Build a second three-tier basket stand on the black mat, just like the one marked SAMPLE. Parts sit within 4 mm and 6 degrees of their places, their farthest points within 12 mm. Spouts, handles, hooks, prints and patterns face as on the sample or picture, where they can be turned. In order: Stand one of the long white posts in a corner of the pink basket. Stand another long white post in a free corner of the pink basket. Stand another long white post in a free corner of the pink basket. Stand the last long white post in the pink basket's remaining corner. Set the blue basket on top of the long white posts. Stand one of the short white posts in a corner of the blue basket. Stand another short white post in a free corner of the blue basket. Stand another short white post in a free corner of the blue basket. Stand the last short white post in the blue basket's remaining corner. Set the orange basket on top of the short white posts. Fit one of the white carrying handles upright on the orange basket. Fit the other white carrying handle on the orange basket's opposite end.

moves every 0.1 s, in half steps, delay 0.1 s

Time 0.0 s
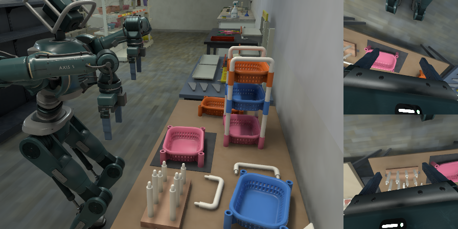C524 R453603452501600501508499600110e380552435 L460590558501600500509500600110e460548632

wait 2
R503500500500498497500
R507502498499496494500
R511502498499492492500e493500500
R517502498498490489500e492496501
R522502497498486483500e490500500
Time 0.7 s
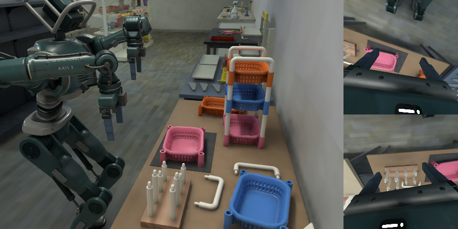C524 R456604452507600500503500600110e379552435 L460590558501600500509500600110e460548632

R526502495496482479500e487506498
R531500495495480476500e487508498
R534498498495476474500e484508498
R538494499491472471500e481506498
R542490501489470467500e481510498
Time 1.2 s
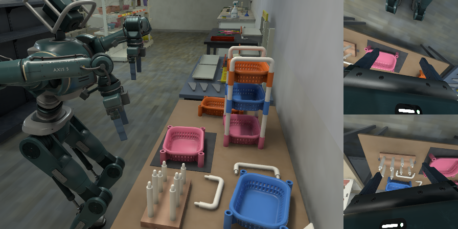C524 R463603451527596499486505599110e376553435 L460590558501600500509500600110e460548632

R546488505487466463500e480514497
R550482510484464461500e482516497
R551474515481460458500e482516497
R552466521477456453500
R554458525474454448500
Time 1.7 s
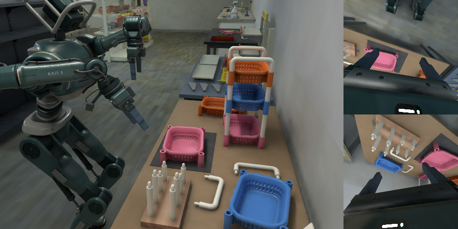C524 R478597454564577502457534584110e370558434 L460590558501600499509500600110e460548632

R552448531469454445500e485524496
R551440535464456441500e486526495
R547432540459456437500e495524496
R538428546456456435500e500524497
R529426551455456434500e502522497
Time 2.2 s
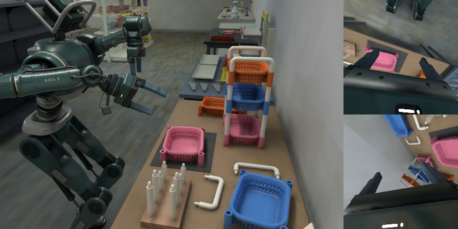C524 R491580465593534515463582544110e368565433 L460590558501600500509500600110e460548632

R516428562450456433500
R501438573449456435500
R484450582448454436500
R469464592447450438500
R454480598444448438500
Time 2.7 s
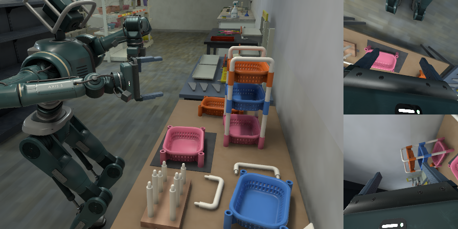C524 R489565485587492549514599492110e370570432 L460590558501600500509500600110e460548632

R441500603440446440500e519522494
R429516602438446439500e522526494
R420530598437444438500e525522496
R416544590436444435500
R416558577436442432500
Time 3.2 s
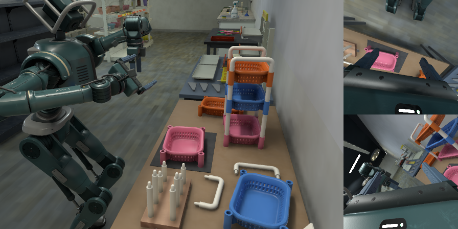C524 R470570511545494589575557466110e376575431 L460590558501600500509500600110e460548632

R418568564436442432500
R424576546439442432500e536516499
R431582529440440433500e536508502 Le500498500
R443586510442442437500e536504499
R455586494441442441500e538506503
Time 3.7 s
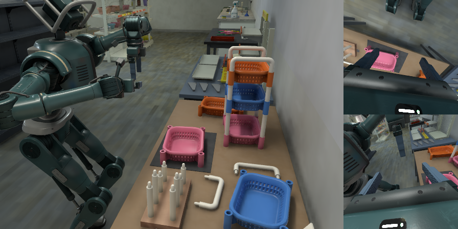C524 R450591522502535594599486503110e385579431 L460590558501600500509500600110e460547632

R467584481443442445500e539500501
R479578467446444452500e536494502
R489568457448448456500
R498558449450452463500
R506548445452454467500
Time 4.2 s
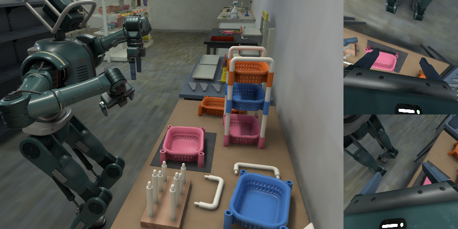C524 R445611513487578561569463562110e394579432 L460590558501600500509500600110e460548632

R513536442454458471500e525490503
R516526445456462475500e524486505 Le500498500
R517520448460468480500e520490507
R519514452465472484500e518494506
R519506454468476486500e515492504
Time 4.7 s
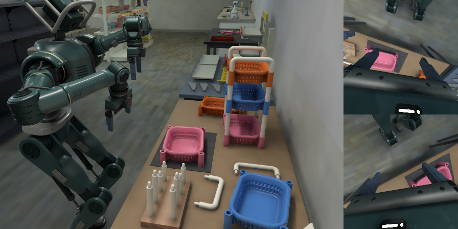C524 R449618500492596526539479590110e399577433 L460590558501600500509500600110e460547632

R517500460471480489500e514488505
R514498468476484492500
R512498474482488494500
R509498482486490495500
R507498488491494496500
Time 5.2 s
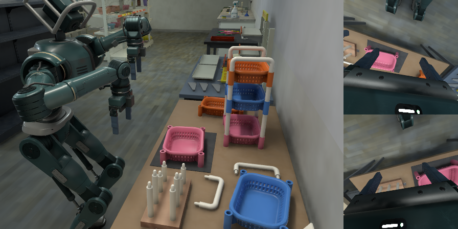C524 R454618490499600502522499598110e403574435 L460590558501600500509500600110e460548632

R504498495
hold
hold
L506504512500498500500
L513508530498494499500
L524514555498486499500
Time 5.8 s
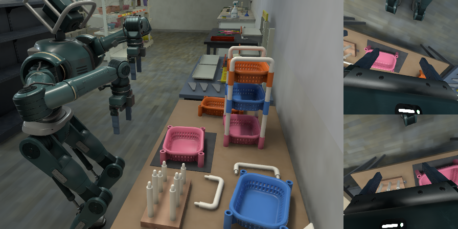C524 R454618489500600500521500598110e403574435 L461591560501600499508500600110e460548635

L532518574497478498500
L539522589497472498500
L541522595497470498500
L543520597495470496500e466524592
L541520595495470496500e460522587
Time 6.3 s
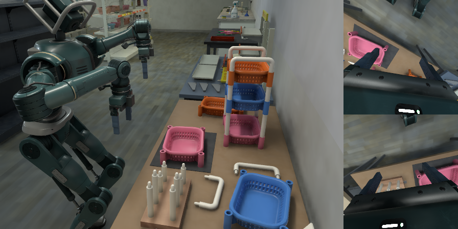C524 R454618489500600500521500598110e403574435 L471596582504600497485504599110e454555659

L538520596495468496500e455522581
L540522597497466498500
L540522597495464496500
L543524597495464496500
L541526595496464495500
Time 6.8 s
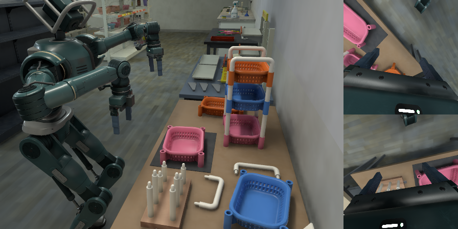C524 R454618489500600500521500598110e403574435 L481602608509599493455510589110e441563678

L542530594496464495500
L542532588495468496500
L539530579497472498500
L528522556498480499500
L517516535
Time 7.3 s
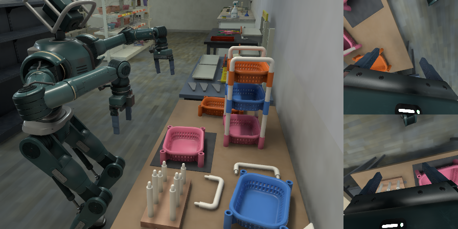C524 R454618489500600500521500598110e403574435 L492610632513599493431514571110e432569687

L508508516501498498500
L504502505
hold
hold
B504499498
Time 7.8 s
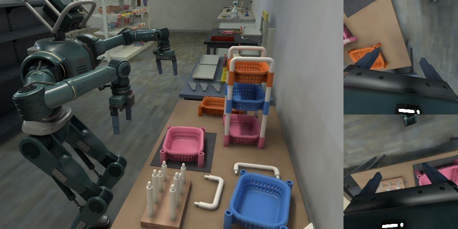C524 R454618489500600500521500598110e403574435 L494611635514599493430515570110e431569688

B514497494
B529494487
B543492481
B552490477
B556488475
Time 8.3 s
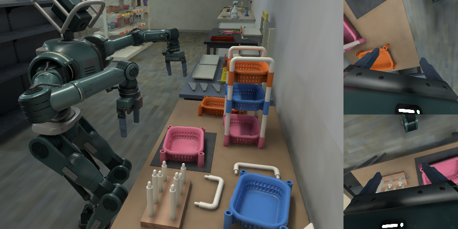C524 R466618480500600500526500597110e412574428 L514611624514599493434515573110e454569680

B555488475
B549490478
B539492483
B525495489
B510498495
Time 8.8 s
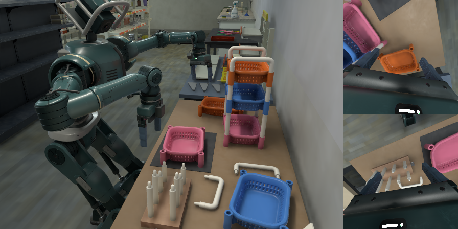C524 R483618466500600500533500594110e425574418 L541611605513599492439514578110e485569666

L496498502498500499500
hold
hold
hold
hold
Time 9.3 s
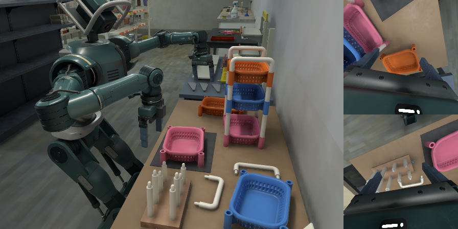C524 R483618466500600500533500594110e425574418 L541611605513599491439515578110e485570666

hold
R506500489500502500460
R512498477500504500460
R525498456500510500460
R535498439500516500460
R543500425500520500460
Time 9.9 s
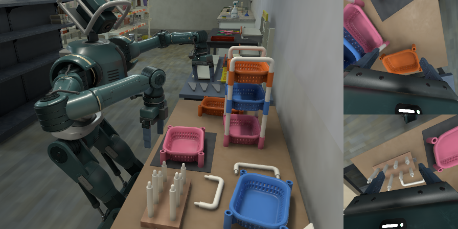C524 R486617461500600500537500593087e424574418 L541611605513599491439515578110e485570666

R548502419499520502465
R549508417497520500500
R548516419498520499500
R542526429498516499500
R532536444498510499500
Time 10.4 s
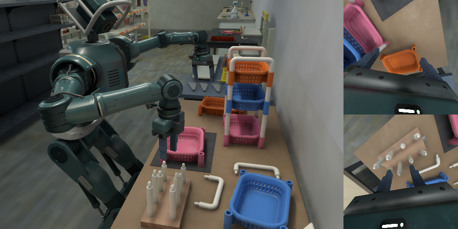C524 R499619440500600500553500585043e427575418 L541611605513599491439515578110e485570666

R518534469
R507526488
R501516498
R500508500
hold
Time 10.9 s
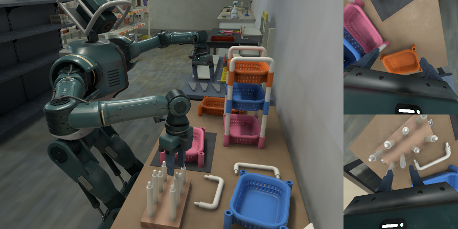C524 R504626432500600500557500582043e429577419 L541611605513599491439515578110e485570666

hold
hold
R502512501
R500528503
R502548504
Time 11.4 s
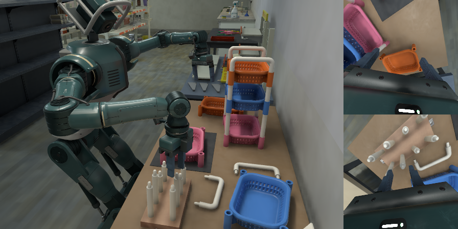C524 R504629432500600500557500582043e429578419 L541611605513599491439515578110e485570666

R502562504
R501570506499500502500e506514502
R501568506e510508503
R502550504500500500500e506506502
R502532501e502510501
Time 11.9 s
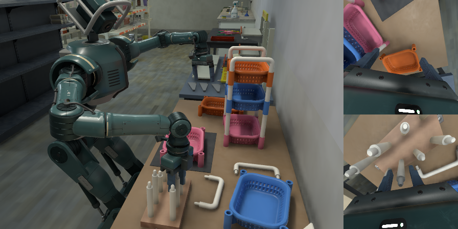C524 R505646433500600500557500582043e431581419 L541611605513599491439515578110e485570666

R500516500
R499506502
hold
R500502500
hold
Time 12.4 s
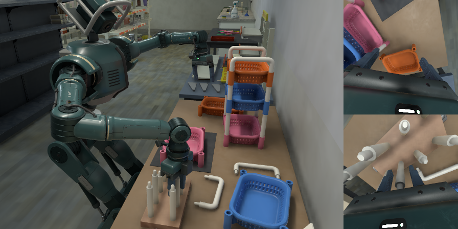C524 R504648434500600500557500582043e431582420 L541611605513599491439515578110e485570666

R500500500
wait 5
R500498500500500500460
R500498500500500500460
R499500502500500500460
R499500502500500500466
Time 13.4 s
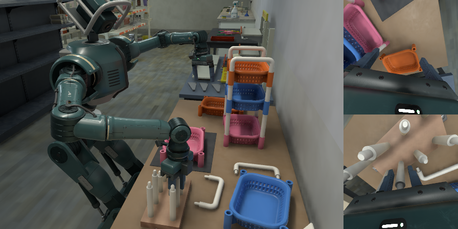C524 R505648434500600500557500582034e431582419 L541611605513599491439515578110e485570666

hold
hold
hold
hold
R501494498
R501480498
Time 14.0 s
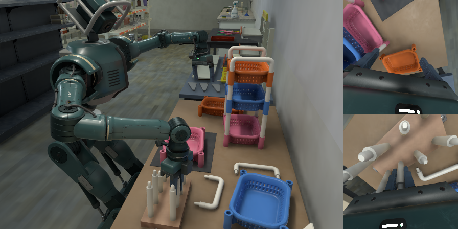C524 R504647434500600500557500582018e431582419 L541611605513599491439515578110e485570666

R502458501
R503436502
R508420509
R517406518
R525406533
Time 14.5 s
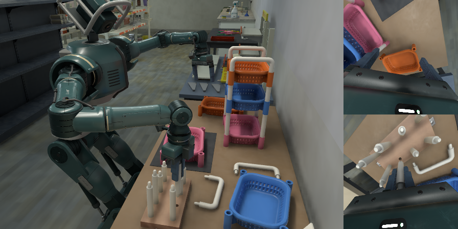C524 R506629436500600500557500582018e432578420 L541611605513599491439515578110e485570666

R533412549
R537430567e554472521
R538448583e557472525
R536466592
R536482599
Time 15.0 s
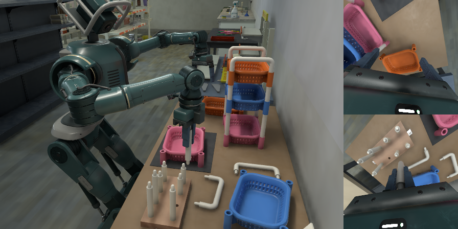C524 R515612455500600499557501582018e447571426 L541611605513599491439515578110e485570666

R534492602
R531500603
R528506603
R527508605
R527510605
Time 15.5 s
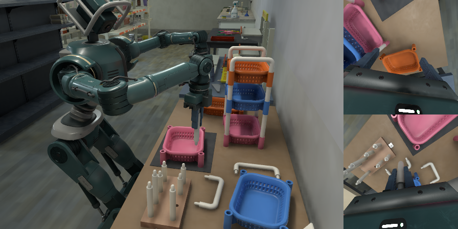C524 R523612483499600500557501582018e464570438 L541611605513599491439515578110e485570666

R524512605
R524514605
R522514604
R522514604500500497500
R522514604e543496577
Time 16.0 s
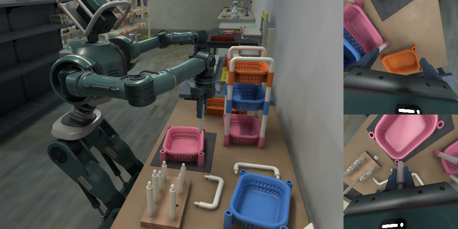C524 R529616511499600500557501582018e478571456 L541611605513599491439515578110e485570666

R522516604
R521516603
R520518604
R520520604
R517526595
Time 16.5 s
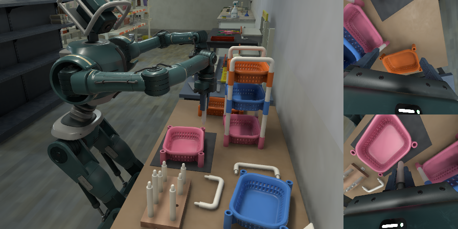C524 R534620540499600500557501582018e488572481 L541611605513599491439515578110e485570666

R515534581
R509536554
R504534525
R501524506
R500512500
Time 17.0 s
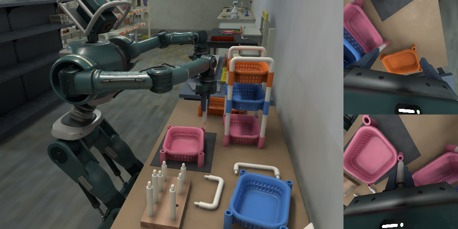C524 R536629552500600500557500582018e489576493 L541611605513599491440515578110e485570666

hold
hold
R501500498
hold
hold
R496500502
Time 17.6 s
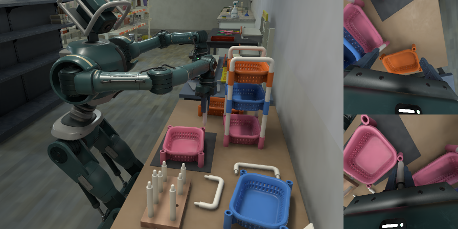C524 R536629552500600500557500582018e489576493 L541611605513599491439515578110e485570666

R494500505
R494500505
R492500504
R493508502
R499518502
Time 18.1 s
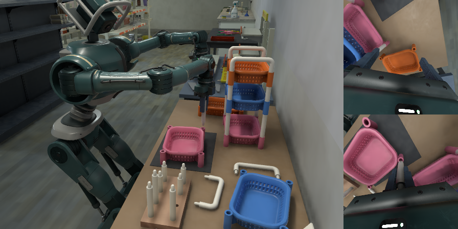C524 R534630553500600500557500582018e489576493 L541611605513599491439515578110e485570666

R500524500
R500524500
R500526500
R500528500
R500532500
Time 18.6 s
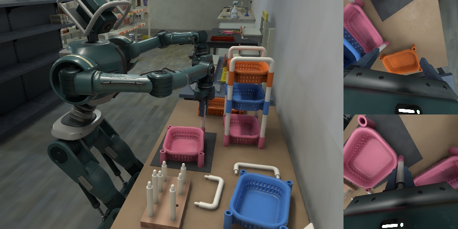C524 R534635553500600500557500582018e489579493 L541611605513599491439515578110e485570666

R500544500
R500550500
R501550498
hold
hold
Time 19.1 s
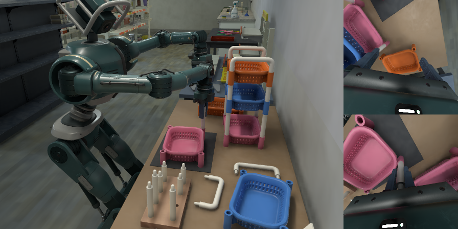C524 R534638553500600500557500582018e489581493 L540611605514599491440515578110e485570666

R500520500
R500508500
R500504500
hold
hold
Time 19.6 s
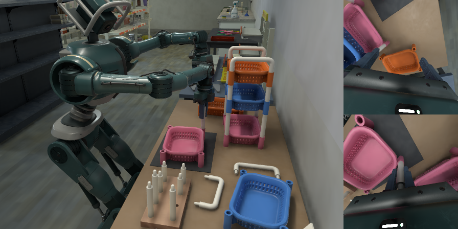C524 R534638553500600500557500582018e489581493 L541611605513599491439515578110e485570666

hold
R500502500500500500526
hold
R501498498
R501494498
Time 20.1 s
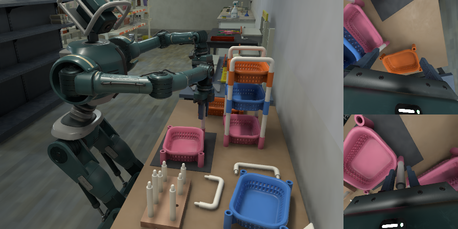C524 R534638553500600500557500582041e489580493 L541611605513599491439515578110e485570666

R500484500
R500472500
R502446501
R500424500
R498418496500504500500
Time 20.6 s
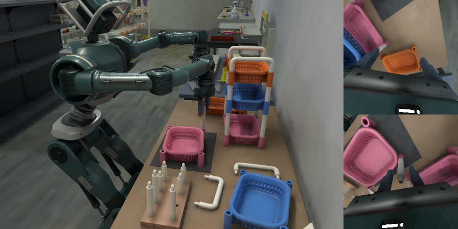C524 R535629553500600500557500582044e489577492 L541611605513599491439515578110e485570666

R494424485500508500500
R482440457500516500500
R469456427500522500500
R462474407500524500500
R458486399499524502500
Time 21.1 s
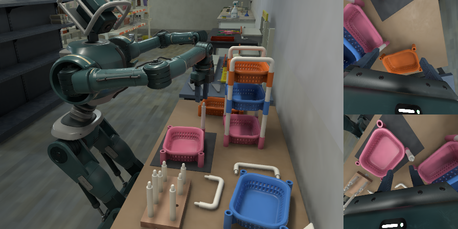C524 R529612539501600500569499572044e486567476 L541611605513599491440515578110e485570666

R456496395499524502500
R456502395500522503500
R456506395500520503500
R458510396499520502500
R458510396500520500500
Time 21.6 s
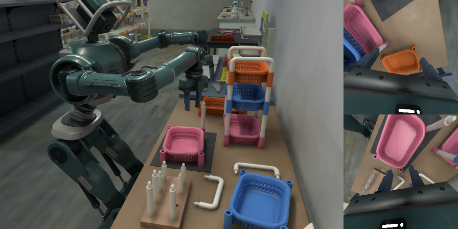C524 R517612511500600500582500557044e474569449 L541611605513599491439515578110e485570666

R456510395500520500500
R456510395499520502500
R458512396499518502500
R458512396499518502500
R459510395499518502500
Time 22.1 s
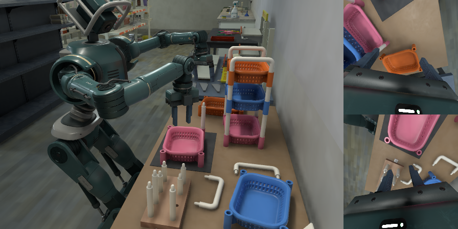C524 R506615482500600500591500541044e453572429 L541611605513599491439515578110e485570666

R458510396499518502500e409502452
R458512396500518500500
R456514398500518500500
R456516398499518502500
R458522399499518502500
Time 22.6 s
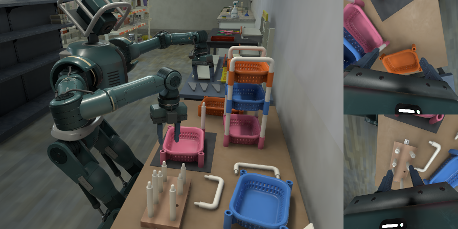C524 R495618454500600500597500525044e428575419 L541611605513599491439515578110e485570666

R460526406500516500500e425506487
R469538427500510500500e440502493
R479552452
R490566477497502500500
R496572492
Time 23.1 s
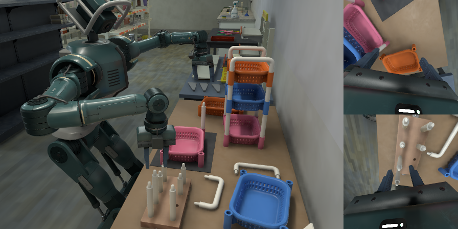C524 R488630437500600500599500517044e415577417 L541611605513599491439515578110e485569666

R497576500
R500574500
R500558500
R500538500
R500520500
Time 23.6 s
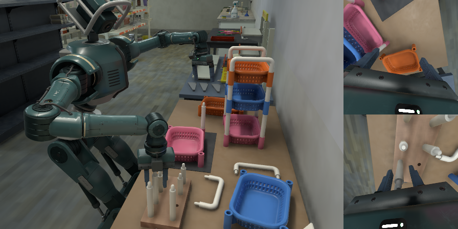C524 R488647437500600500599500516044e416580417 L541611605513599491439515578110e485569666

R499510502
hold
R500500500
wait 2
R500498500500500500460
R500498500500500500460
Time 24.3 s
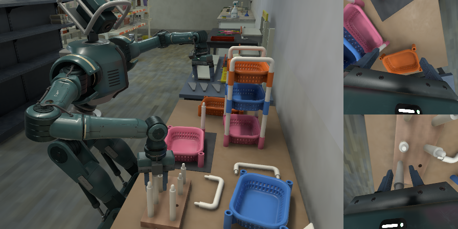C524 R488648437500600500599500516044e416580417 L541611605513599491439515578110e485569666

R500500500500500500460
hold
hold
R500500500500500500463
hold
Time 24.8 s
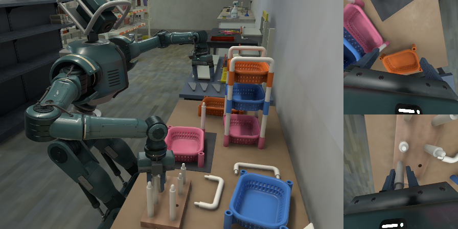C524 R488648437500600500599500516019e416580417 L541611605513599491439515578110e485569666

hold
R500498500
R502486501
R502470501
R502448501
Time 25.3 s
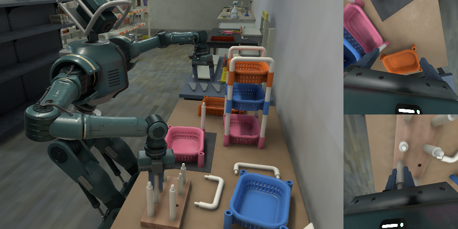C524 R488646437500600500599500516018e416580417 L541611605513599491439515578110e485570666

R505430504
R512414514
R521408528
R526416549
R527430567502500501500e556480509
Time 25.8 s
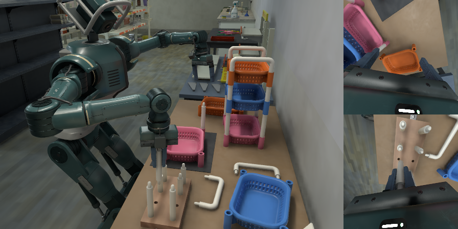C524 R492623443500600499599500516018e421577417 L541611605513599491439515578110e485569666

R524450585e557480510
R518468596
R512482604
R508492606
R503500607
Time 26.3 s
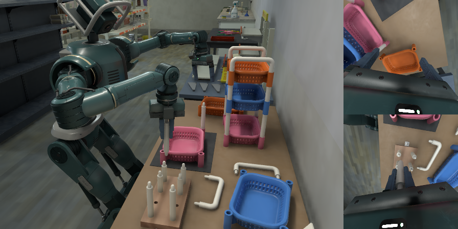C524 R495615469500600500599500516018e438573422 L541611605513599491439515578110e485570666

R500502607
R498504606e569490534
R497506605e574488545
R497506605498500499500e575488550
R498506606
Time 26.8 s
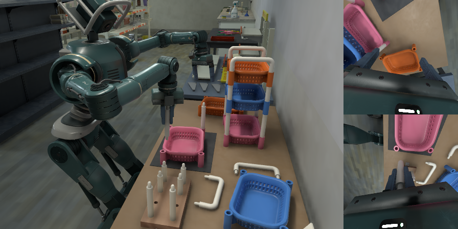C524 R494616498500600499599500516018e458571432 L541611605513599491439515578110e485570666

R498506606
R498506606
R498506606
R500506607501500498500
R503508607
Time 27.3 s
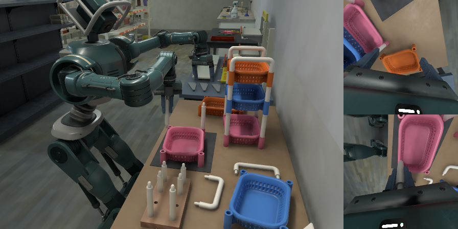C524 R494618524499600499599501516018e474570449 L541611605513599491439515578110e485570666

R504508605
R507512605
R510516600
R512530581
R511540558
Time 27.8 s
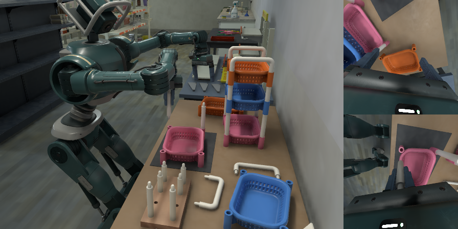C524 R495623553499600499599501516018e487571478 L541611605513599491439515578110e485570666

R506540532
R502532511
R502518501
R501508498
hold
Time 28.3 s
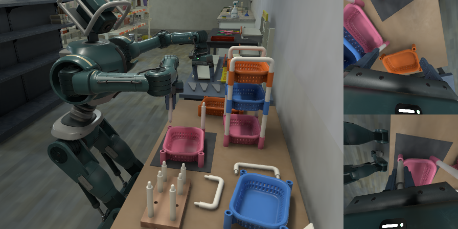C524 R496630558500600500599500516018e488575482 L541611605513599491440515578110e485570666

hold
hold
R498500496
R496500492
R498510493
R500520497
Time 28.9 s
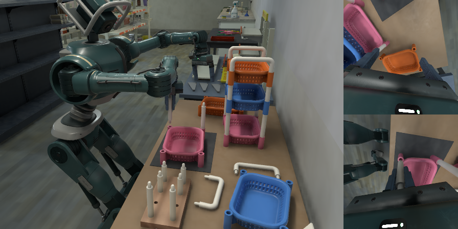C524 R496630556500600500599500516018e488575481 L541611605513599491439515578110e485570666

R500524500
R499524502
R499528502
R500530500
R500530500
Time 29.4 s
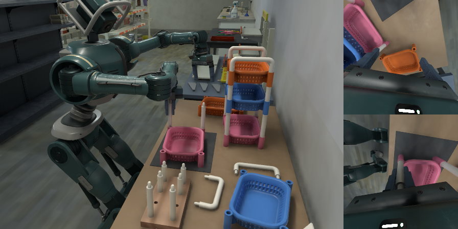C524 R496636557500600500599500516018e488578481 L541611605514599491440515578110e485570666

R498542499
R500548497500500500500
R500546497
hold
R500532497
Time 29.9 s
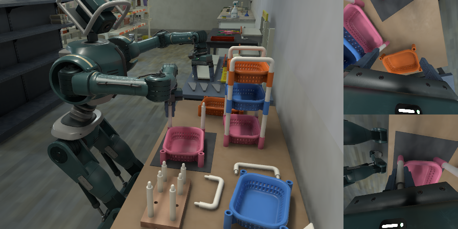C524 R496638557501600500599499516018e488579481 L540611605514599491440515578110e485570666

R500518497
R500506497
R501502498
hold
hold
hold
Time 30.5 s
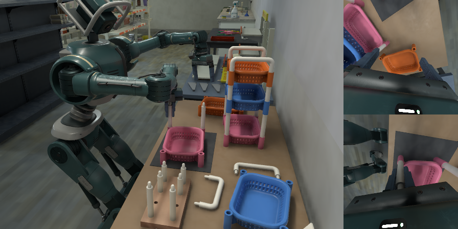C524 R496638557500600500599500517018e488579481 L541611605513599491439515578110e485570666

R500502500500500500526
R501500498
R498498499
R500494500
R500484500
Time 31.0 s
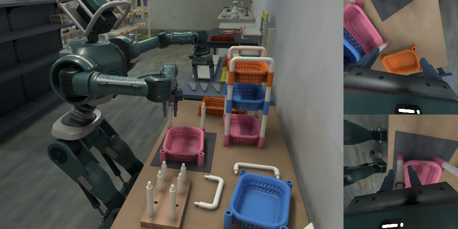C524 R496638556500600500599500517044e488579481 L541611605513599491439515578110e485570666

R500470500
R500446500
R500424500
R501418496
R501426486
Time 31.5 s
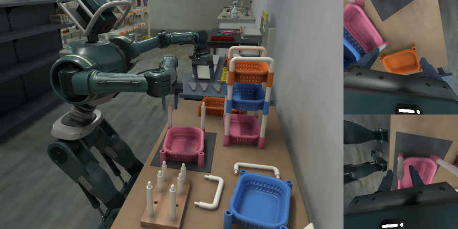C524 R496625556501600500599499517044e487571480 L541611605513599491439515578110e485570666

R501444456499498502500
R500460423499494502500
R501476398500490500500
R501486388500490500500
R501494388499492502500e453500403
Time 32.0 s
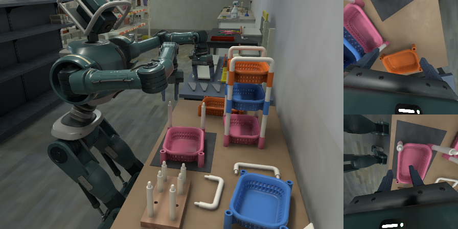C524 R496613538501600500598499522044e481567461 L541611605513599491439515578110e485570666

R504496388499492502500
R505498386499490502500
R503500385499490502500
R504502388500492500500
R504502388500492500500
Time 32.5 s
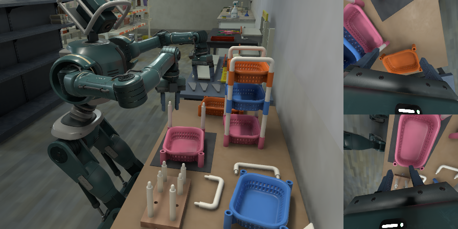C524 R497612510500600500596500529044e468569442 L541611605513599491439515578110e485569666

R505504386499492502500
R505504386499492502500
R505504386500492500500
R504506388500492500500
R505506389499492502500e437504471
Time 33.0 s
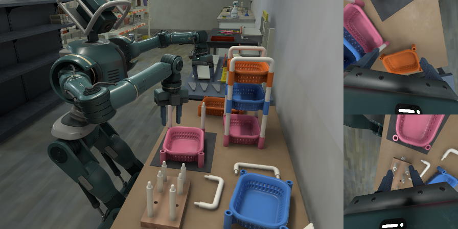C524 R499612477500600500593499537044e444574424 L541611605513599491439515578110e485569666

R505508389499492502500e442498477
R505510386500490500500
R504512388500490500500
R504516388500492500500
R504520391498492499500
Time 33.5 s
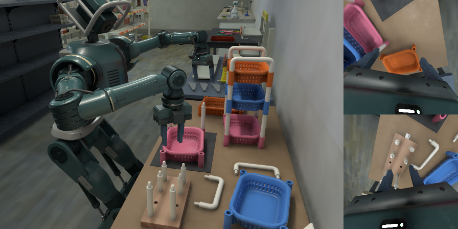C524 R501615446500600500590500544044e430575419 L541611605513599491439515578110e485570666

R503526392498490499500
R502534397499488502500
R500544420499490502500
R499554447498492499500
R501564476498494499500
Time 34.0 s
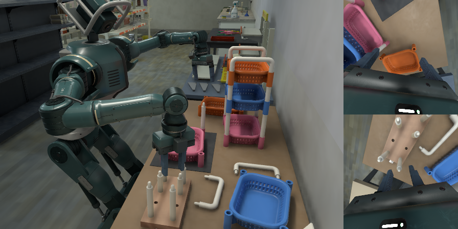C524 R501624421500600500585500552044e426578418 L541611605513599491439515578110e485570666

R499572492
R500578500
R499574502
R499558502
R500540500
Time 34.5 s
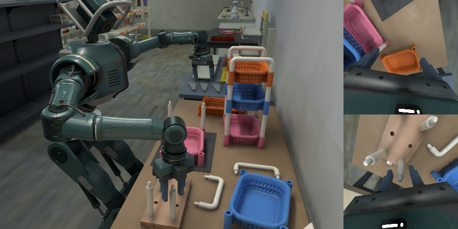C524 R501644419500600500584501553044e426582418 L541611605513599491439515578110e485570666

R500520500
R500508500
hold
hold
hold
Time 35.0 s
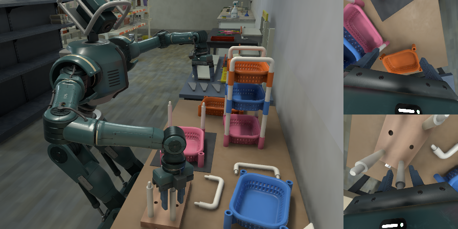C524 R502648419500600500585500553044e426583419 L541611605513599491439515578110e485570666

R500500500500500500460
R500500500500500500460
R500500500500500500460
hold
hold
hold
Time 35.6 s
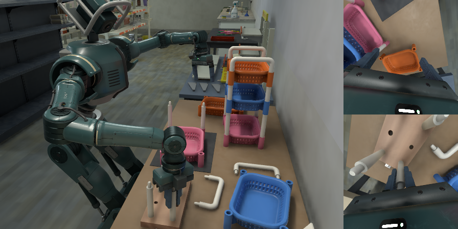C524 R502648419500600500585500553018e426583419 L541611605513599491439515578110e485570666

R500492500
R500480500
R500466503e498486499
R504454508500498500500e506482499
R517444525500496500500
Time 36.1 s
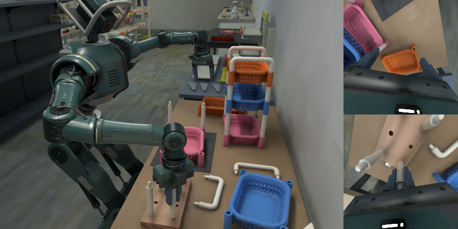C524 R502642419500600500584500554018e426581418 L541611605513599491440515578110e485569666

R531440545500492500500
R539440564500490500500
R543444577500488500500
R545452583500488500500
R543460589502488501500
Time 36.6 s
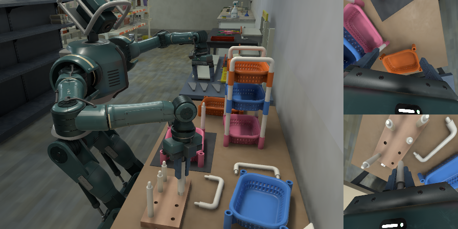C524 R510627434500600499579500561017e438578421 L541611605513599491439515578110e485570666

R541468593502488501500
R540474594500488500500
R536482596501488498500e559486531 Le500500500
R533488599501488498500
R530496600500486500500
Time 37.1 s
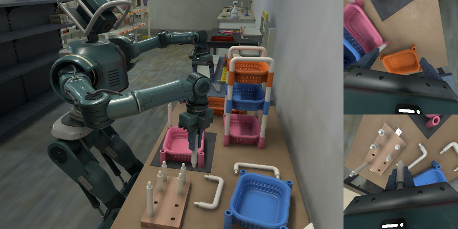C524 R520620460500600500572500569017e454575430 L541611605513599491439515578110e485570666

R529504601500486500500
R526510602501488498500
R521518603501486498500
R515526594500486500500
R512534578500486500500
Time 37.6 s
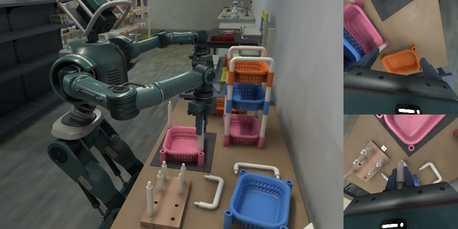C524 R527622488500600500562500578017e469576442 L541611605513599491439515578110e485570666

R508536553501490498500
R505530524501494498500
R501520506
R500510500
R498504499
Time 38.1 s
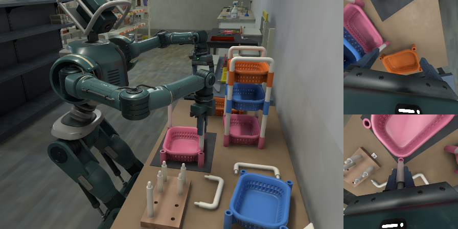C524 R528629497500600500557500582017e472579446 L541611605513599491440515578110e485570666

hold
hold
hold
R502506497
R504514495
R502520497
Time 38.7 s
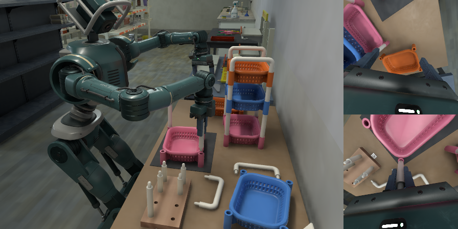C524 R528631497501600500557500582017e472580446 L541611605513599491439515578110e485570666

R501524498
R500528500
R499530502
R498534499499500502500
R498544499
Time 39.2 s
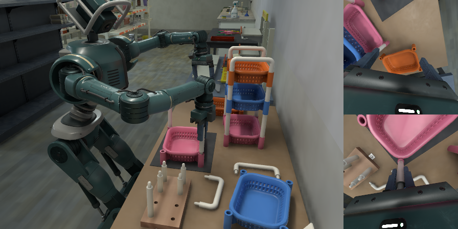C524 R529635497501600500558500582018e472582446 L540611605514599491440515578110e485569666

R498552499
R498554496
R498548496
R498540496
R500524497
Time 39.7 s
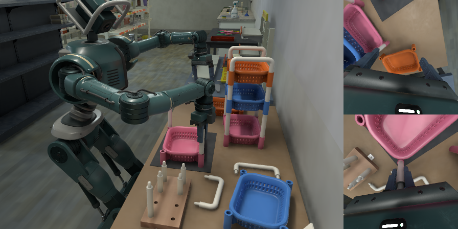C524 R529637497501600500557500582018e472583447 L540611605514599491440515578110e485570666

R500510497
R498508499
hold
hold
hold
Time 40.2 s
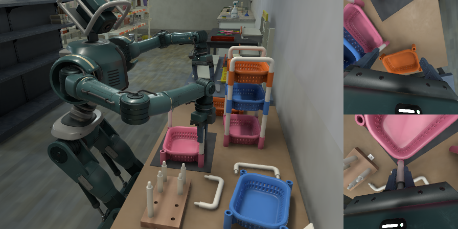C524 R529637497500600500557500582017e472583446 L541611605513599491439515578110e485570666

R500506497502500501526
hold
R498504499
R500494500
R500482500
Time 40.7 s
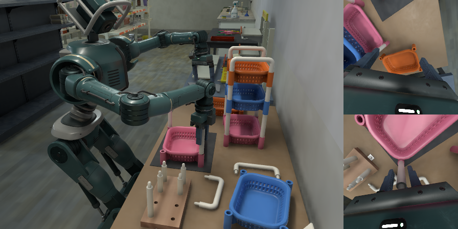C524 R529637497500600500557500582044e472583446 L541611605513599491439515578110e485570666

R500470500
R500448500
R500426500
R500420497
R496430489
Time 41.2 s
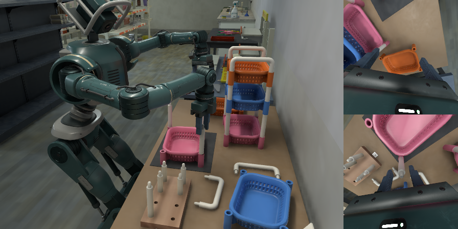C524 R528622496500600500557500582043e472576446 L541611605513599491439515578110e485570666

R481444461
R465458434
R454470414
R450482403e431492439
R448490402e424494441
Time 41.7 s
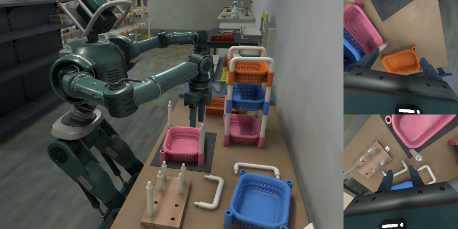C524 R519611478500600500557500582043e460572434 L541611605513599491439515578110e485569666

R447496401
R446502402500498503500
R446508402
R444512404
R443516405
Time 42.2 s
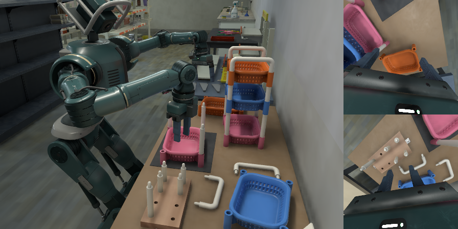C524 R505612451500600500557500582043e437574421 L541611605513599491439515578110e485569666

R441520409
R440526410
R438534412
R441542419
R454548441
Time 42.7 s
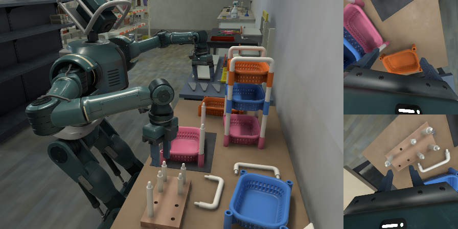C524 R489620427500600500557500582043e415576417 L541611605513599491439515578110e485569666

R470556463
R486564482
R495572494
R498576499
R500574500
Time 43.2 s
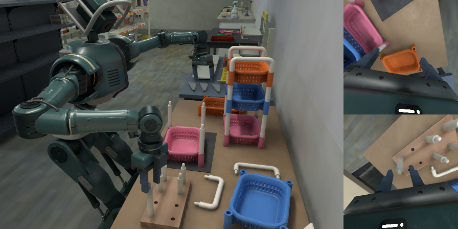C524 R485638422500600500557500582043e410579417 L541611605513599491439515578110e485569666

R500558500
R500538500
R499520502
hold
R500502500
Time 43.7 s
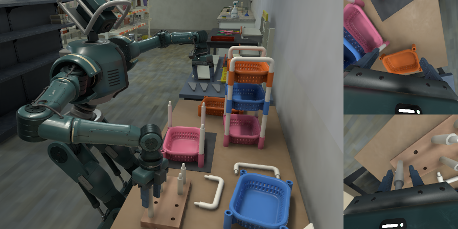C524 R485648422500600500557500582043e411580417 L541611605513599491439515578110e485569666

hold
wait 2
R496498499
R493500500
R494500501
hold
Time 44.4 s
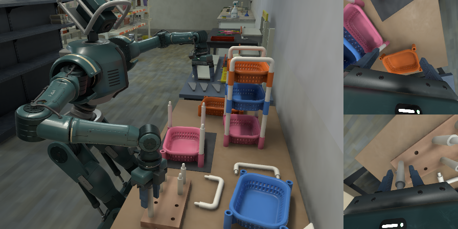C524 R484648422500600500557500582043e410580417 L541611605513599491439515578110e485569666

hold
R500500500500500500460
R500500500500500500460
R500500500500500500462
hold
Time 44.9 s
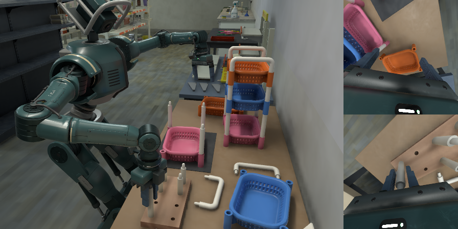C524 R484648422500600500557500582020e410580417 L541611605513599491439515578110e485569666

hold
hold
R500498500
R500486500
R499468502
R497450510
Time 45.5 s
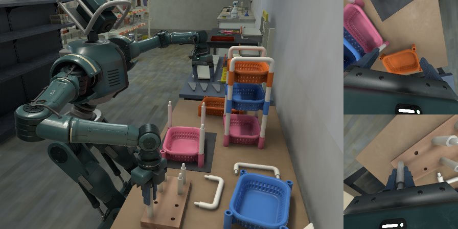C524 R484646422500600500557500582018e409580417 L541611605513599491439515578110e485569666

R494438525
R489436554
R485442581
R483452597
R485460604
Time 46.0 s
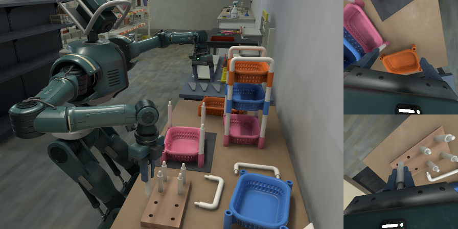C524 R481630436500600499557500582018e408578417 L541611605513599491439515578110e485569666

R492468608e534492501 Le498500499
R498476610
R506480612500502500500
R514486612
R522490611
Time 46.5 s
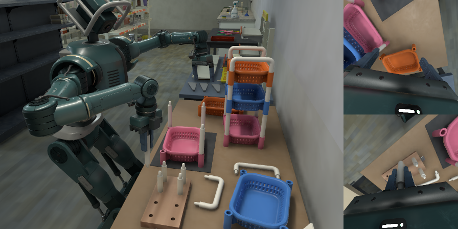C524 R479624462500600499557501582018e419577417 L541611605513599491439515578110e485569666

R530492610
R537496607501500498500
R539502601e606496549
R534516588e589500548
R528530570e568506543
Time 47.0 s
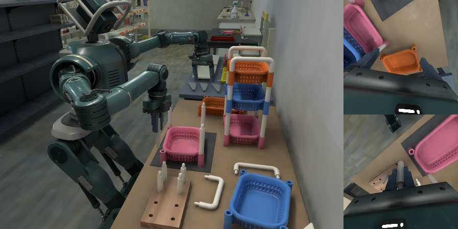C524 R487622491500600499557501582018e449576427 L541611605513599491439515578110e485569666

R516536539e535512526
R506532512e510514507
R500520500e497514498
R498508499e498504499
hold
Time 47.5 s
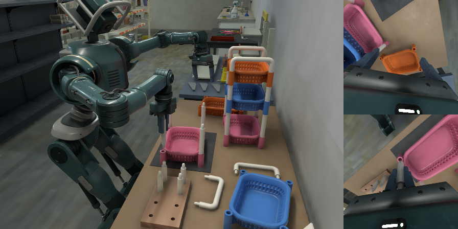C524 R491629501500600500557500582018e458579433 L541611605513599491440515578110e485569666

R500500500
hold
hold
R496510499
R493518500
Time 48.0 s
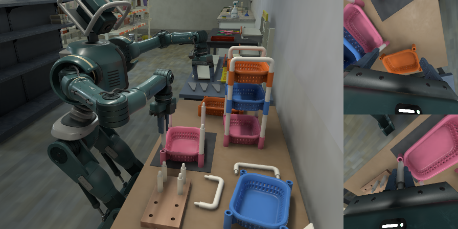C524 R491630501500600500557500582018e458579433 L541611605513599491439515578110e485570666

R496522499
R498524499
R500528500
R500530500
R500532500
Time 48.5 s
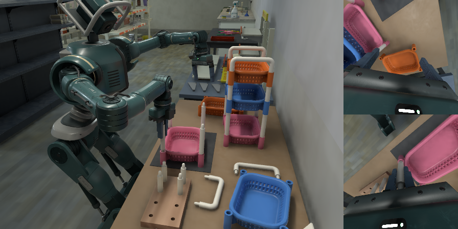C524 R490635501500600500557500582018e458582432 L541611605513599491439515578110e485570666

R500542500
R498548499
R500546497
hold
R500534497
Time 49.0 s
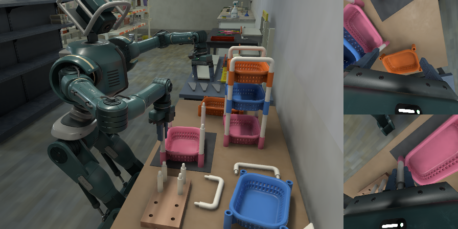C524 R490638501500600500557500582018e458583432 L540611605514599491440515578110e485570666

R501520498
R500506500
R500504500
hold
hold
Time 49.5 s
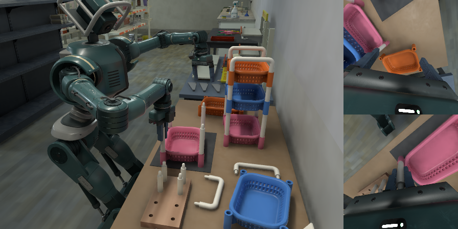C524 R490638501500600500557500582018e458583432 L541611605513599491439515578110e485570666

hold
R500502500500500500522
hold
R500498500
R500494500
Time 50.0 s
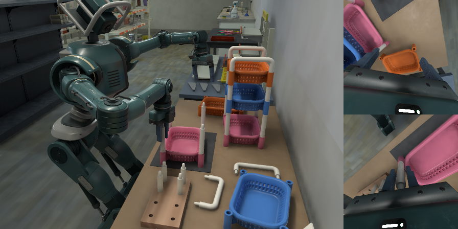C524 R490638501500600500557500582037e458583432 L541611605513599491439515578110e485570666

R501486498
R500478500
R500456500
R502434501
R502428501
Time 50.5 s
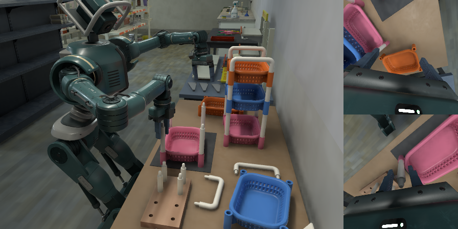C524 R490630501500600500557500582040e458579432 L541611605513599491439515578110e485570666

R506432499
R524442498
R547452497
R572464496
R590476492e531482528
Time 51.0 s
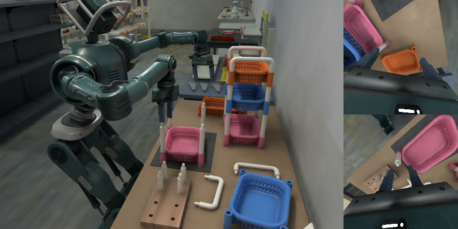C524 R497614501500600500557500582040e462572436 L541611605513599491439515578110e485570666

R599492491
R599506491
R591518488
R579522484
R557518487
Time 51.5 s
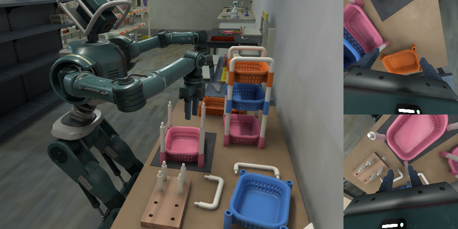C524 R522614498499600500557500582040e471572445 L541611605513599491439515578110e485569666

R534512491
R516508495
R507504498
hold
hold
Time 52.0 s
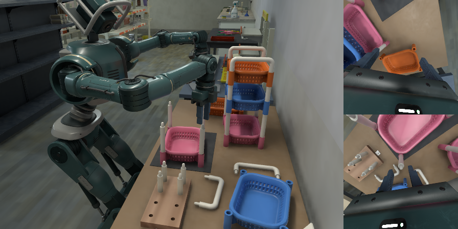C524 R529616497500600500557500582040e473572447 L541611605513599491439515578110e485569666

hold
R502502501500498500460
hold
R502504501
R500504500
R500506500
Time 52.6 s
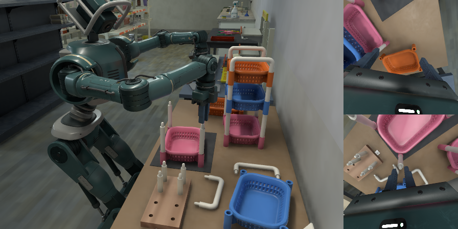C524 R529616497500600500557500582011e473573447 L541611605513599491439515578110e485569666

R500506500
R500508500
R500510500
R500514500
R500516500
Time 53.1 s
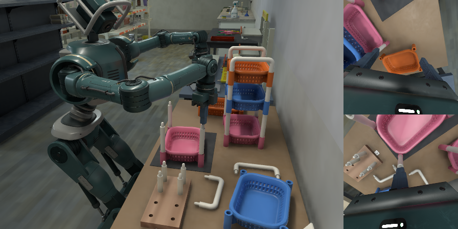C524 R529618497500600500557500582000e473574447 L541611605513599491439515578110e485569666

R498520499
R498530499
R498538499
R498544499
hold
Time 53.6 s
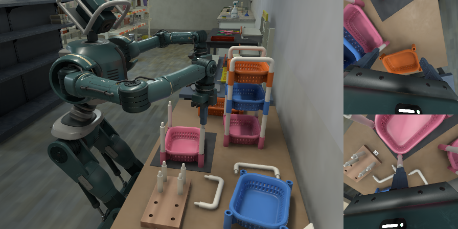C524 R529619497502600500556499583000e473574447 L540611605514599491440515578110e485569666

hold
R496528495
R498514496
R498496496
R500482497
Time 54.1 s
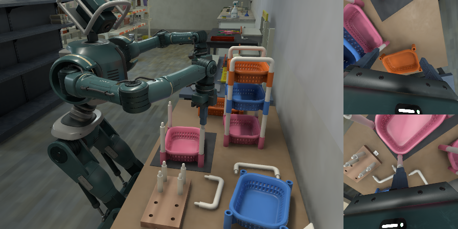C524 R529619497500600500556500583000e473574447 L541611605513599491439515578110e485569666

R501480498
hold
R500498500
hold
R500500500500500500540
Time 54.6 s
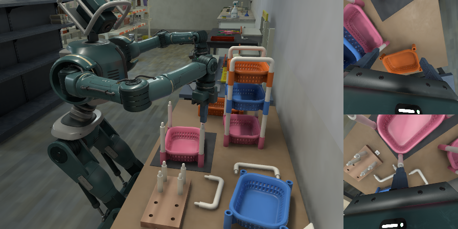C524 R529616497500600500557500582000e473573447 L541611605513599491439515578110e485569666

R500498500500500500540
R500498500500500500540
R500496500500500500540
R500496500500500500534
R500488500500502500500
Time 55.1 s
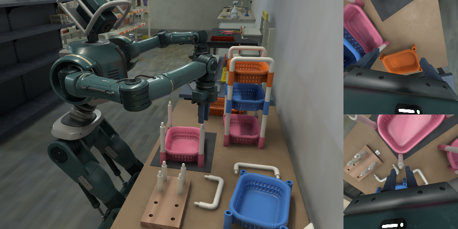C524 R529616497500600500557500582030e473573447 L541611605513599491439515578110e485569666

R501480498500504500500
R504468491501514498500
R507460480501524496500
R512460467500532493500
R516466455500536493500
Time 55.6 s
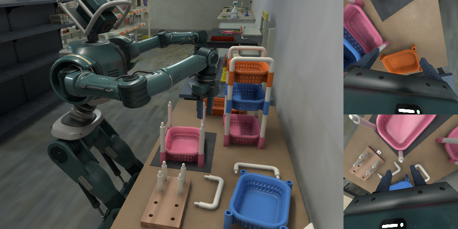C524 R531607493503600500569498572050e471569446 L541611605513599491439515578110e485569666

R518478446502538494500
R519490442502536494500
R521504438500536493500
R523514440500536493500
R523524440500538493500
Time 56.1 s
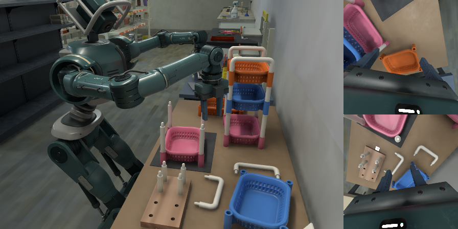C524 R536605477509600500589492544050e467569441 L541611605513599491439515578110e485569666

R521530438500538493500
R521538438500536493500
R523546440500536493500
R524552441502536491500
R523558442502536491500
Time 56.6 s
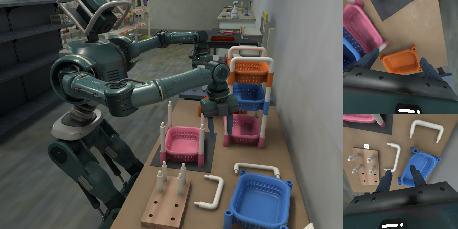C524 R543616461515599498598485511050e464574437 L541611605513599491439515578110e485569666

R520562443500536493500
R521566446500536493500
R522570447500538493500
R521574451500538493500
R521574461500534493500
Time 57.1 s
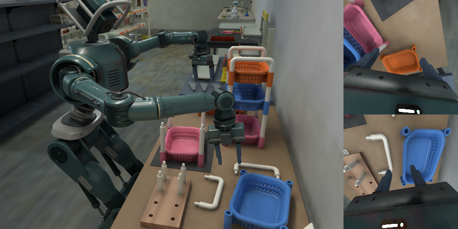C524 R549634446520598493595479476050e463582437 L541611605513599491439515578110e485569666

R520568470500530493500
R513552480499520494500
R506534492500510497500
R504516498
R503506500
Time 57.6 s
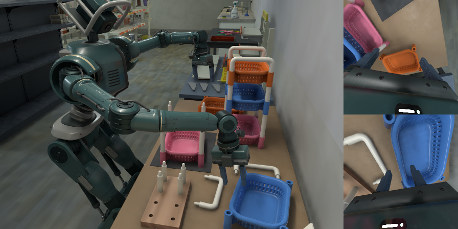C524 R552646442522597490589476461050e465587439 L541611605513599491439515578110e485569666

hold
R500500500
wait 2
R503512500
R507528498
R511546496
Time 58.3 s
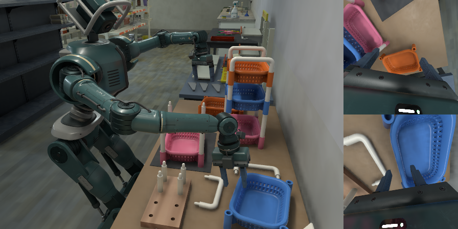C524 R553649442522597490589476461050e466589441 L541611605513599491439515578110e485569666

R512554494
R512548494
R508534496
R506518499
hold
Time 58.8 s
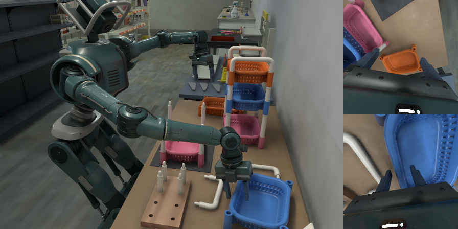C524 R556660440522597491589476461050e469593445 L541611605513599491439515578110e485569666

R500500500
hold
R500500500500500500461
R500500500
hold
hold
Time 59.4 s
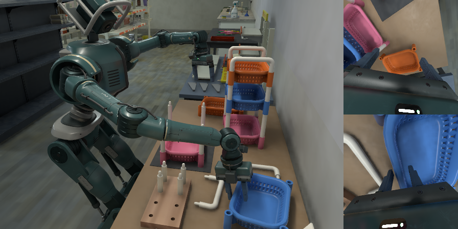C524 R556660440522597491589476461036e469593446 L541611605513599491439515578110e485569666

hold
hold
R500498500
R500486500
R499470502500500500496
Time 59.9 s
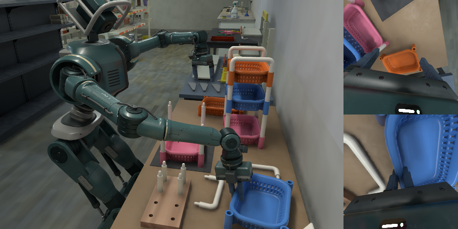C524 R556660441522597491589476461015e469593445 L541611605513599491439515578110e485569666

R495448514
R489430529
R479420544
R471416553e483456472
R467416558
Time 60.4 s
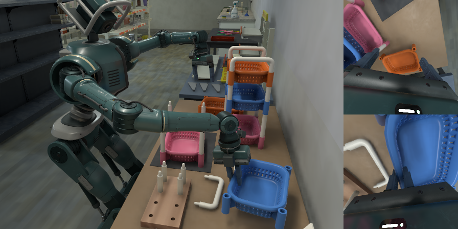C524 R552643448522597490589476461015e465584439 L541611605513599491439515578110e485569666

R465420561
R462422564
R459422565
R455426567
R453430567
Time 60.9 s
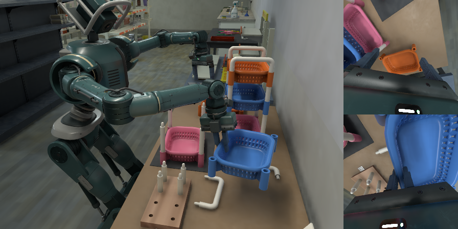C524 R541622464522597490589476461015e461575435 L541611605513599491439515578110e485569666

R451432569500496500500
R450434570500494500500
R446438572500492500500
R444444575502492501500
R442450579503492500500
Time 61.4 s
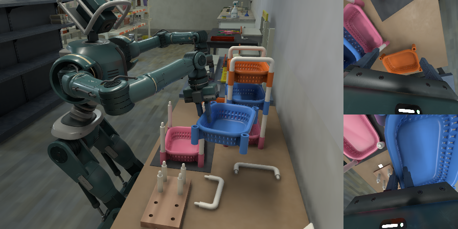C524 R527605482523597491591476465015e462568436 L541611605513599491439515578110e485569666

R440458580500490500500
R438466583500488500500e518470523
R438474586502488501500e515460524
R439488589503486500500e517458530
R440502590500486500500e525468536
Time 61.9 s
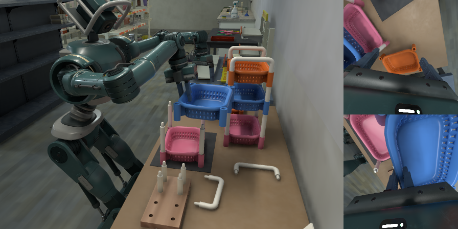C524 R510596504523597493594476474015e466559442 L541611605513599491439515578110e485569666

R445516591500486500500
R452530589500486500500
R463542577501486498500
R473548560501488498500
R487542535502492501500
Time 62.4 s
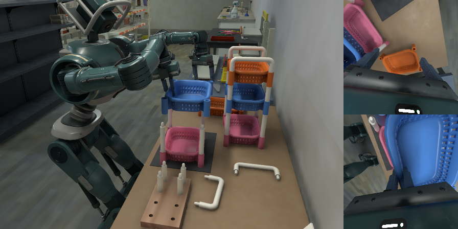C524 R496604526524597496596475487015e476559454 L541611605513599491439515578110e485569666

R495530514
R500514500
R500504500
hold
hold
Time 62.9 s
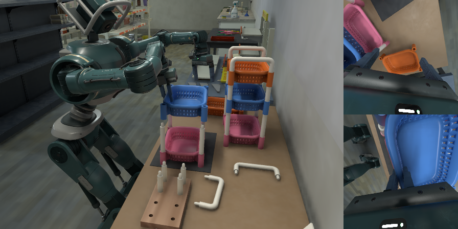C524 R495609529523597497597476489015e477561455 L541611605513599491440515578110e485569666

R495498496498500499500
R492500494
R494508495
R497518498498500499500
R500522500
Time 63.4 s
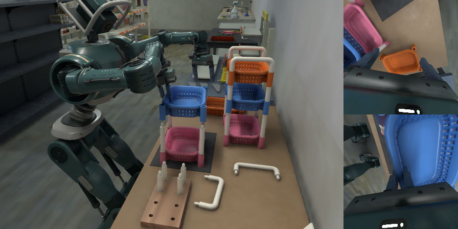C524 R494610529524597497596476489015e476562455 L541611605513599491439515578110e485569666

R500520500
R500520500
R500522500
R500522500
R501526498
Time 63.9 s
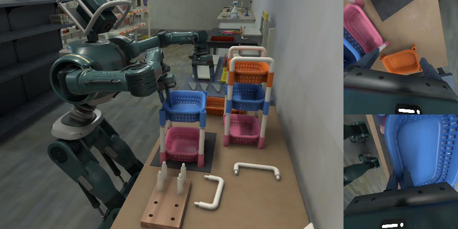C524 R494616529524597496596475489015e477565455 L541611605513599491439515578110e485569666

R500524500
R498518499
R498510499
R498504499
R498502499
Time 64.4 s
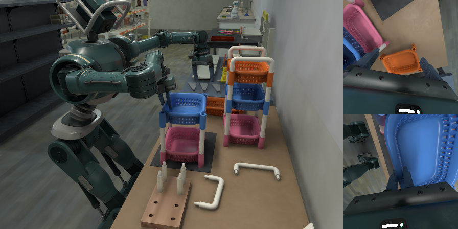C524 R494618529525597496596475489015e477566455 L541611605513599491439515578110e485569666

hold
hold
hold
R500500500500500500529 L500508507500498500500
L500518520500496500500
R498498499 L501530536498490499500
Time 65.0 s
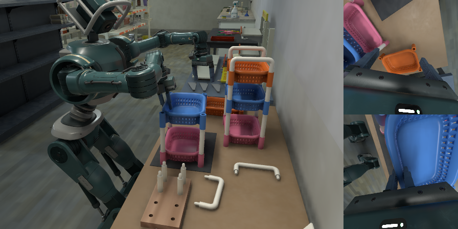C524 R494618529524597496596475489025e477566455 L541613607513599491438515577110e484570667

R497494500 L501538543497484498500
R497486500 L499534539498486499500
R494476501 L500524527498492499500
R489456502 L500512513
R487442498499496502500
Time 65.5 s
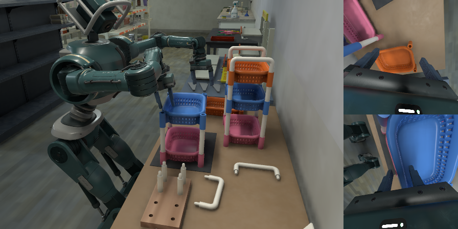C524 R493612529524597496596475489044e477563455 L541620616516598491432517571110e478573671

R494440478499490504500
R501450451500484507500
R512466424500480510500
R520480406498476509500
R524496398498476509500e435522427
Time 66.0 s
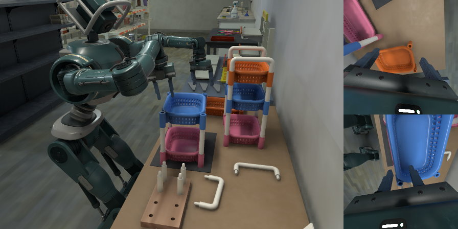C524 R494600514519598499598481504044e466561442 L541620616516598491432517571110e478573671

R526510397498476509500e435526434
R528526399497474510500e442532447
R530538403497474510500e449536457
R530550410498476509500e455532467
R528558416498476509500
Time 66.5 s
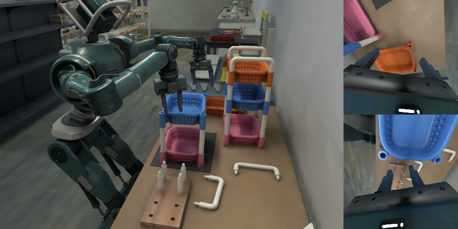C524 R502606490511599501596489525044e454568430 L541620616516598491432517571110e478573671

R527566420498476509500
R524574423498476509500
R522580430497476508500
R519582437497478508500
R516582452498480506500
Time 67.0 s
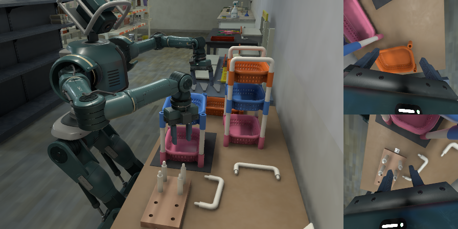C524 R509626469503600501589497545044e446577425 L541620616516598491432517571110e478573671

R511582466498484506500
R504578481
R500574493500496500500
R498572499
R499572502
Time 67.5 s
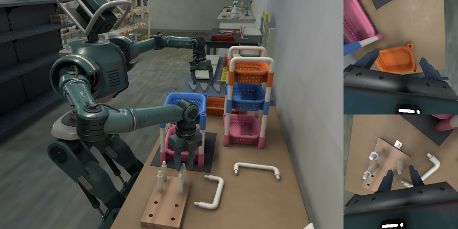C524 R511649463500600500584500554044e445586425 L541620616516598491432517571110e478573671

R499556502
R500536500
R500518500
R500508500
hold
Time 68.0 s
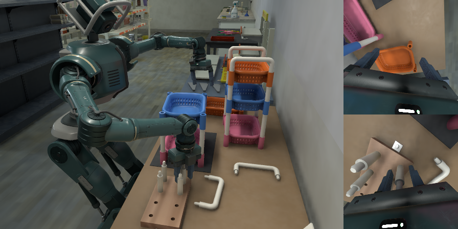C524 R511658463500600500584500554044e446589426 L541620616516598491432517571110e478573671

hold
R500500500500500500460
R500500500500500500460
R500500500500500500460
R500500500500500500466
hold
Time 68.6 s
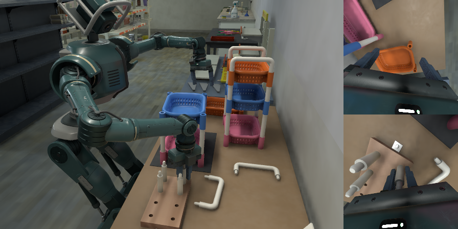C524 R511658463500600500584500554018e446589426 L541620616516598491432517571110e478573671

hold
R500498500
R500486500
R500470500
R500448503e504472498
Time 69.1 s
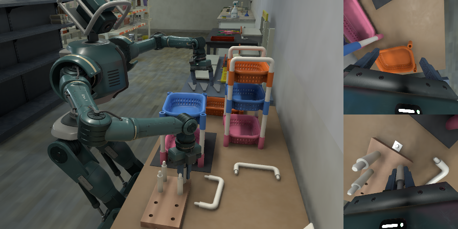C524 R511655463500600500584500554018e446588426 L541620616516598491432517571110e478573671

R504428505500498500500e502468497
R509410512e507470500
R512400521500496500500e518464506
R515398531499494502500
R517400538500492503500
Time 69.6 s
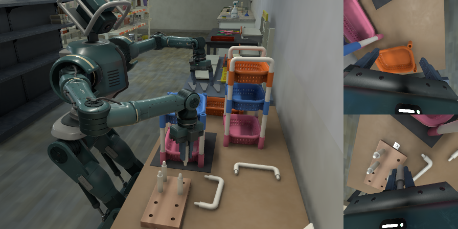C524 R513631467500600499582500557018e449579427 L541620616516598491432517571110e478574671

R519404544502492501500
R520408550500492500500
R523412557500492500500
R522416564500492500500
R522424571500492500500e544444545
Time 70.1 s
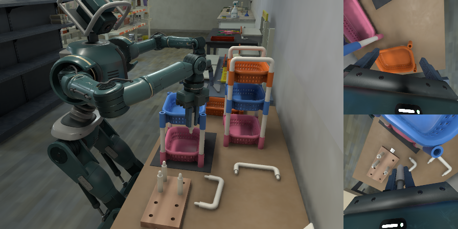C524 R518606481499600500578501563018e461569435 L541620616516598491432517571110e478574671

R523430577501490498500e543436552
R524438585501488498500e540436560
R523448590500488500500e543446569
R524458595500490500500
R523468600501490498500
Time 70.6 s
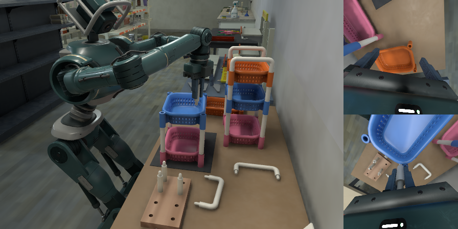C524 R524591505499600499571501570018e473554452 L541620616516598491432517571110e478573671

R525476601501490498500
R524484602500490500500
R524494605500490500500
R525502603501490498500
R526510602501490498500
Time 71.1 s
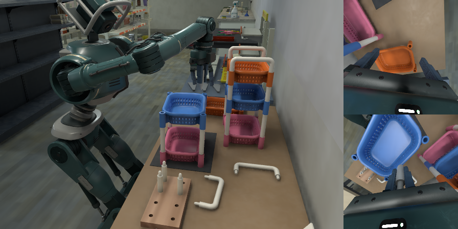C524 R530587533499600499564501577018e483551477 L541620616516598491432517571110e478573671

R526518599501490498500
R524530588501490498500
R519538569501492498500
R511538538500494500500
R505530514
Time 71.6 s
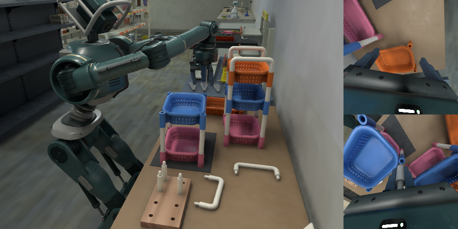C524 R535595553499600499558501582018e486555498 L541620616516598491432517571110e478573671

R502518501
R500508500
hold
hold
hold
R498504496500500497500
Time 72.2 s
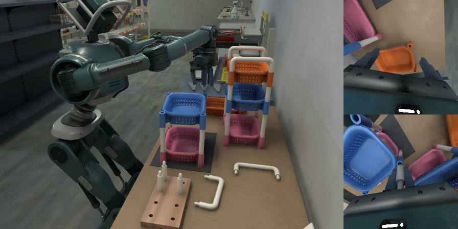C524 R535598553499600500558501582018e486557498 L541620616516598491432517571110e478573671

R496512495
R498520496
R500524500
R500526500
R500528500
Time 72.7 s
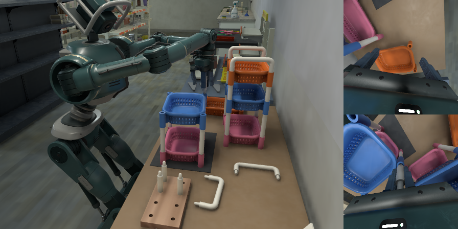C524 R535602553500600499558500582018e487559495 L541620616516598491432517571110e478573671

R500530500
R500540500
R500550500
R500554500
R501548498
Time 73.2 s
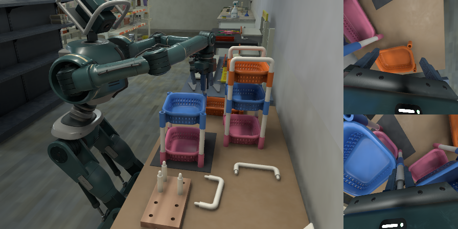C524 R535605553502600500558499582018e487560494 L540620615516598491432518571110e478573671

R501538498
R501518498
R501504498
R500500500
hold
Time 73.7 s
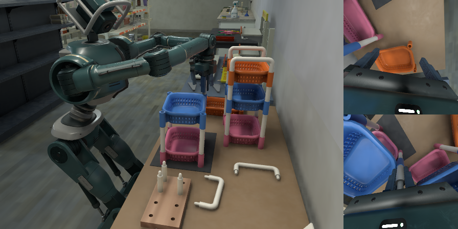C524 R535606553501600500558500582018e487561494 L541620616516598491432517571110e478573671

hold
hold
R500498500499500502526
hold
R500496500
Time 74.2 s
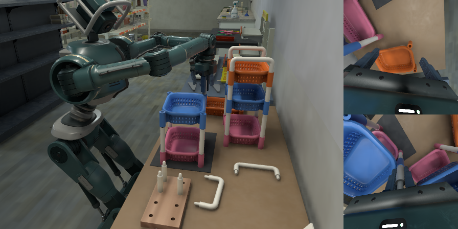C524 R535606553501600499558500582027e487560495 L541620616516598491432517571110e478573671

R498494499
R500484500
R500472500
R500448500
R500426500
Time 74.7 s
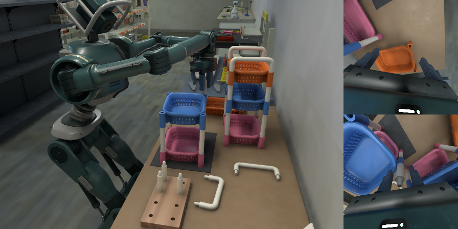C524 R535602553500600499558500582044e487559496 L541620616516598491432517571110e478573671

R498420493
R494428481
R487448450
R478466422502500501500e487476413
R473488403e478474392
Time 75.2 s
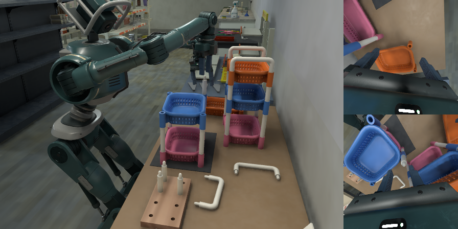C524 R533583546500600499557500582044e483548489 L541620616516598491432517571110e478573671

R469506397e472484387
R465520397
R464526398
R462532400
R463538403
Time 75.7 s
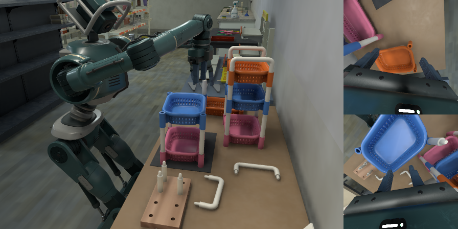C524 R525585521501600500557500582044e477548464 L541620616516598491432517571110e478573671

R460544406
R458548409
R456552412
R455556417
R453562423e435532437
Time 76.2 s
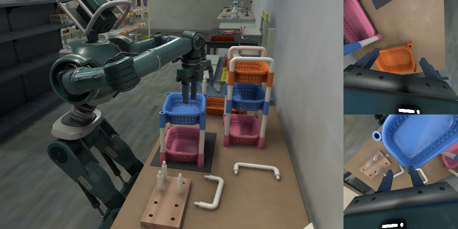C524 R513599493501600500557500582044e460559437 L541620616516598491432517571110e478573671

R450564426500498503500e433532443
R450570430e431536449
R451576436 L500500500
R451582441
R455586449
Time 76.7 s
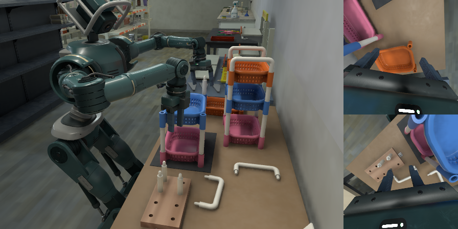C524 R500618474500600500557500582044e441569423 L541620616516598491432517571110e478573671

R463592463
R473594475499500502500
R487588488
R495580496
R498576499
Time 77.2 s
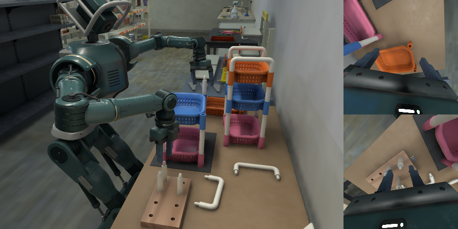C524 R493642466499600500557501582044e435578420 L541620616516598491432517571110e478573671

R498572499
R498556499
R500538500
R500520500
R500508500
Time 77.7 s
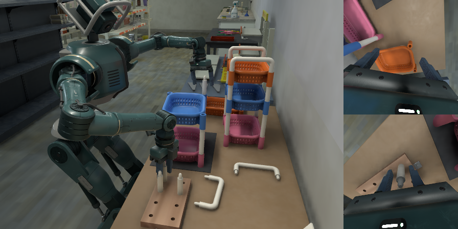C524 R493657466499600500557500582044e436582421 L541620616516598491432517571110e478573671

hold
hold
R500500500500500500460
R500500500500500500460
R500500500500500500463
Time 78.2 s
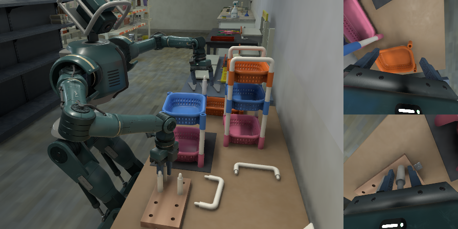C524 R493658466499600500557500582028e436583421 L541620616516598491432517571110e478573671

hold
hold
hold
R500498500
R500486500
R500470500
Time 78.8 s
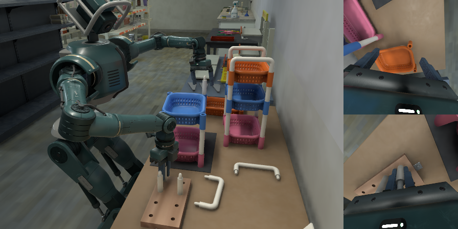C524 R493657466499600500557500582017e436582421 L541620616516598491432517571110e478573671

R498448503
R493430510
R486414519
R481406528500500500500
R478402536e502466501
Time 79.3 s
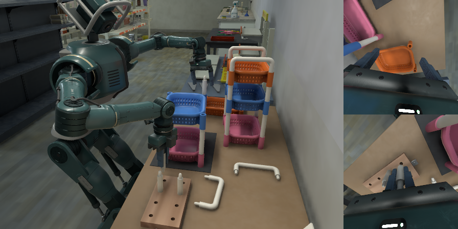C524 R491642468500600500557500582017e434578420 L541620616516598491432517571110e478573671

R479404542e511458506
R481408548e521464508
R482410554e529466511
R483412560e537458517
R485418564e542454524
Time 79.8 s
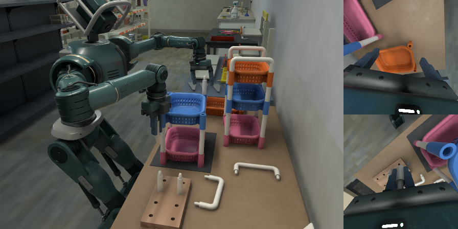C524 R485614481500600500557501582017e440566423 L541620615516598491432517571110e478573671

R490422570
R494426578501500498500
R498434586
R502442588
R508452593e561448568
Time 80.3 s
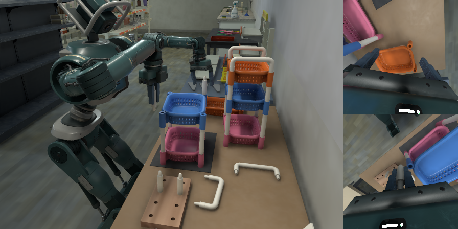C524 R482595502500600499557501582017e456553435 L541620616516598491432517571110e478573671

R512462598e560450577
R516472602e558460583
R521480603e554468588
R526492602
R529502601
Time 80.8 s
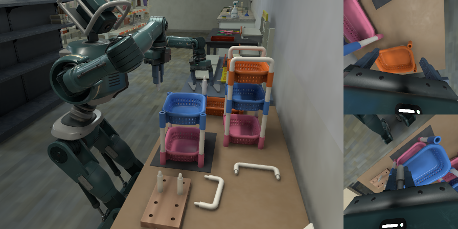C524 R485587526500600499557501582017e468543454 L541620616516598491432517571110e478573671

R533512599
R534520595
R532532581e527506577
R528540563500500497500
R518538536
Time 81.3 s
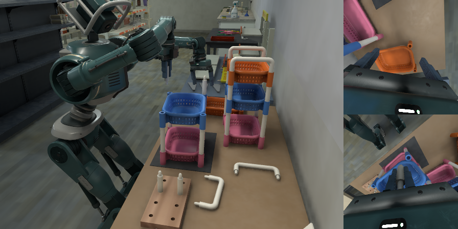C524 R494592554499600499557501582017e480543481 L541620616516598491432517571110e478573671

R508532513
R502518501
R501508498
hold
hold
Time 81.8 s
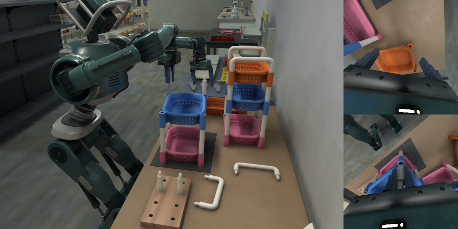C524 R495597557500600499557500582017e481545483 L541620616516598491432517571110e478573671

hold
R500506500
R499514502502500501500
R499520502
R500524500
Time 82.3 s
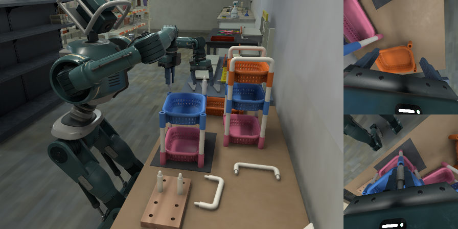C524 R495600557500600500557500582017e482546483 L541620616516598491432517571110e478573671

R500528500
R500530500
R500528500
R499538502
R500546500
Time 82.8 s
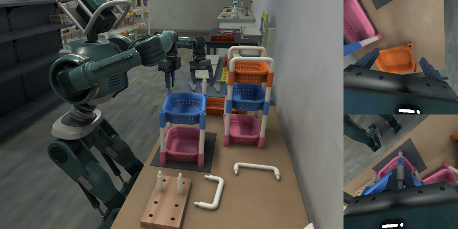C524 R495604557501600501557499582017e483548482 L540620615516598491432517571110e478573671

R498548499
hold
R498532499
R500516500
R500500500
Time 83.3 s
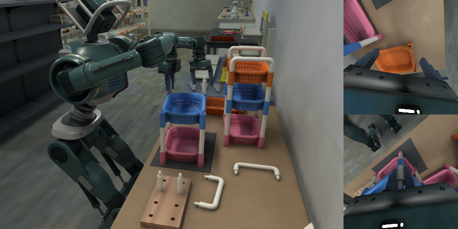C524 R496606557500600500557499582017e483549482 L541620616516598491432517571110e478573671

R498498499
R498496499
hold
hold
R500496503500502500527
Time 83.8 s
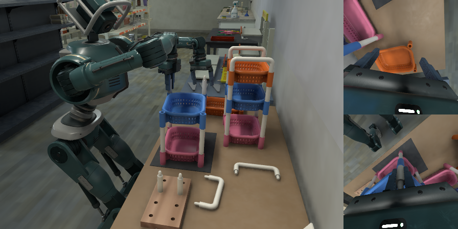C524 R495606557500600500557500582017e483549482 L541620616516598491432517571110e478573671

hold
R500496500
R501494498
R500486500
R500474500
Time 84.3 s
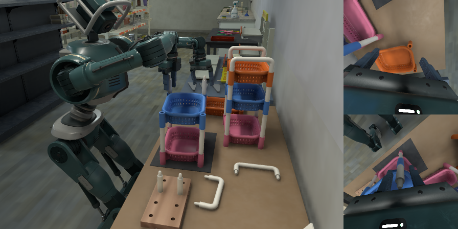C524 R495603557500600500557500582044e483549482 L541620616516598491432517571110e478573671

R500450500
R501428498
R499426494e483462500
R499438484
R502454454
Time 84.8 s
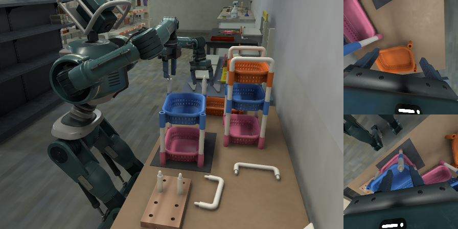C524 R495587556500600500557500582044e479541482 L541620616516598491432517571110e478573671

R503470422
R504490401
R506506395
R506518395
R508526396e464528414
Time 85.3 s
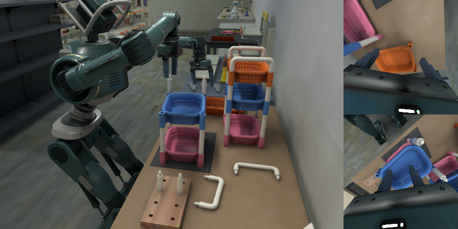C524 R497585531500600501557499582044e473544460 L541620616516598491432517571110e478573671

R508534396e461530421
R509538397e457534423
R510544400e455538429
R510546403
R510548403
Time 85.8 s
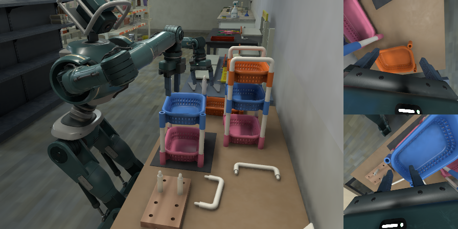C524 R500594506500600501557499582044e464552443 L541620616516598491432517571110e478573671

R510550403
R509554404
R509556407
R510558410e453532465
R510560410e456526472
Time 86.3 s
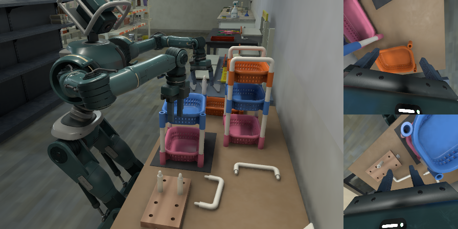C524 R503610478500600501557499582044e447565427 L541620616516598491432517571110e478573671

R510562410
R510564413
R509568417
R508572422
R506576435499500502500
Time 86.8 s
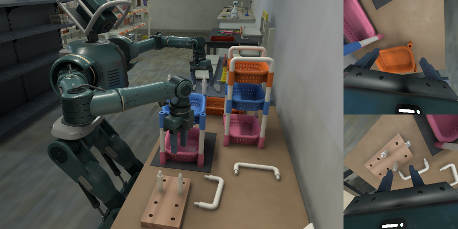C524 R506626457500600500557499582044e439571422 L541620616516598491432517571110e478573671

R503578452
R501576476
R500574493498500499500
R500574500e506514502
R500570500e509518504
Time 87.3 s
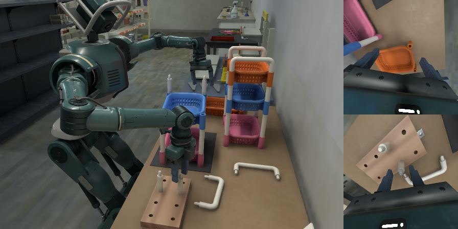C524 R507649448500600500557500582044e438579422 L541620616516598491432517571110e478573671

R500554500e509518504
R500536500e508510503
R500520500
hold
hold
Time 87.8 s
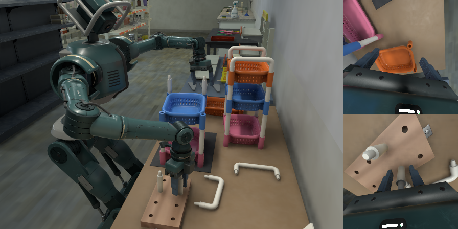C524 R507658448500600500557500582044e439582422 L541620616516598491432517571110e478573671

R500500500
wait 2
R500500500500500500460
R500500500500500500460
R500500500500500500461
hold
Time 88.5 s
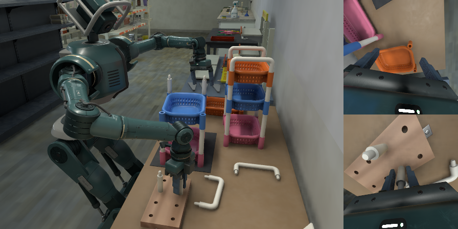C524 R507658448500600500557500582025e439582422 L541620616516598491432517571110e478573671

hold
hold
R500498500
R500486500
R500470500
R502448507
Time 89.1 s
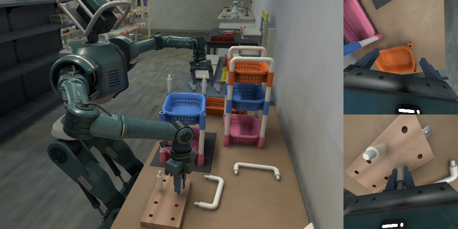C524 R507656448500600500557500582017e439581422 L541620616516598491432517571110e478573671

R507432518
R514418535
R519412549
R523412557
R525414561
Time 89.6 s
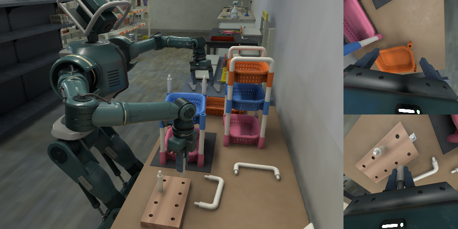C524 R510635457500600500557500582017e443574424 L541620616516598491432517571110e478573671

R527414560
R527414560e546458529
R529414559
R530414557
R533416559
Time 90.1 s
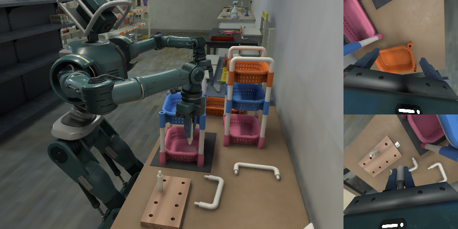C524 R517612473500600500557500582017e456564432 L541620616516598491432517571110e478573671

R533418562
R537428567
R539442571
R536474569
R527502557
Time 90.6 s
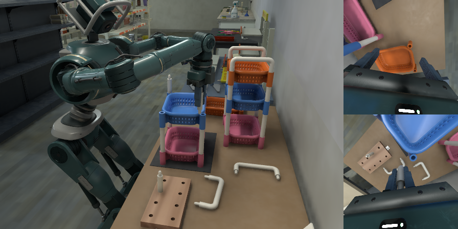C524 R526593491499600499557501582017e469556447 L541620616516598491432517571110e478573671

R515520534501500498500
R506522512
R502516501
R500508500
hold
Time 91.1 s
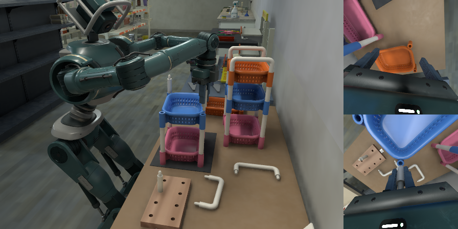C524 R529597497500600500557500582017e472557450 L541620615516598491432517571110e478573671

hold
hold
R497508500
R493516502
R493522502e498502496
R497524500
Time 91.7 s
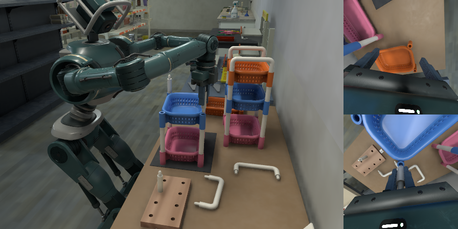C524 R528599498500600500557500582017e471558449 L541620616516598491432517571110e478573671

R500526500
R500530500
R500534500
R500546500
R500554500
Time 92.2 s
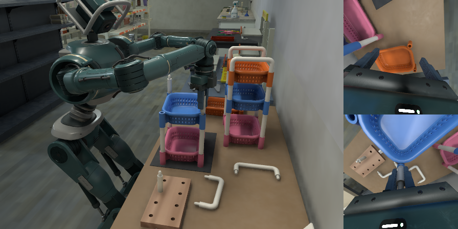C524 R528603498502600500557499582017e471559448 L540620616516598491432518571110e478573671

R500558500
hold
R498540499
R498524499
R500508500
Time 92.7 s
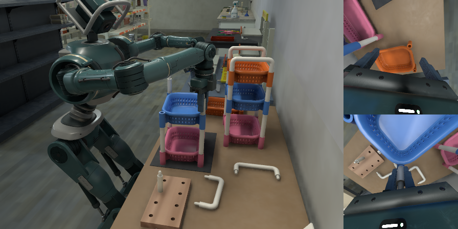C524 R528605498502600500557499582017e471560448 L540620616516598491432518571110e478573671

R500504500
hold
hold
hold
R498504499499500502527
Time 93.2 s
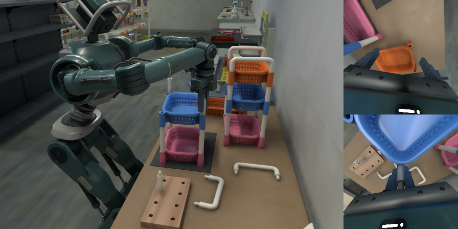C524 R528605498501600500557499582017e471560448 L541620616516598491432517571110e478573671

R498502499
R500500500
R500494500
R499486502
R500474500
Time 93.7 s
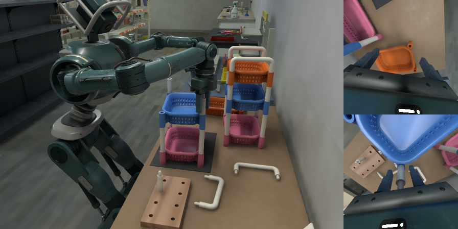C524 R528604497500600500557500582044e471560448 L541620616516598491432517571110e478573671

R502452501
R502432501
R497428500
R491438496e491466506
R472454481e472462484
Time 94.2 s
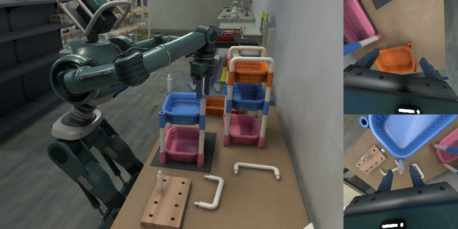C524 R527588497500600499557500582044e470552450 L541620616516598491432517571110e478573671

R449474465e454474458
R435504449502500501500e443496440
R434532438
R439554435
R448564436
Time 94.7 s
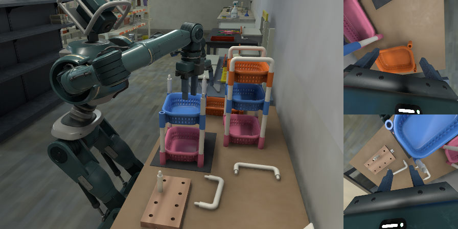C524 R511591483500600500557500582044e455553435 L541620616516598491432517571110e478573671

R455572437
R459576437
R460580440499498502500
R461580441
R463580443
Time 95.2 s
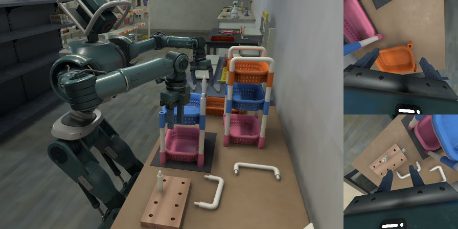C524 R501610468500600500557500582044e443563425 L541620616516598491432517571110e478573671

R465582444
R463584445
R463584450
R469578462
R477572473
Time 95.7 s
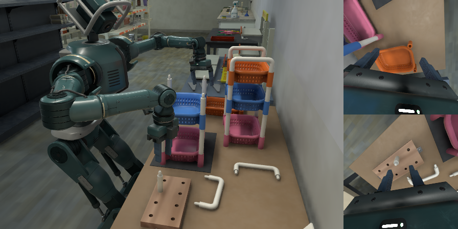C524 R492632454500600500557500582044e427573418 L541620616516598491432517571110e478573671

R488570486
R496572495499500502500
R498572499
R499568502
R499552502
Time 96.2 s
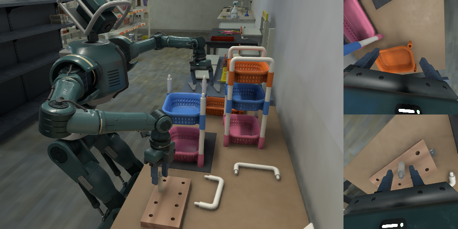C524 R490653451499600500557501582044e425579418 L541620616516598491432517571110e478573671

R498534499e510504503
R498518499
R503506500
R500502500
hold
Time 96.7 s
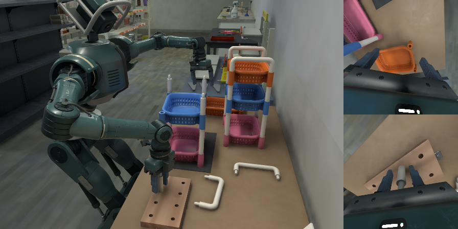C524 R490658451499600500557501582044e427580418 L541620616516598491432517571110e478573671

R500500500
hold
R500500500500500500460
R500500500500500500460
R500500500500500500462
hold
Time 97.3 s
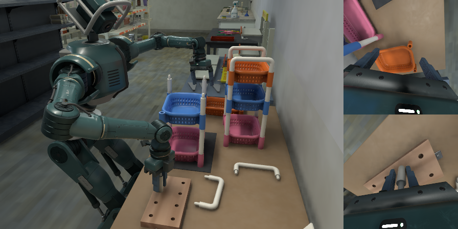C524 R490658451499600500557501582020e427580418 L541620616516598491432517571110e478573671

hold
hold
R498498499
R498488499
R498472499
R499448502
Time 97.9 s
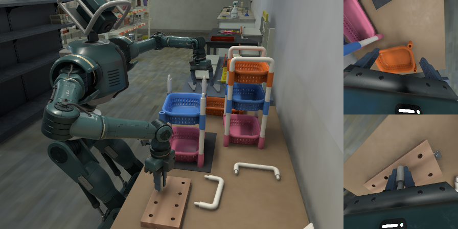C524 R490656452499600500557500582018e426579418 L541620616516598491432517571110e478573671

R498430509
R501414526
R500408540
R501406548
R501408553e525468506
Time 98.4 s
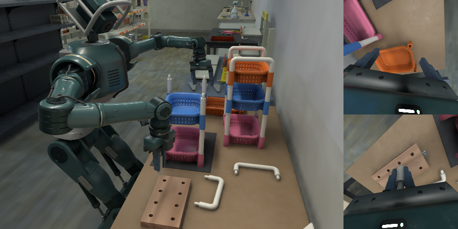C524 R490635458499600499557501582018e426574418 L541620616516598491432517571110e478573671

R501410558e531462508
R502412561
R505414564503500500500
R504418565
R504420568
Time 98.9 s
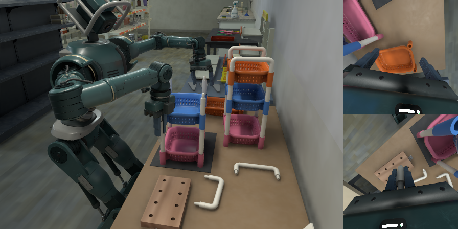C524 R490611474500600500557501582018e437564422 L541620616516598491432517571110e478573671

R506424572
R507430578500502500500e557450540
R506444582e555450543
R503472577501500498500
R499500562
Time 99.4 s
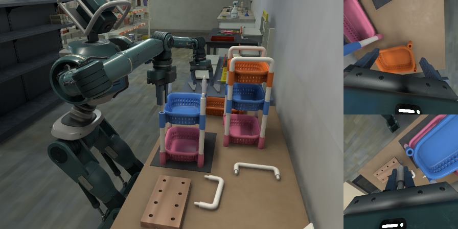C524 R490593494500600499557501582018e452553433 L541620616516598491432517571110e478573671

R498518536501500498500
R499522514
R500518503
R500510500
hold
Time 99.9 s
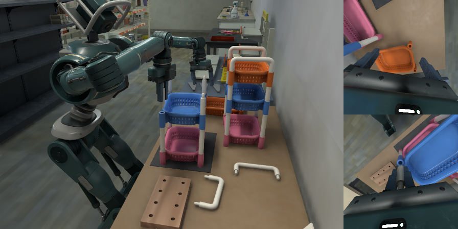C524 R490597501500600500557500582018e455554435 L541620615516598491432517571110e478573671

hold
hold
R497506500
R493514502
R493522502
R499524502
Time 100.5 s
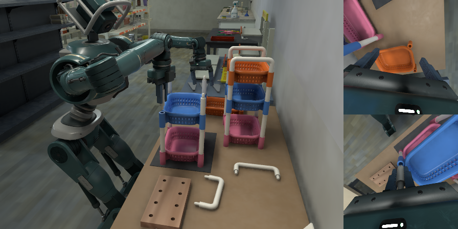C524 R489600501500600500557500582018e455555434 L541620616516598491432517571110e478573671

R500528500
R500530500
R500530500
R498540499
R498544499e501512498
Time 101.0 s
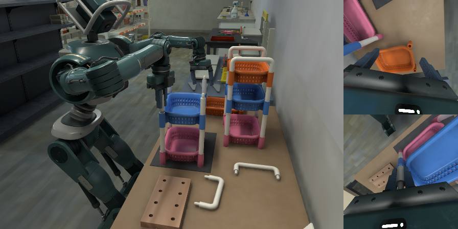C524 R489604501502600500557499582018e456557434 L540620616516598491432518571110e478573671

R498540499
R498538499
R498534499
R498518499
R500504500
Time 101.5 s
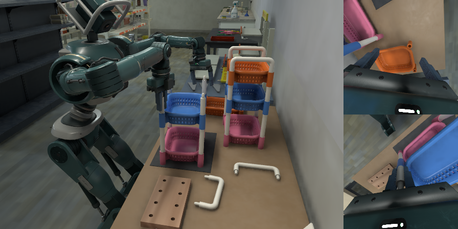C524 R489606501501600500557499582018e455557433 L540620616516598491432518571110e478573671

R500500500
hold
hold
hold
R500498500499500502526 L502502501501496498460
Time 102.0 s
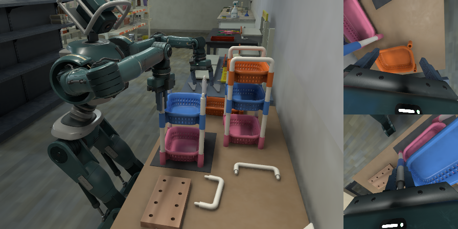C524 R489606501501600500557499582018e455557434 L541620616516598491432517571110e478573671

L502506504504492498460
R500496500 L499514512506484495460
R500494500 L497522520509476492460
R500486500 L499532532511472488463
R500474500 L501540538511470488500
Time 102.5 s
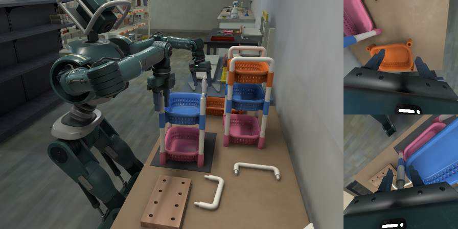C524 R489605501500600500557500582044e456556434 L541624619521598499423517561073e476574673

R500448500 L501548546511470488500
R500428500 L499554552511470488500
R504426498500504500500e491464508 L498558556512468487500
R510438490500508500500 L497560558513470490500
R525464466500518503500 L500554550510474490500
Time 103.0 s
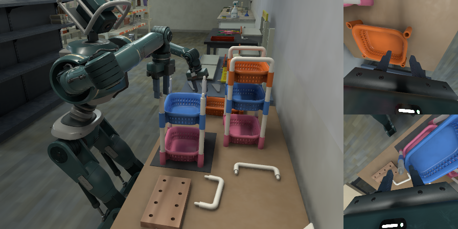C524 R489591501500600500558500581044e454550436 L541636631529594515411521541049e472577675

R540494443499528504500 L503544537509480492500
R551524428498534503500 L504534521506488495500
R553542422498534503500 L507524510
R550554423498536503500 L504512505500498500500
R546562425498536503500
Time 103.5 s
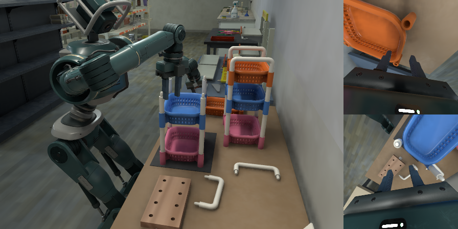C524 R502592484497600500578503562044e451555432 L542647640532591526407524529049e471579675

R542568429498536503500
R541572435498538503500e499526492
R541578441496538502500e505526496
R542580444496536502500e510526500
R545582446498534503500
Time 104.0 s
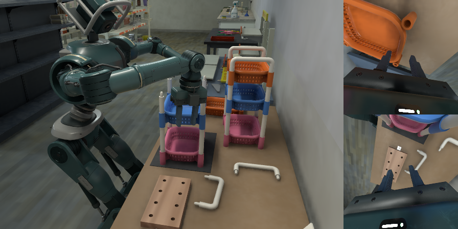C524 R514611467493600500595507531044e452563430 L542647640532591526407524528049e471579675

R547582450498534503500
R546578455497532500500
R543570462497528500500
R532550474497520500500
R521528486500512500500
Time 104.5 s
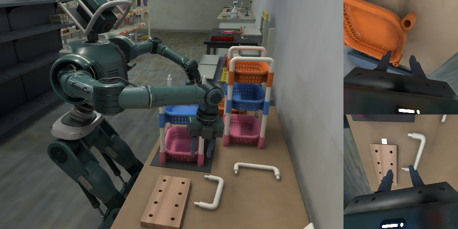C524 R525630455491600501599509504044e458570433 L542647640531591526407524528049e471579675

R509510494500504500500
hold
hold
R500500500
L502502501
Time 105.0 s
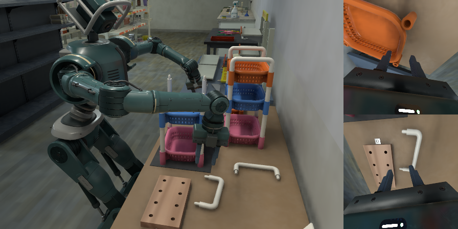C524 R528634453490600501600510499044e460572434 L542647640531591526407524528049e471579675

L506512502
L511526506
L517542510
L523552512
L520546513
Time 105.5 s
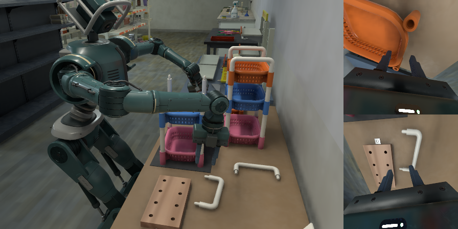C524 R528634453490600501600510499044e460572434 L545656642531591526407524528049e474581673

L516532509
L509516504
hold
hold
hold
hold
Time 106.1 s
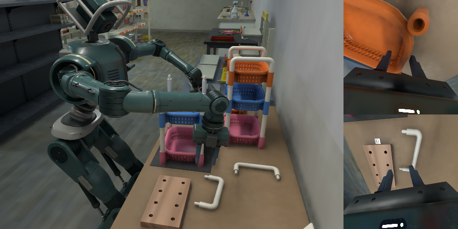C524 R528634453490600501600510499044e460572434 L548660643531591526407524528049e476583672

L500500500500500500462
hold
hold
hold
hold
hold
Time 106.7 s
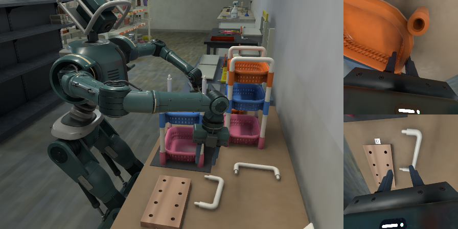C524 R528634453490600501600510499044e460572434 L547660643531591526407524528015e476583672

L500496500
L500484500
L496466502498502499496
L484442511500510497500
L470422523500516497500
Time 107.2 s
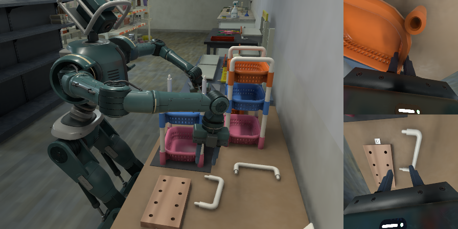C524 R528634453490600501600510499044e460572434 L547657643531591526407523529015e475582673

L456412532500518500500
L448412536500518500500
L442412534500518500500
L439412532501518498500
Re498500499 L439412529500520497500e409508515
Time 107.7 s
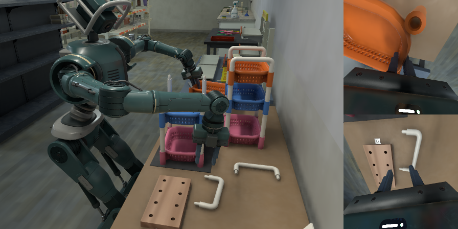C524 R528634453490600501600510499044e460572434 L533632652536591520414524546015e449577683

L438412523498522499500e414516508
L439408512500524500500e433516503
L442406501500524500500
L448406483500528500500
L455406464500530500500
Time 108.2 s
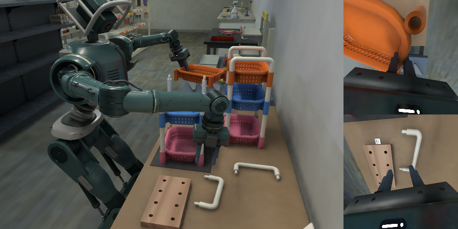C524 R528634453490600501600510499044e460571434 L518610656539591512425524561014e433580684

L466412442500532500500
L476420425500532500500
L487430410500530500500
L496440402498528499500
L503448395497528500500
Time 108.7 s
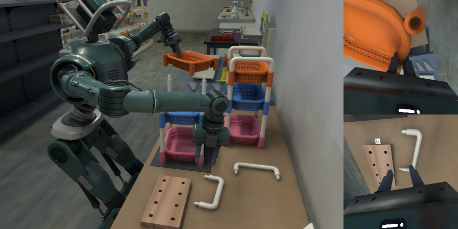C524 R528634453490600501600510499044e460571434 L509588639541591501446523581014e442578684

L506454392497526500500
L510462390498524499500e604454460
L512466390498524499500e599454454
L514468391500522500500e593448445
L512472390499522502500
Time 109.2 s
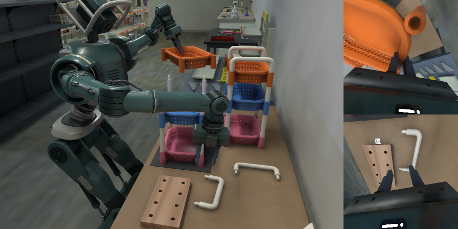C524 R528633453490600501600510499044e460571434 L511575607540591490468524592014e475564672

L512474390498522499500
L512478390498522499500
L514480388497522500500
L512484387497524500500
L509492387498526499500e547470420
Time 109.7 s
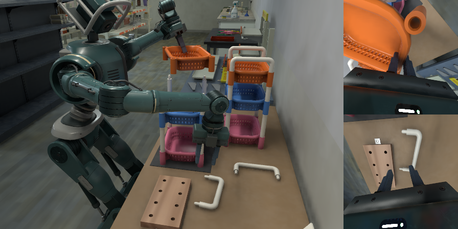C524 R528634453490600501600510499044e460571434 L515570580537591483486523596014e492555655

L506500392498526499500
L502518410497524498500
L499536434497524500500
L498542466497516500500
L500536487498508499500
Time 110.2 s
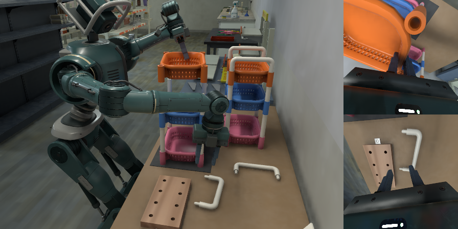C524 R528634453490600501600510499044e460571434 L516574553532591474510524597014e503553636

L500520500
hold
L500498500499500502500
hold
L500500500
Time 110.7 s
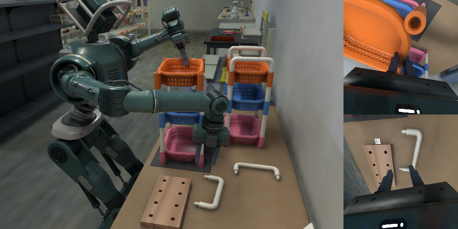C524 R528634453490600501600510499044e460571434 L516577553531591474512524596014e503554637

hold
hold
hold
L499498502
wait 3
L506500499
L512500497
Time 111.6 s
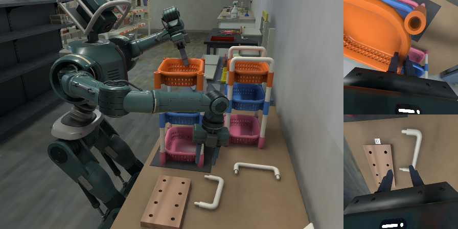C524 R528634453490600501600510499044e460571434 L516577553532591474512524596014e503555637

L515500496
L514500498
L508506499
L503514500
L498520499
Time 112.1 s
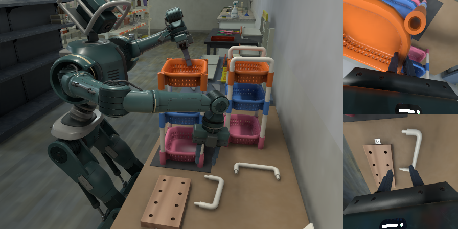C524 R528634453490600501600510499044e460571434 L519579553531591474512524596014e504556637

L498520499
L500520500497500500500
L499522502
L499522502
L500528500
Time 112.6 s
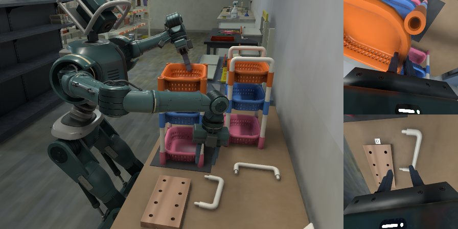C524 R528633453490600501600510499044e460571434 L519584553532591472512525596015e504559638

L500528500
L500522500
L500510500
L500504500
L500502500
hold
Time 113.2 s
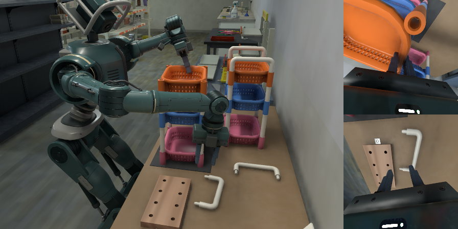C524 R528634453490600501600510499044e460572434 L519586552532591473512525596014e504560638

hold
L499508502502500501500
L499516502503500502500
L499524502
L499530502
L499532502
L500530500
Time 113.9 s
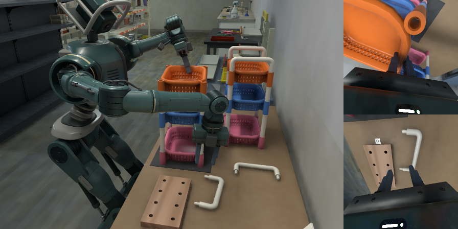C524 R528633453490600501600510499044e460571434 L519586553532591473512525596015e504560638

L502518501
L502506501
L502502501
hold
hold
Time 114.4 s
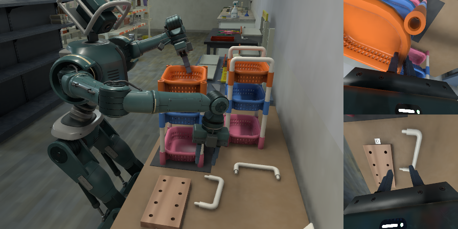C524 R528634453490600501600510499044e460572434 L519586552532591473512524596014e504560638

L499502502
R500502500500502500494 L499502502502500504529
R506504499500504500500
R514508498500508500500 L500500500
R532520497499514502500 L500498500500500500500
R549534494499522502500 L499494502
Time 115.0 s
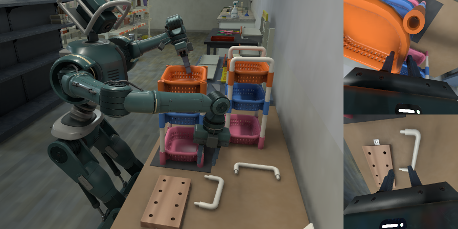C524 R530635453490600502599510495038e463573437 L519586553531592474512523597042e505559638

R556546495499528502500 L495486504
R551552495497528500500 L492476507
R536550499497524500500 L486458512e489472504
R520542500499518502500 L479444522
R507530500500510500500 L471450543
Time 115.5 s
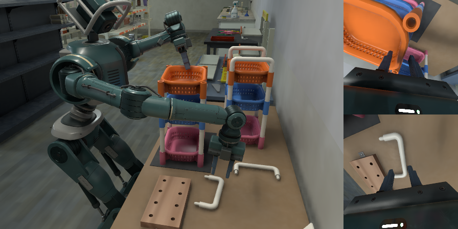C524 R542647452489599503595512472038e474581449 L517578555531592474512523597043e502554639

R502522501498504499500 L467466568
L466486589
R500504500 L469504599
L472520599
L476526589
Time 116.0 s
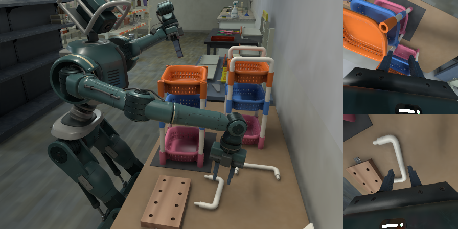C524 R543651452489599503594512469038e475583450 L509573573531591474512524596043e494557654

L483524567
L489516542
L496508519
R500500500
hold
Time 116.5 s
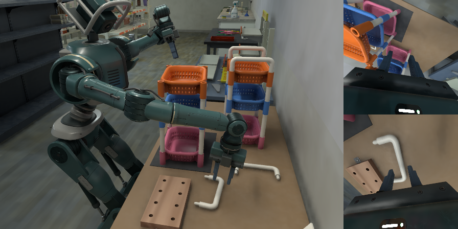C524 R543651452489599503594512469038e475583450 L505578589531591474512524596043e481564668

hold
hold
R499510502
R499520502
R496534502
R495542504
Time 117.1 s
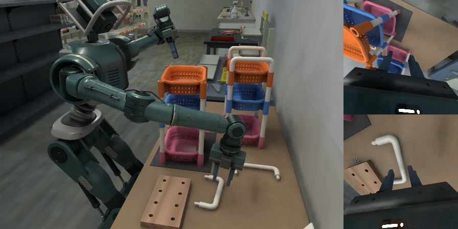C524 R543655453489599503594512469038e475585450 L505578589531592474512523597043e481564668

R495548504502498501500
R496546505
R496538505
R498524503
R498512499
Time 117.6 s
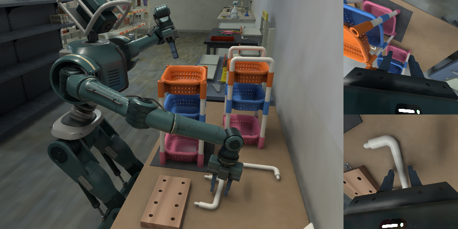C524 R541666454488599504594512470038e475590453 L505578589531592474512523597043e481564668

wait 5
R500502500
hold
hold
R500502500500500500462
hold
hold
hold
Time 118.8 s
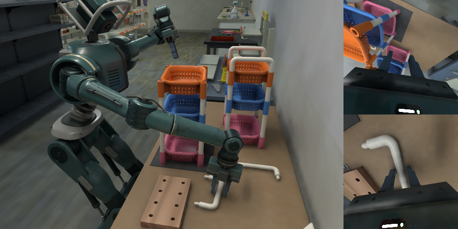C524 R542666454489599504595512470024e475591453 L505578589531592474512523597043e481564668

hold
hold
R500492500
R500480500
R501470498502498497500
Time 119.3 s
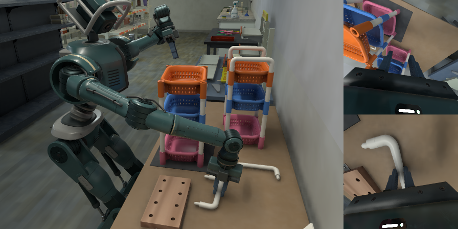C524 R541665454488599504595512470016e475590452 L505578589531592474512523597043e481564668

R504466498507492490500
R508448499510484483500
R511418498514480478500
R510394500516480479500
R508388503516480479500
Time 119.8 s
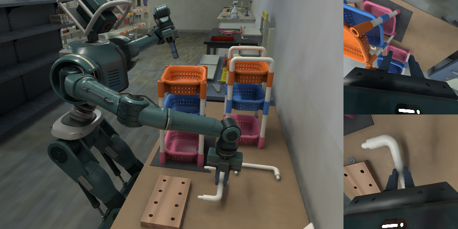C524 R543649453501599511598501482016e467581441 L505578589531592474512523597043e481564668

R505386506516480479500e463452465 Le499500502
R502386507516480479500
R499386512514480478500
R497388518514480478500
R495388524517480478500
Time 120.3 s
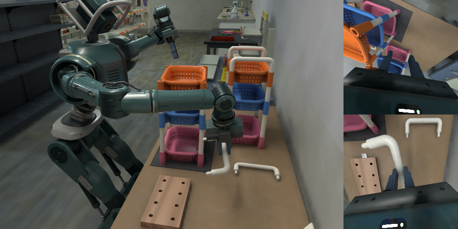C524 R544621455516596525599484498016e459572434 L505578589531592474512523597043e481564668

R491388528517478478500
R489390534516478475500
R486392542516478475500
R483396550518476476500e477480490
R481402558518476476500
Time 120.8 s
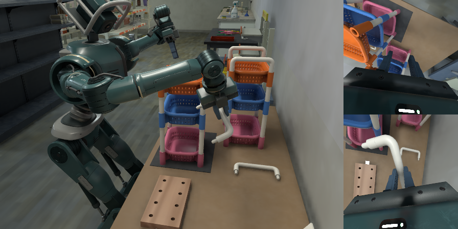C524 R540588465531584545590459515016e451564429 L505578589531592474512523597043e481564668

R479408564517476473500
R476416569517476473500
R474422575517476473500
R474430583517476473500
R473436590519476474500
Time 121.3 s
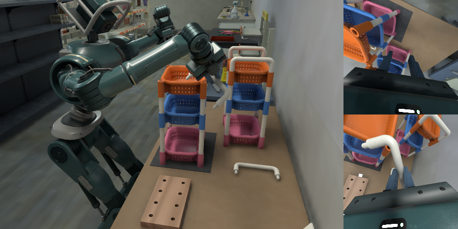C524 R533565483537567564572436526016e448563427 L505578589531592474512523597043e481564668

R471444596518476476500e503500502
R469450602516476475500
R471456606517476473500
R472464609517476473500
R472472611516476475500
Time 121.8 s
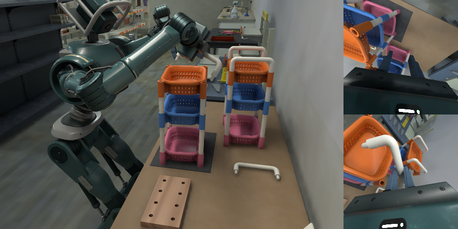C524 R525552507535549580550418528016e450564429 L505578589531592474512523597043e481564668

R472480614516478475500e536512522
R477488615516478475500e541512528
R478496613517476473500e546524532
R479508612517476473500e550536537
R482522598518476476500e549544541
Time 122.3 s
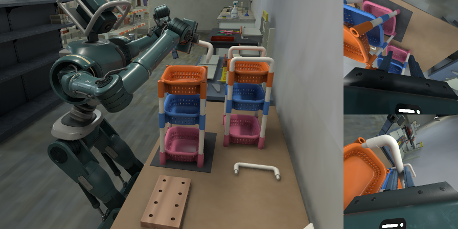C524 R517547541523526594520404521016e464570438 L505578589531592474512523597043e481564668

R486538579515478476500e541562538 Le501502498
R490544550513482480500e529564531
R495542524508488489500 Le497496500
R498528506 L498500499
R498512499
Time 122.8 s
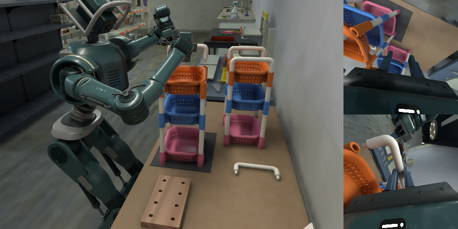C524 R514557556511512599502401512016e470583444 L505578589531592474512523597043e481564668

R498504499498500499500
hold
hold
R500504503501502498500
R499508504
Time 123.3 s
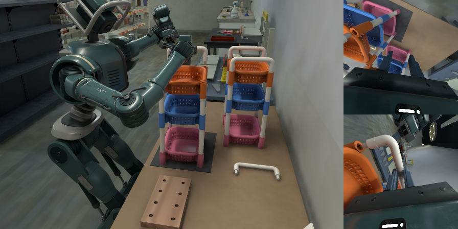C524 R514558556511512599501401512016e470583444 L504578589531592474512523597043e481564668

R498514503
R497518500
R500522500
R500522500
R500520500
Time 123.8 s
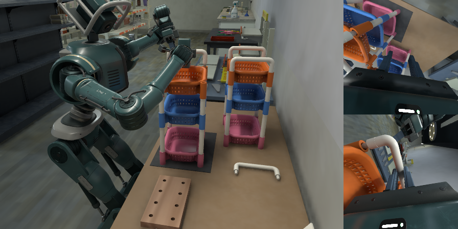C524 R514562556512511599500401511016e469586443 L504578589531592474512523597043e481564668

R500526500
R499530502
R500534503
R500526503
R500514503
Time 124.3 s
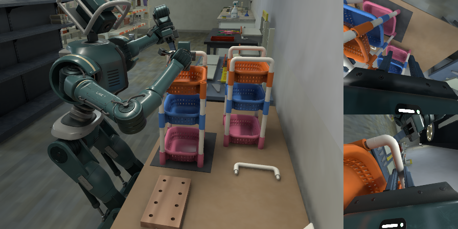C524 R514563556513509599500400509016e468589443 L504578589531591474512523597043e481564668

hold
hold
hold
R500520503
R502526501
R502532501
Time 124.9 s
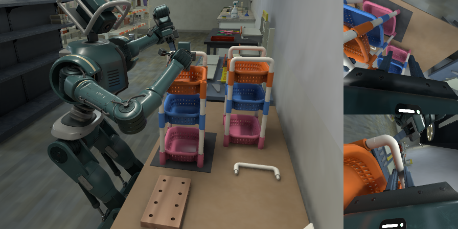C524 R514563556513509599500400509016e468589443 L504578589531591474512523597043e481564668

R502538504
R502540504
R500528503
R500516503
R502504504
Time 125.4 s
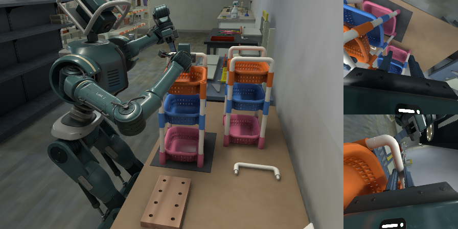C524 R514565556513508599500400508016e468590443 L504578589531591474512523597043e481564668

R500502503
R502502501497500500500
R500502500
hold
R500502500497500500522
hold
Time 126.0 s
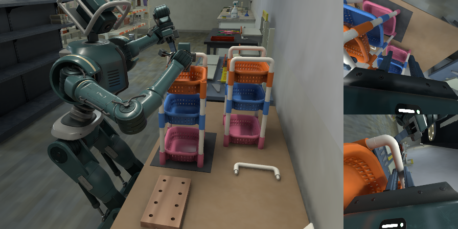C524 R514565556513510599500401510016e469589443 L504578589531592474512523597043e481564668

R501500498
R501498496500500500500
R500498493
R498498486
R496498475
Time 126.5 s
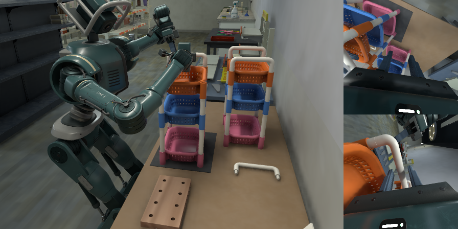C524 R514565555512511599500401511038e468589442 L504578589531592474512523597043e481564668

R495496466499500502500
R495496464496502502500
R494490458487506508500e474464468
R492484447479510512500e469440465
R489480424474514515500e457436458
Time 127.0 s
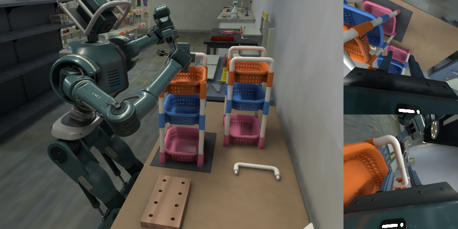C524 R512563545515518597504402518038e461582435 L505578589531592474512523597043e481564668

R489482404471514519500e447442458
R492488390468514519500
R496494385470514517500
R499510384470516517500
R502520384471514519500
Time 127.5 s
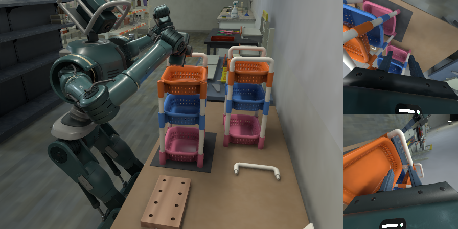C524 R511560521522544587521411539038e450572427 L504578589531592474512523597043e481564668

R503532385472514517500
R505540386472512517500e464488485
R507550390474512515500
R507556393474512515500
R508562396475512514500
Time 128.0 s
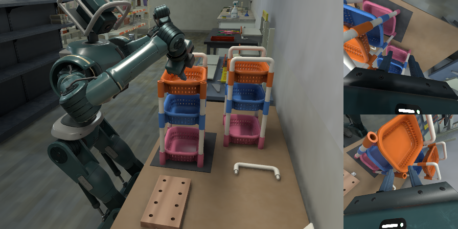C524 R512570488524569568542429557038e438569422 L504578589531592474512523597043e481564668

R507568400476510515500
R506572405478510513500
R506576408478510513500
R506578412479510512500
R504582414479510512500e488506496
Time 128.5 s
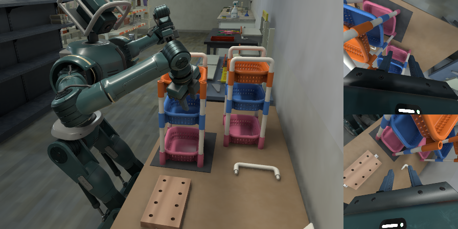C524 R515589461520585549556449565038e435573420 L504578589531592474512523597043e481564668

R503584415479510512500
R502584420480510510500
R500588423480510510500
R500590423480510510500
R498592426482508511500
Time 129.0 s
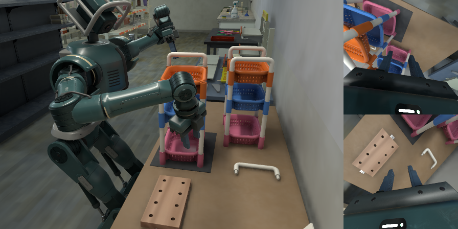C524 R516612439515594531566467567038e433576420 L504578589531592474512523597043e481564668

R498592429482508511500
R496588432480510510500
R495580439480508510500
R495562456487506508500
R496540475
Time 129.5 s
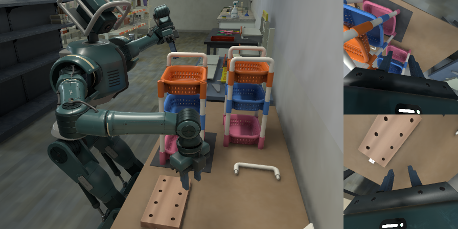C524 R515636421507599514574485566038e436581421 L504578589531592474512523597043e481564668

R498518489
hold
hold
hold
hold
hold
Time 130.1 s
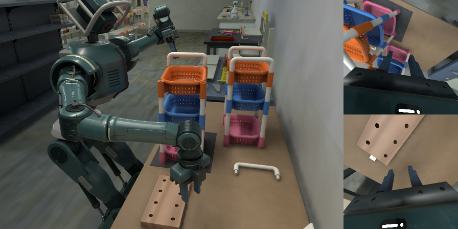C524 R515639419507599513575486565038e436582421 L504578589531592474512523597043e481564668

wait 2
B499500503
B499499511
B499497523
B499495536
B498494548
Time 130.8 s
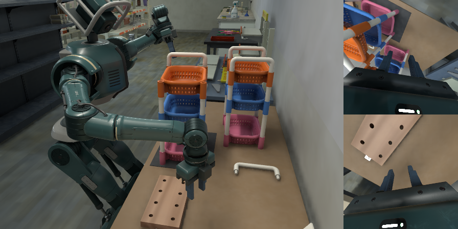C524 R523639425506599514570486570038e444582422 L501578594533592476505523597043e473564671

B498493557
B497492564
B497491571
B497491575
B498490577
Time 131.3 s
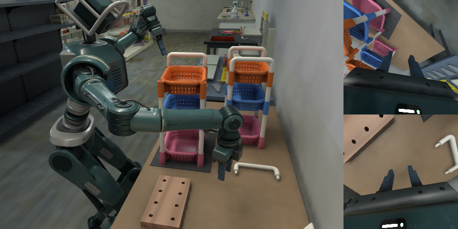C524 R549639452503599515551486585038e473582430 L486578610537591485481523595043e440564679

B497490577
R500500500 B497491575
B497492571
B498492564
B498493556
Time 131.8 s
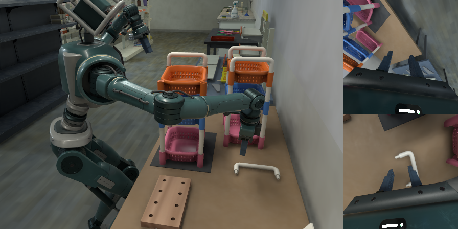C524 R569639489498599515526486596038e502582447 L466578624540591496456523587043e403564677

B498494547
B499495536
B499497524
B500499512
hold
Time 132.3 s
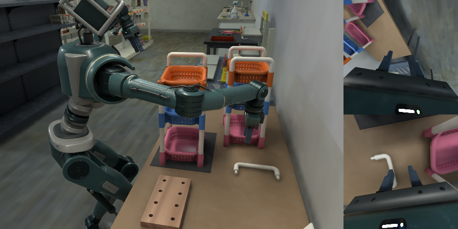C524 R575639506497599515514486598038e513582456 L456578628540591501446523581043e387564673

hold
hold
hold
hold
R506504489497502500500
R513512475494504498500
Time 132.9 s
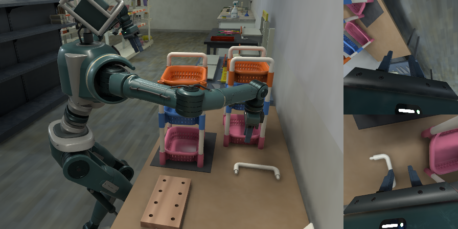C524 R575639506497599515514486598038e513582456 L456578628540592500446523581043e387564673

R526522455490504497500
R537530440487506498500
R538538446484508498500
R529542461484508498500
R516534479488506499500
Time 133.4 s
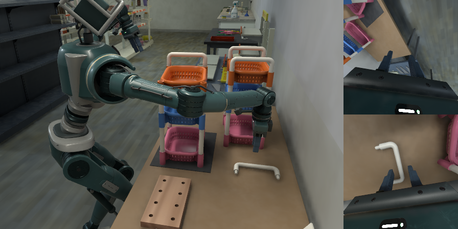C524 R583647494499600504520497598038e515584461 L456578628540592501446523581043e387564673

R506522492
R501512498
R500506500498500499500
hold
hold
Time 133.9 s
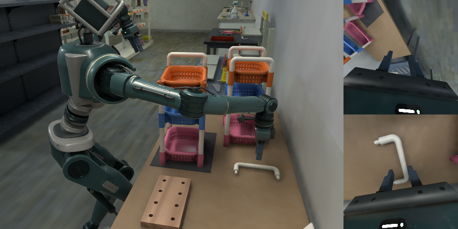C524 R584652492500600500522500597038e516586462 L456578628540592501446523581043e387564673

R500500500
hold
R499502502
R500510503
R500520503
R501532506
R501542506501500498500
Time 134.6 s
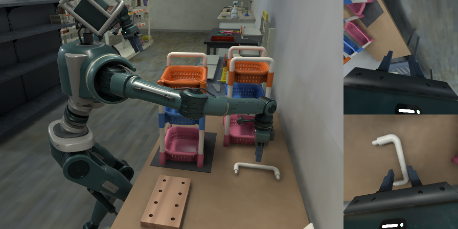C524 R584656493500600500522500598038e516587463 L456578628540592501446523581043e387564673

R498546506
R498544506
R501536506
R500524503500498500500
R500512503
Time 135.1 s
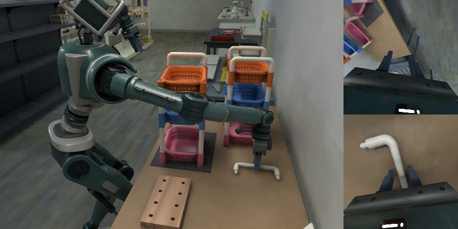C524 R584666494500600500522500598038e517592466 L456578628540592500446523581043e387564673

hold
R500500500
hold
hold
hold
R500500500500500500462
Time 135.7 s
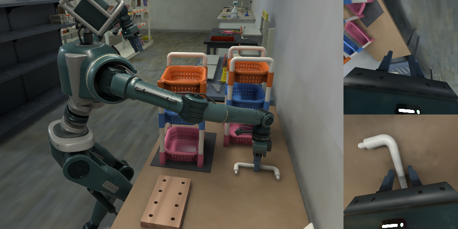C524 R584666494500600500521500598038e517592466 L456578628540592500446523581043e387564673

hold
hold
hold
hold
hold
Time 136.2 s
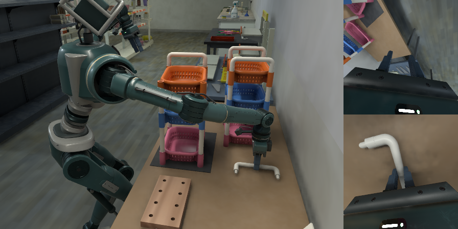C524 R584666494500600500521500598017e517592466 L456578628540592500446523581043e387564673

R500494500
R500482500
R497466500506500499500
R491458498514500498500
R480444493524500495500
R466424485531500495500
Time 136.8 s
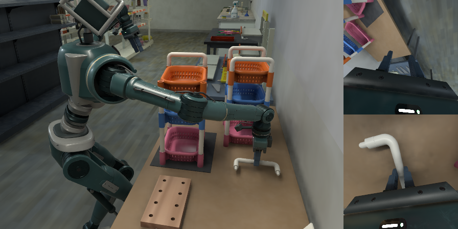C524 R583660494501600505521495598016e515589462 L456578628540592500446523581043e387564673

R456408479534500495500
R448404479532498497500
R447404481531498495500
R447404481531498495500
R446404482531498495500
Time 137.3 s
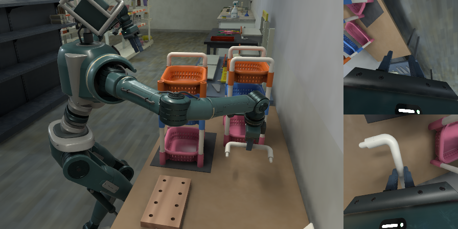C524 R570634488507593535519464591016e496580436 L456578628540592500446523581043e387564673

R446404485531498495500
R446404485532498497500
R445404487534498495500
R443402490534500495500e432492464
R442402491534498495500
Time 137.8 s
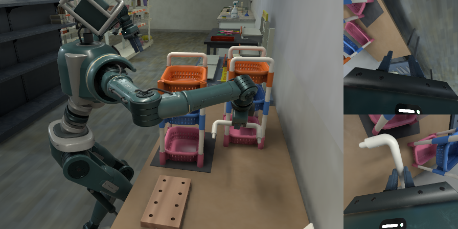C524 R555608484510579560515439578016e477574425 L456578628540592500446523581043e387564673

R441402496536498495500
R441402499536498495500
R442404501538498493500
R442406504538498493500
R443410510539498494500
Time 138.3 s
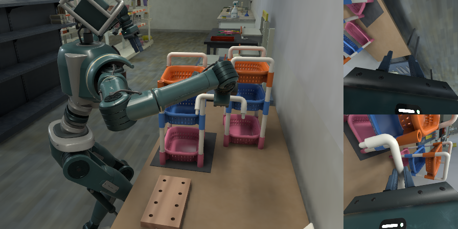C524 R539582483513554583510416553016e460575420 L456578628540592500446523581043e387564673

R444414515539498494500
R446420519538498493500
R445426524538498493500
R447434528538498493500
R449442535538498493500
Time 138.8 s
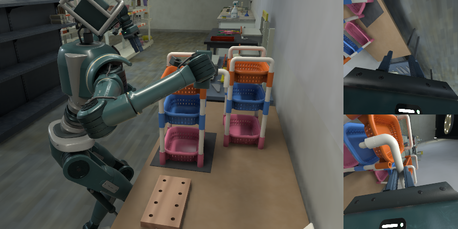C524 R523560488513522597504402521016e448581419 L456578628540592500446523581043e387564673

R455454537532498494500
R461468536522498497500
R464486538514500498500
R464506545506500499500
R471520539
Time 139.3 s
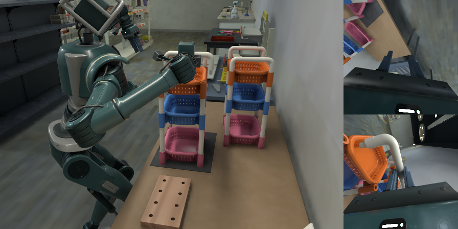C524 R511552498513500599500400500016e440587419 L456578628540592501446523581043e387564673

R486528519
R496524505
hold
R500504500
hold
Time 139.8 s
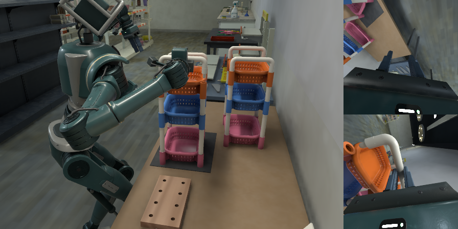C524 R508557502513500599500400500016e438588420 L456578628540592500446523581043e387564673

R500500500
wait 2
R500500497
R498500496500498500500
R498500493500496497500
R498502493
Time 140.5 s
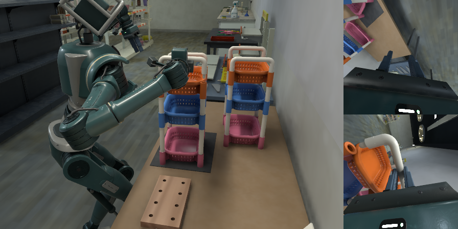C524 R508557501511500599499400500016e438588420 L456578628540592500446523581043e387564673

R498508496
R498516499
R497520500
R499520502
R500520500
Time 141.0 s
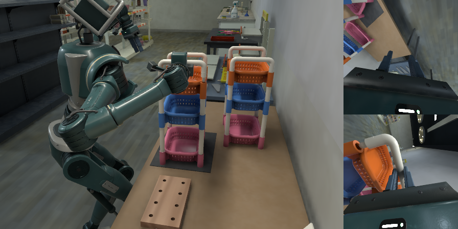C524 R508561500511500599499400500016e436589420 L456578628540592500446523581043e387564673

R500522500
R500522500e498516503
R500526500e499520504
R502530501e499520504
R500528503e499516504
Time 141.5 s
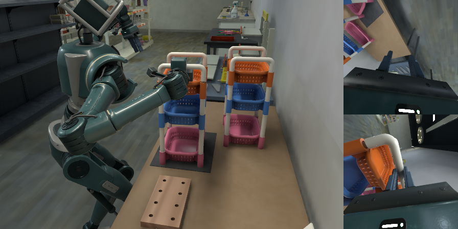C524 R508565500511498599498400498017e436594421 L456578628540591500446523581043e387564673

R500514503
R500504503
R500502503
hold
hold
R500502500496498502527
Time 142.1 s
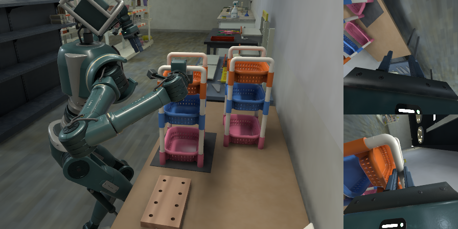C524 R508565500511498599499400498016e436595421 L456578628540592501446523581043e387564673

hold
R500500497
R499500494
R499500484
R497500470
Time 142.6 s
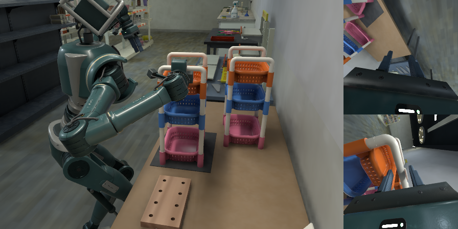C524 R508565500510500599500400500043e436594421 L456578628540592501446523581043e387564673

R486496442
R472492420
R451494419e458538519
R437500431e460558527
R443504453e474558528
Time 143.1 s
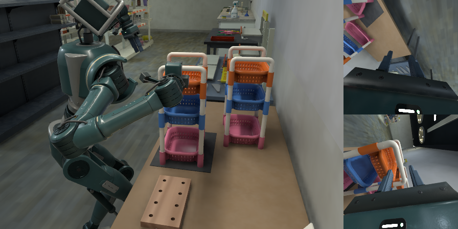C524 R500565482511500599499400500043e426602425 L456578628540592500446523581043e387564673

R461506476e489544522
R482504491e499526512
hold
R497500500
hold
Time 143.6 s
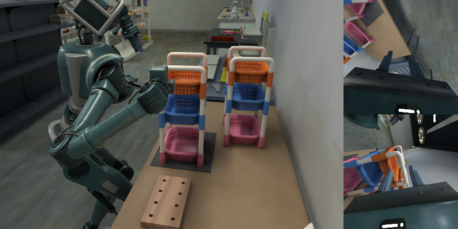C524 R493565477511500599499400500043e425608428 L456578628540592500446523581043e387564673

R500500500
hold
hold
hold
hold
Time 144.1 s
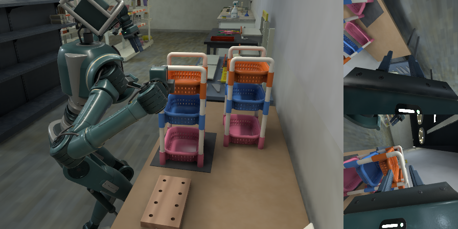C524 R493566477511500599499400500043e425608428 L456578628540592500446523581043e387564673

hold
hold
hold
hold
hold
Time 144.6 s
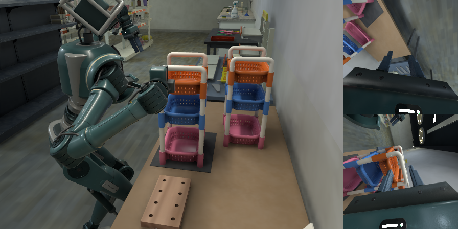C524 R493566477511500599499400500043e425608428 L456578628540592500446523581043e387564673

done
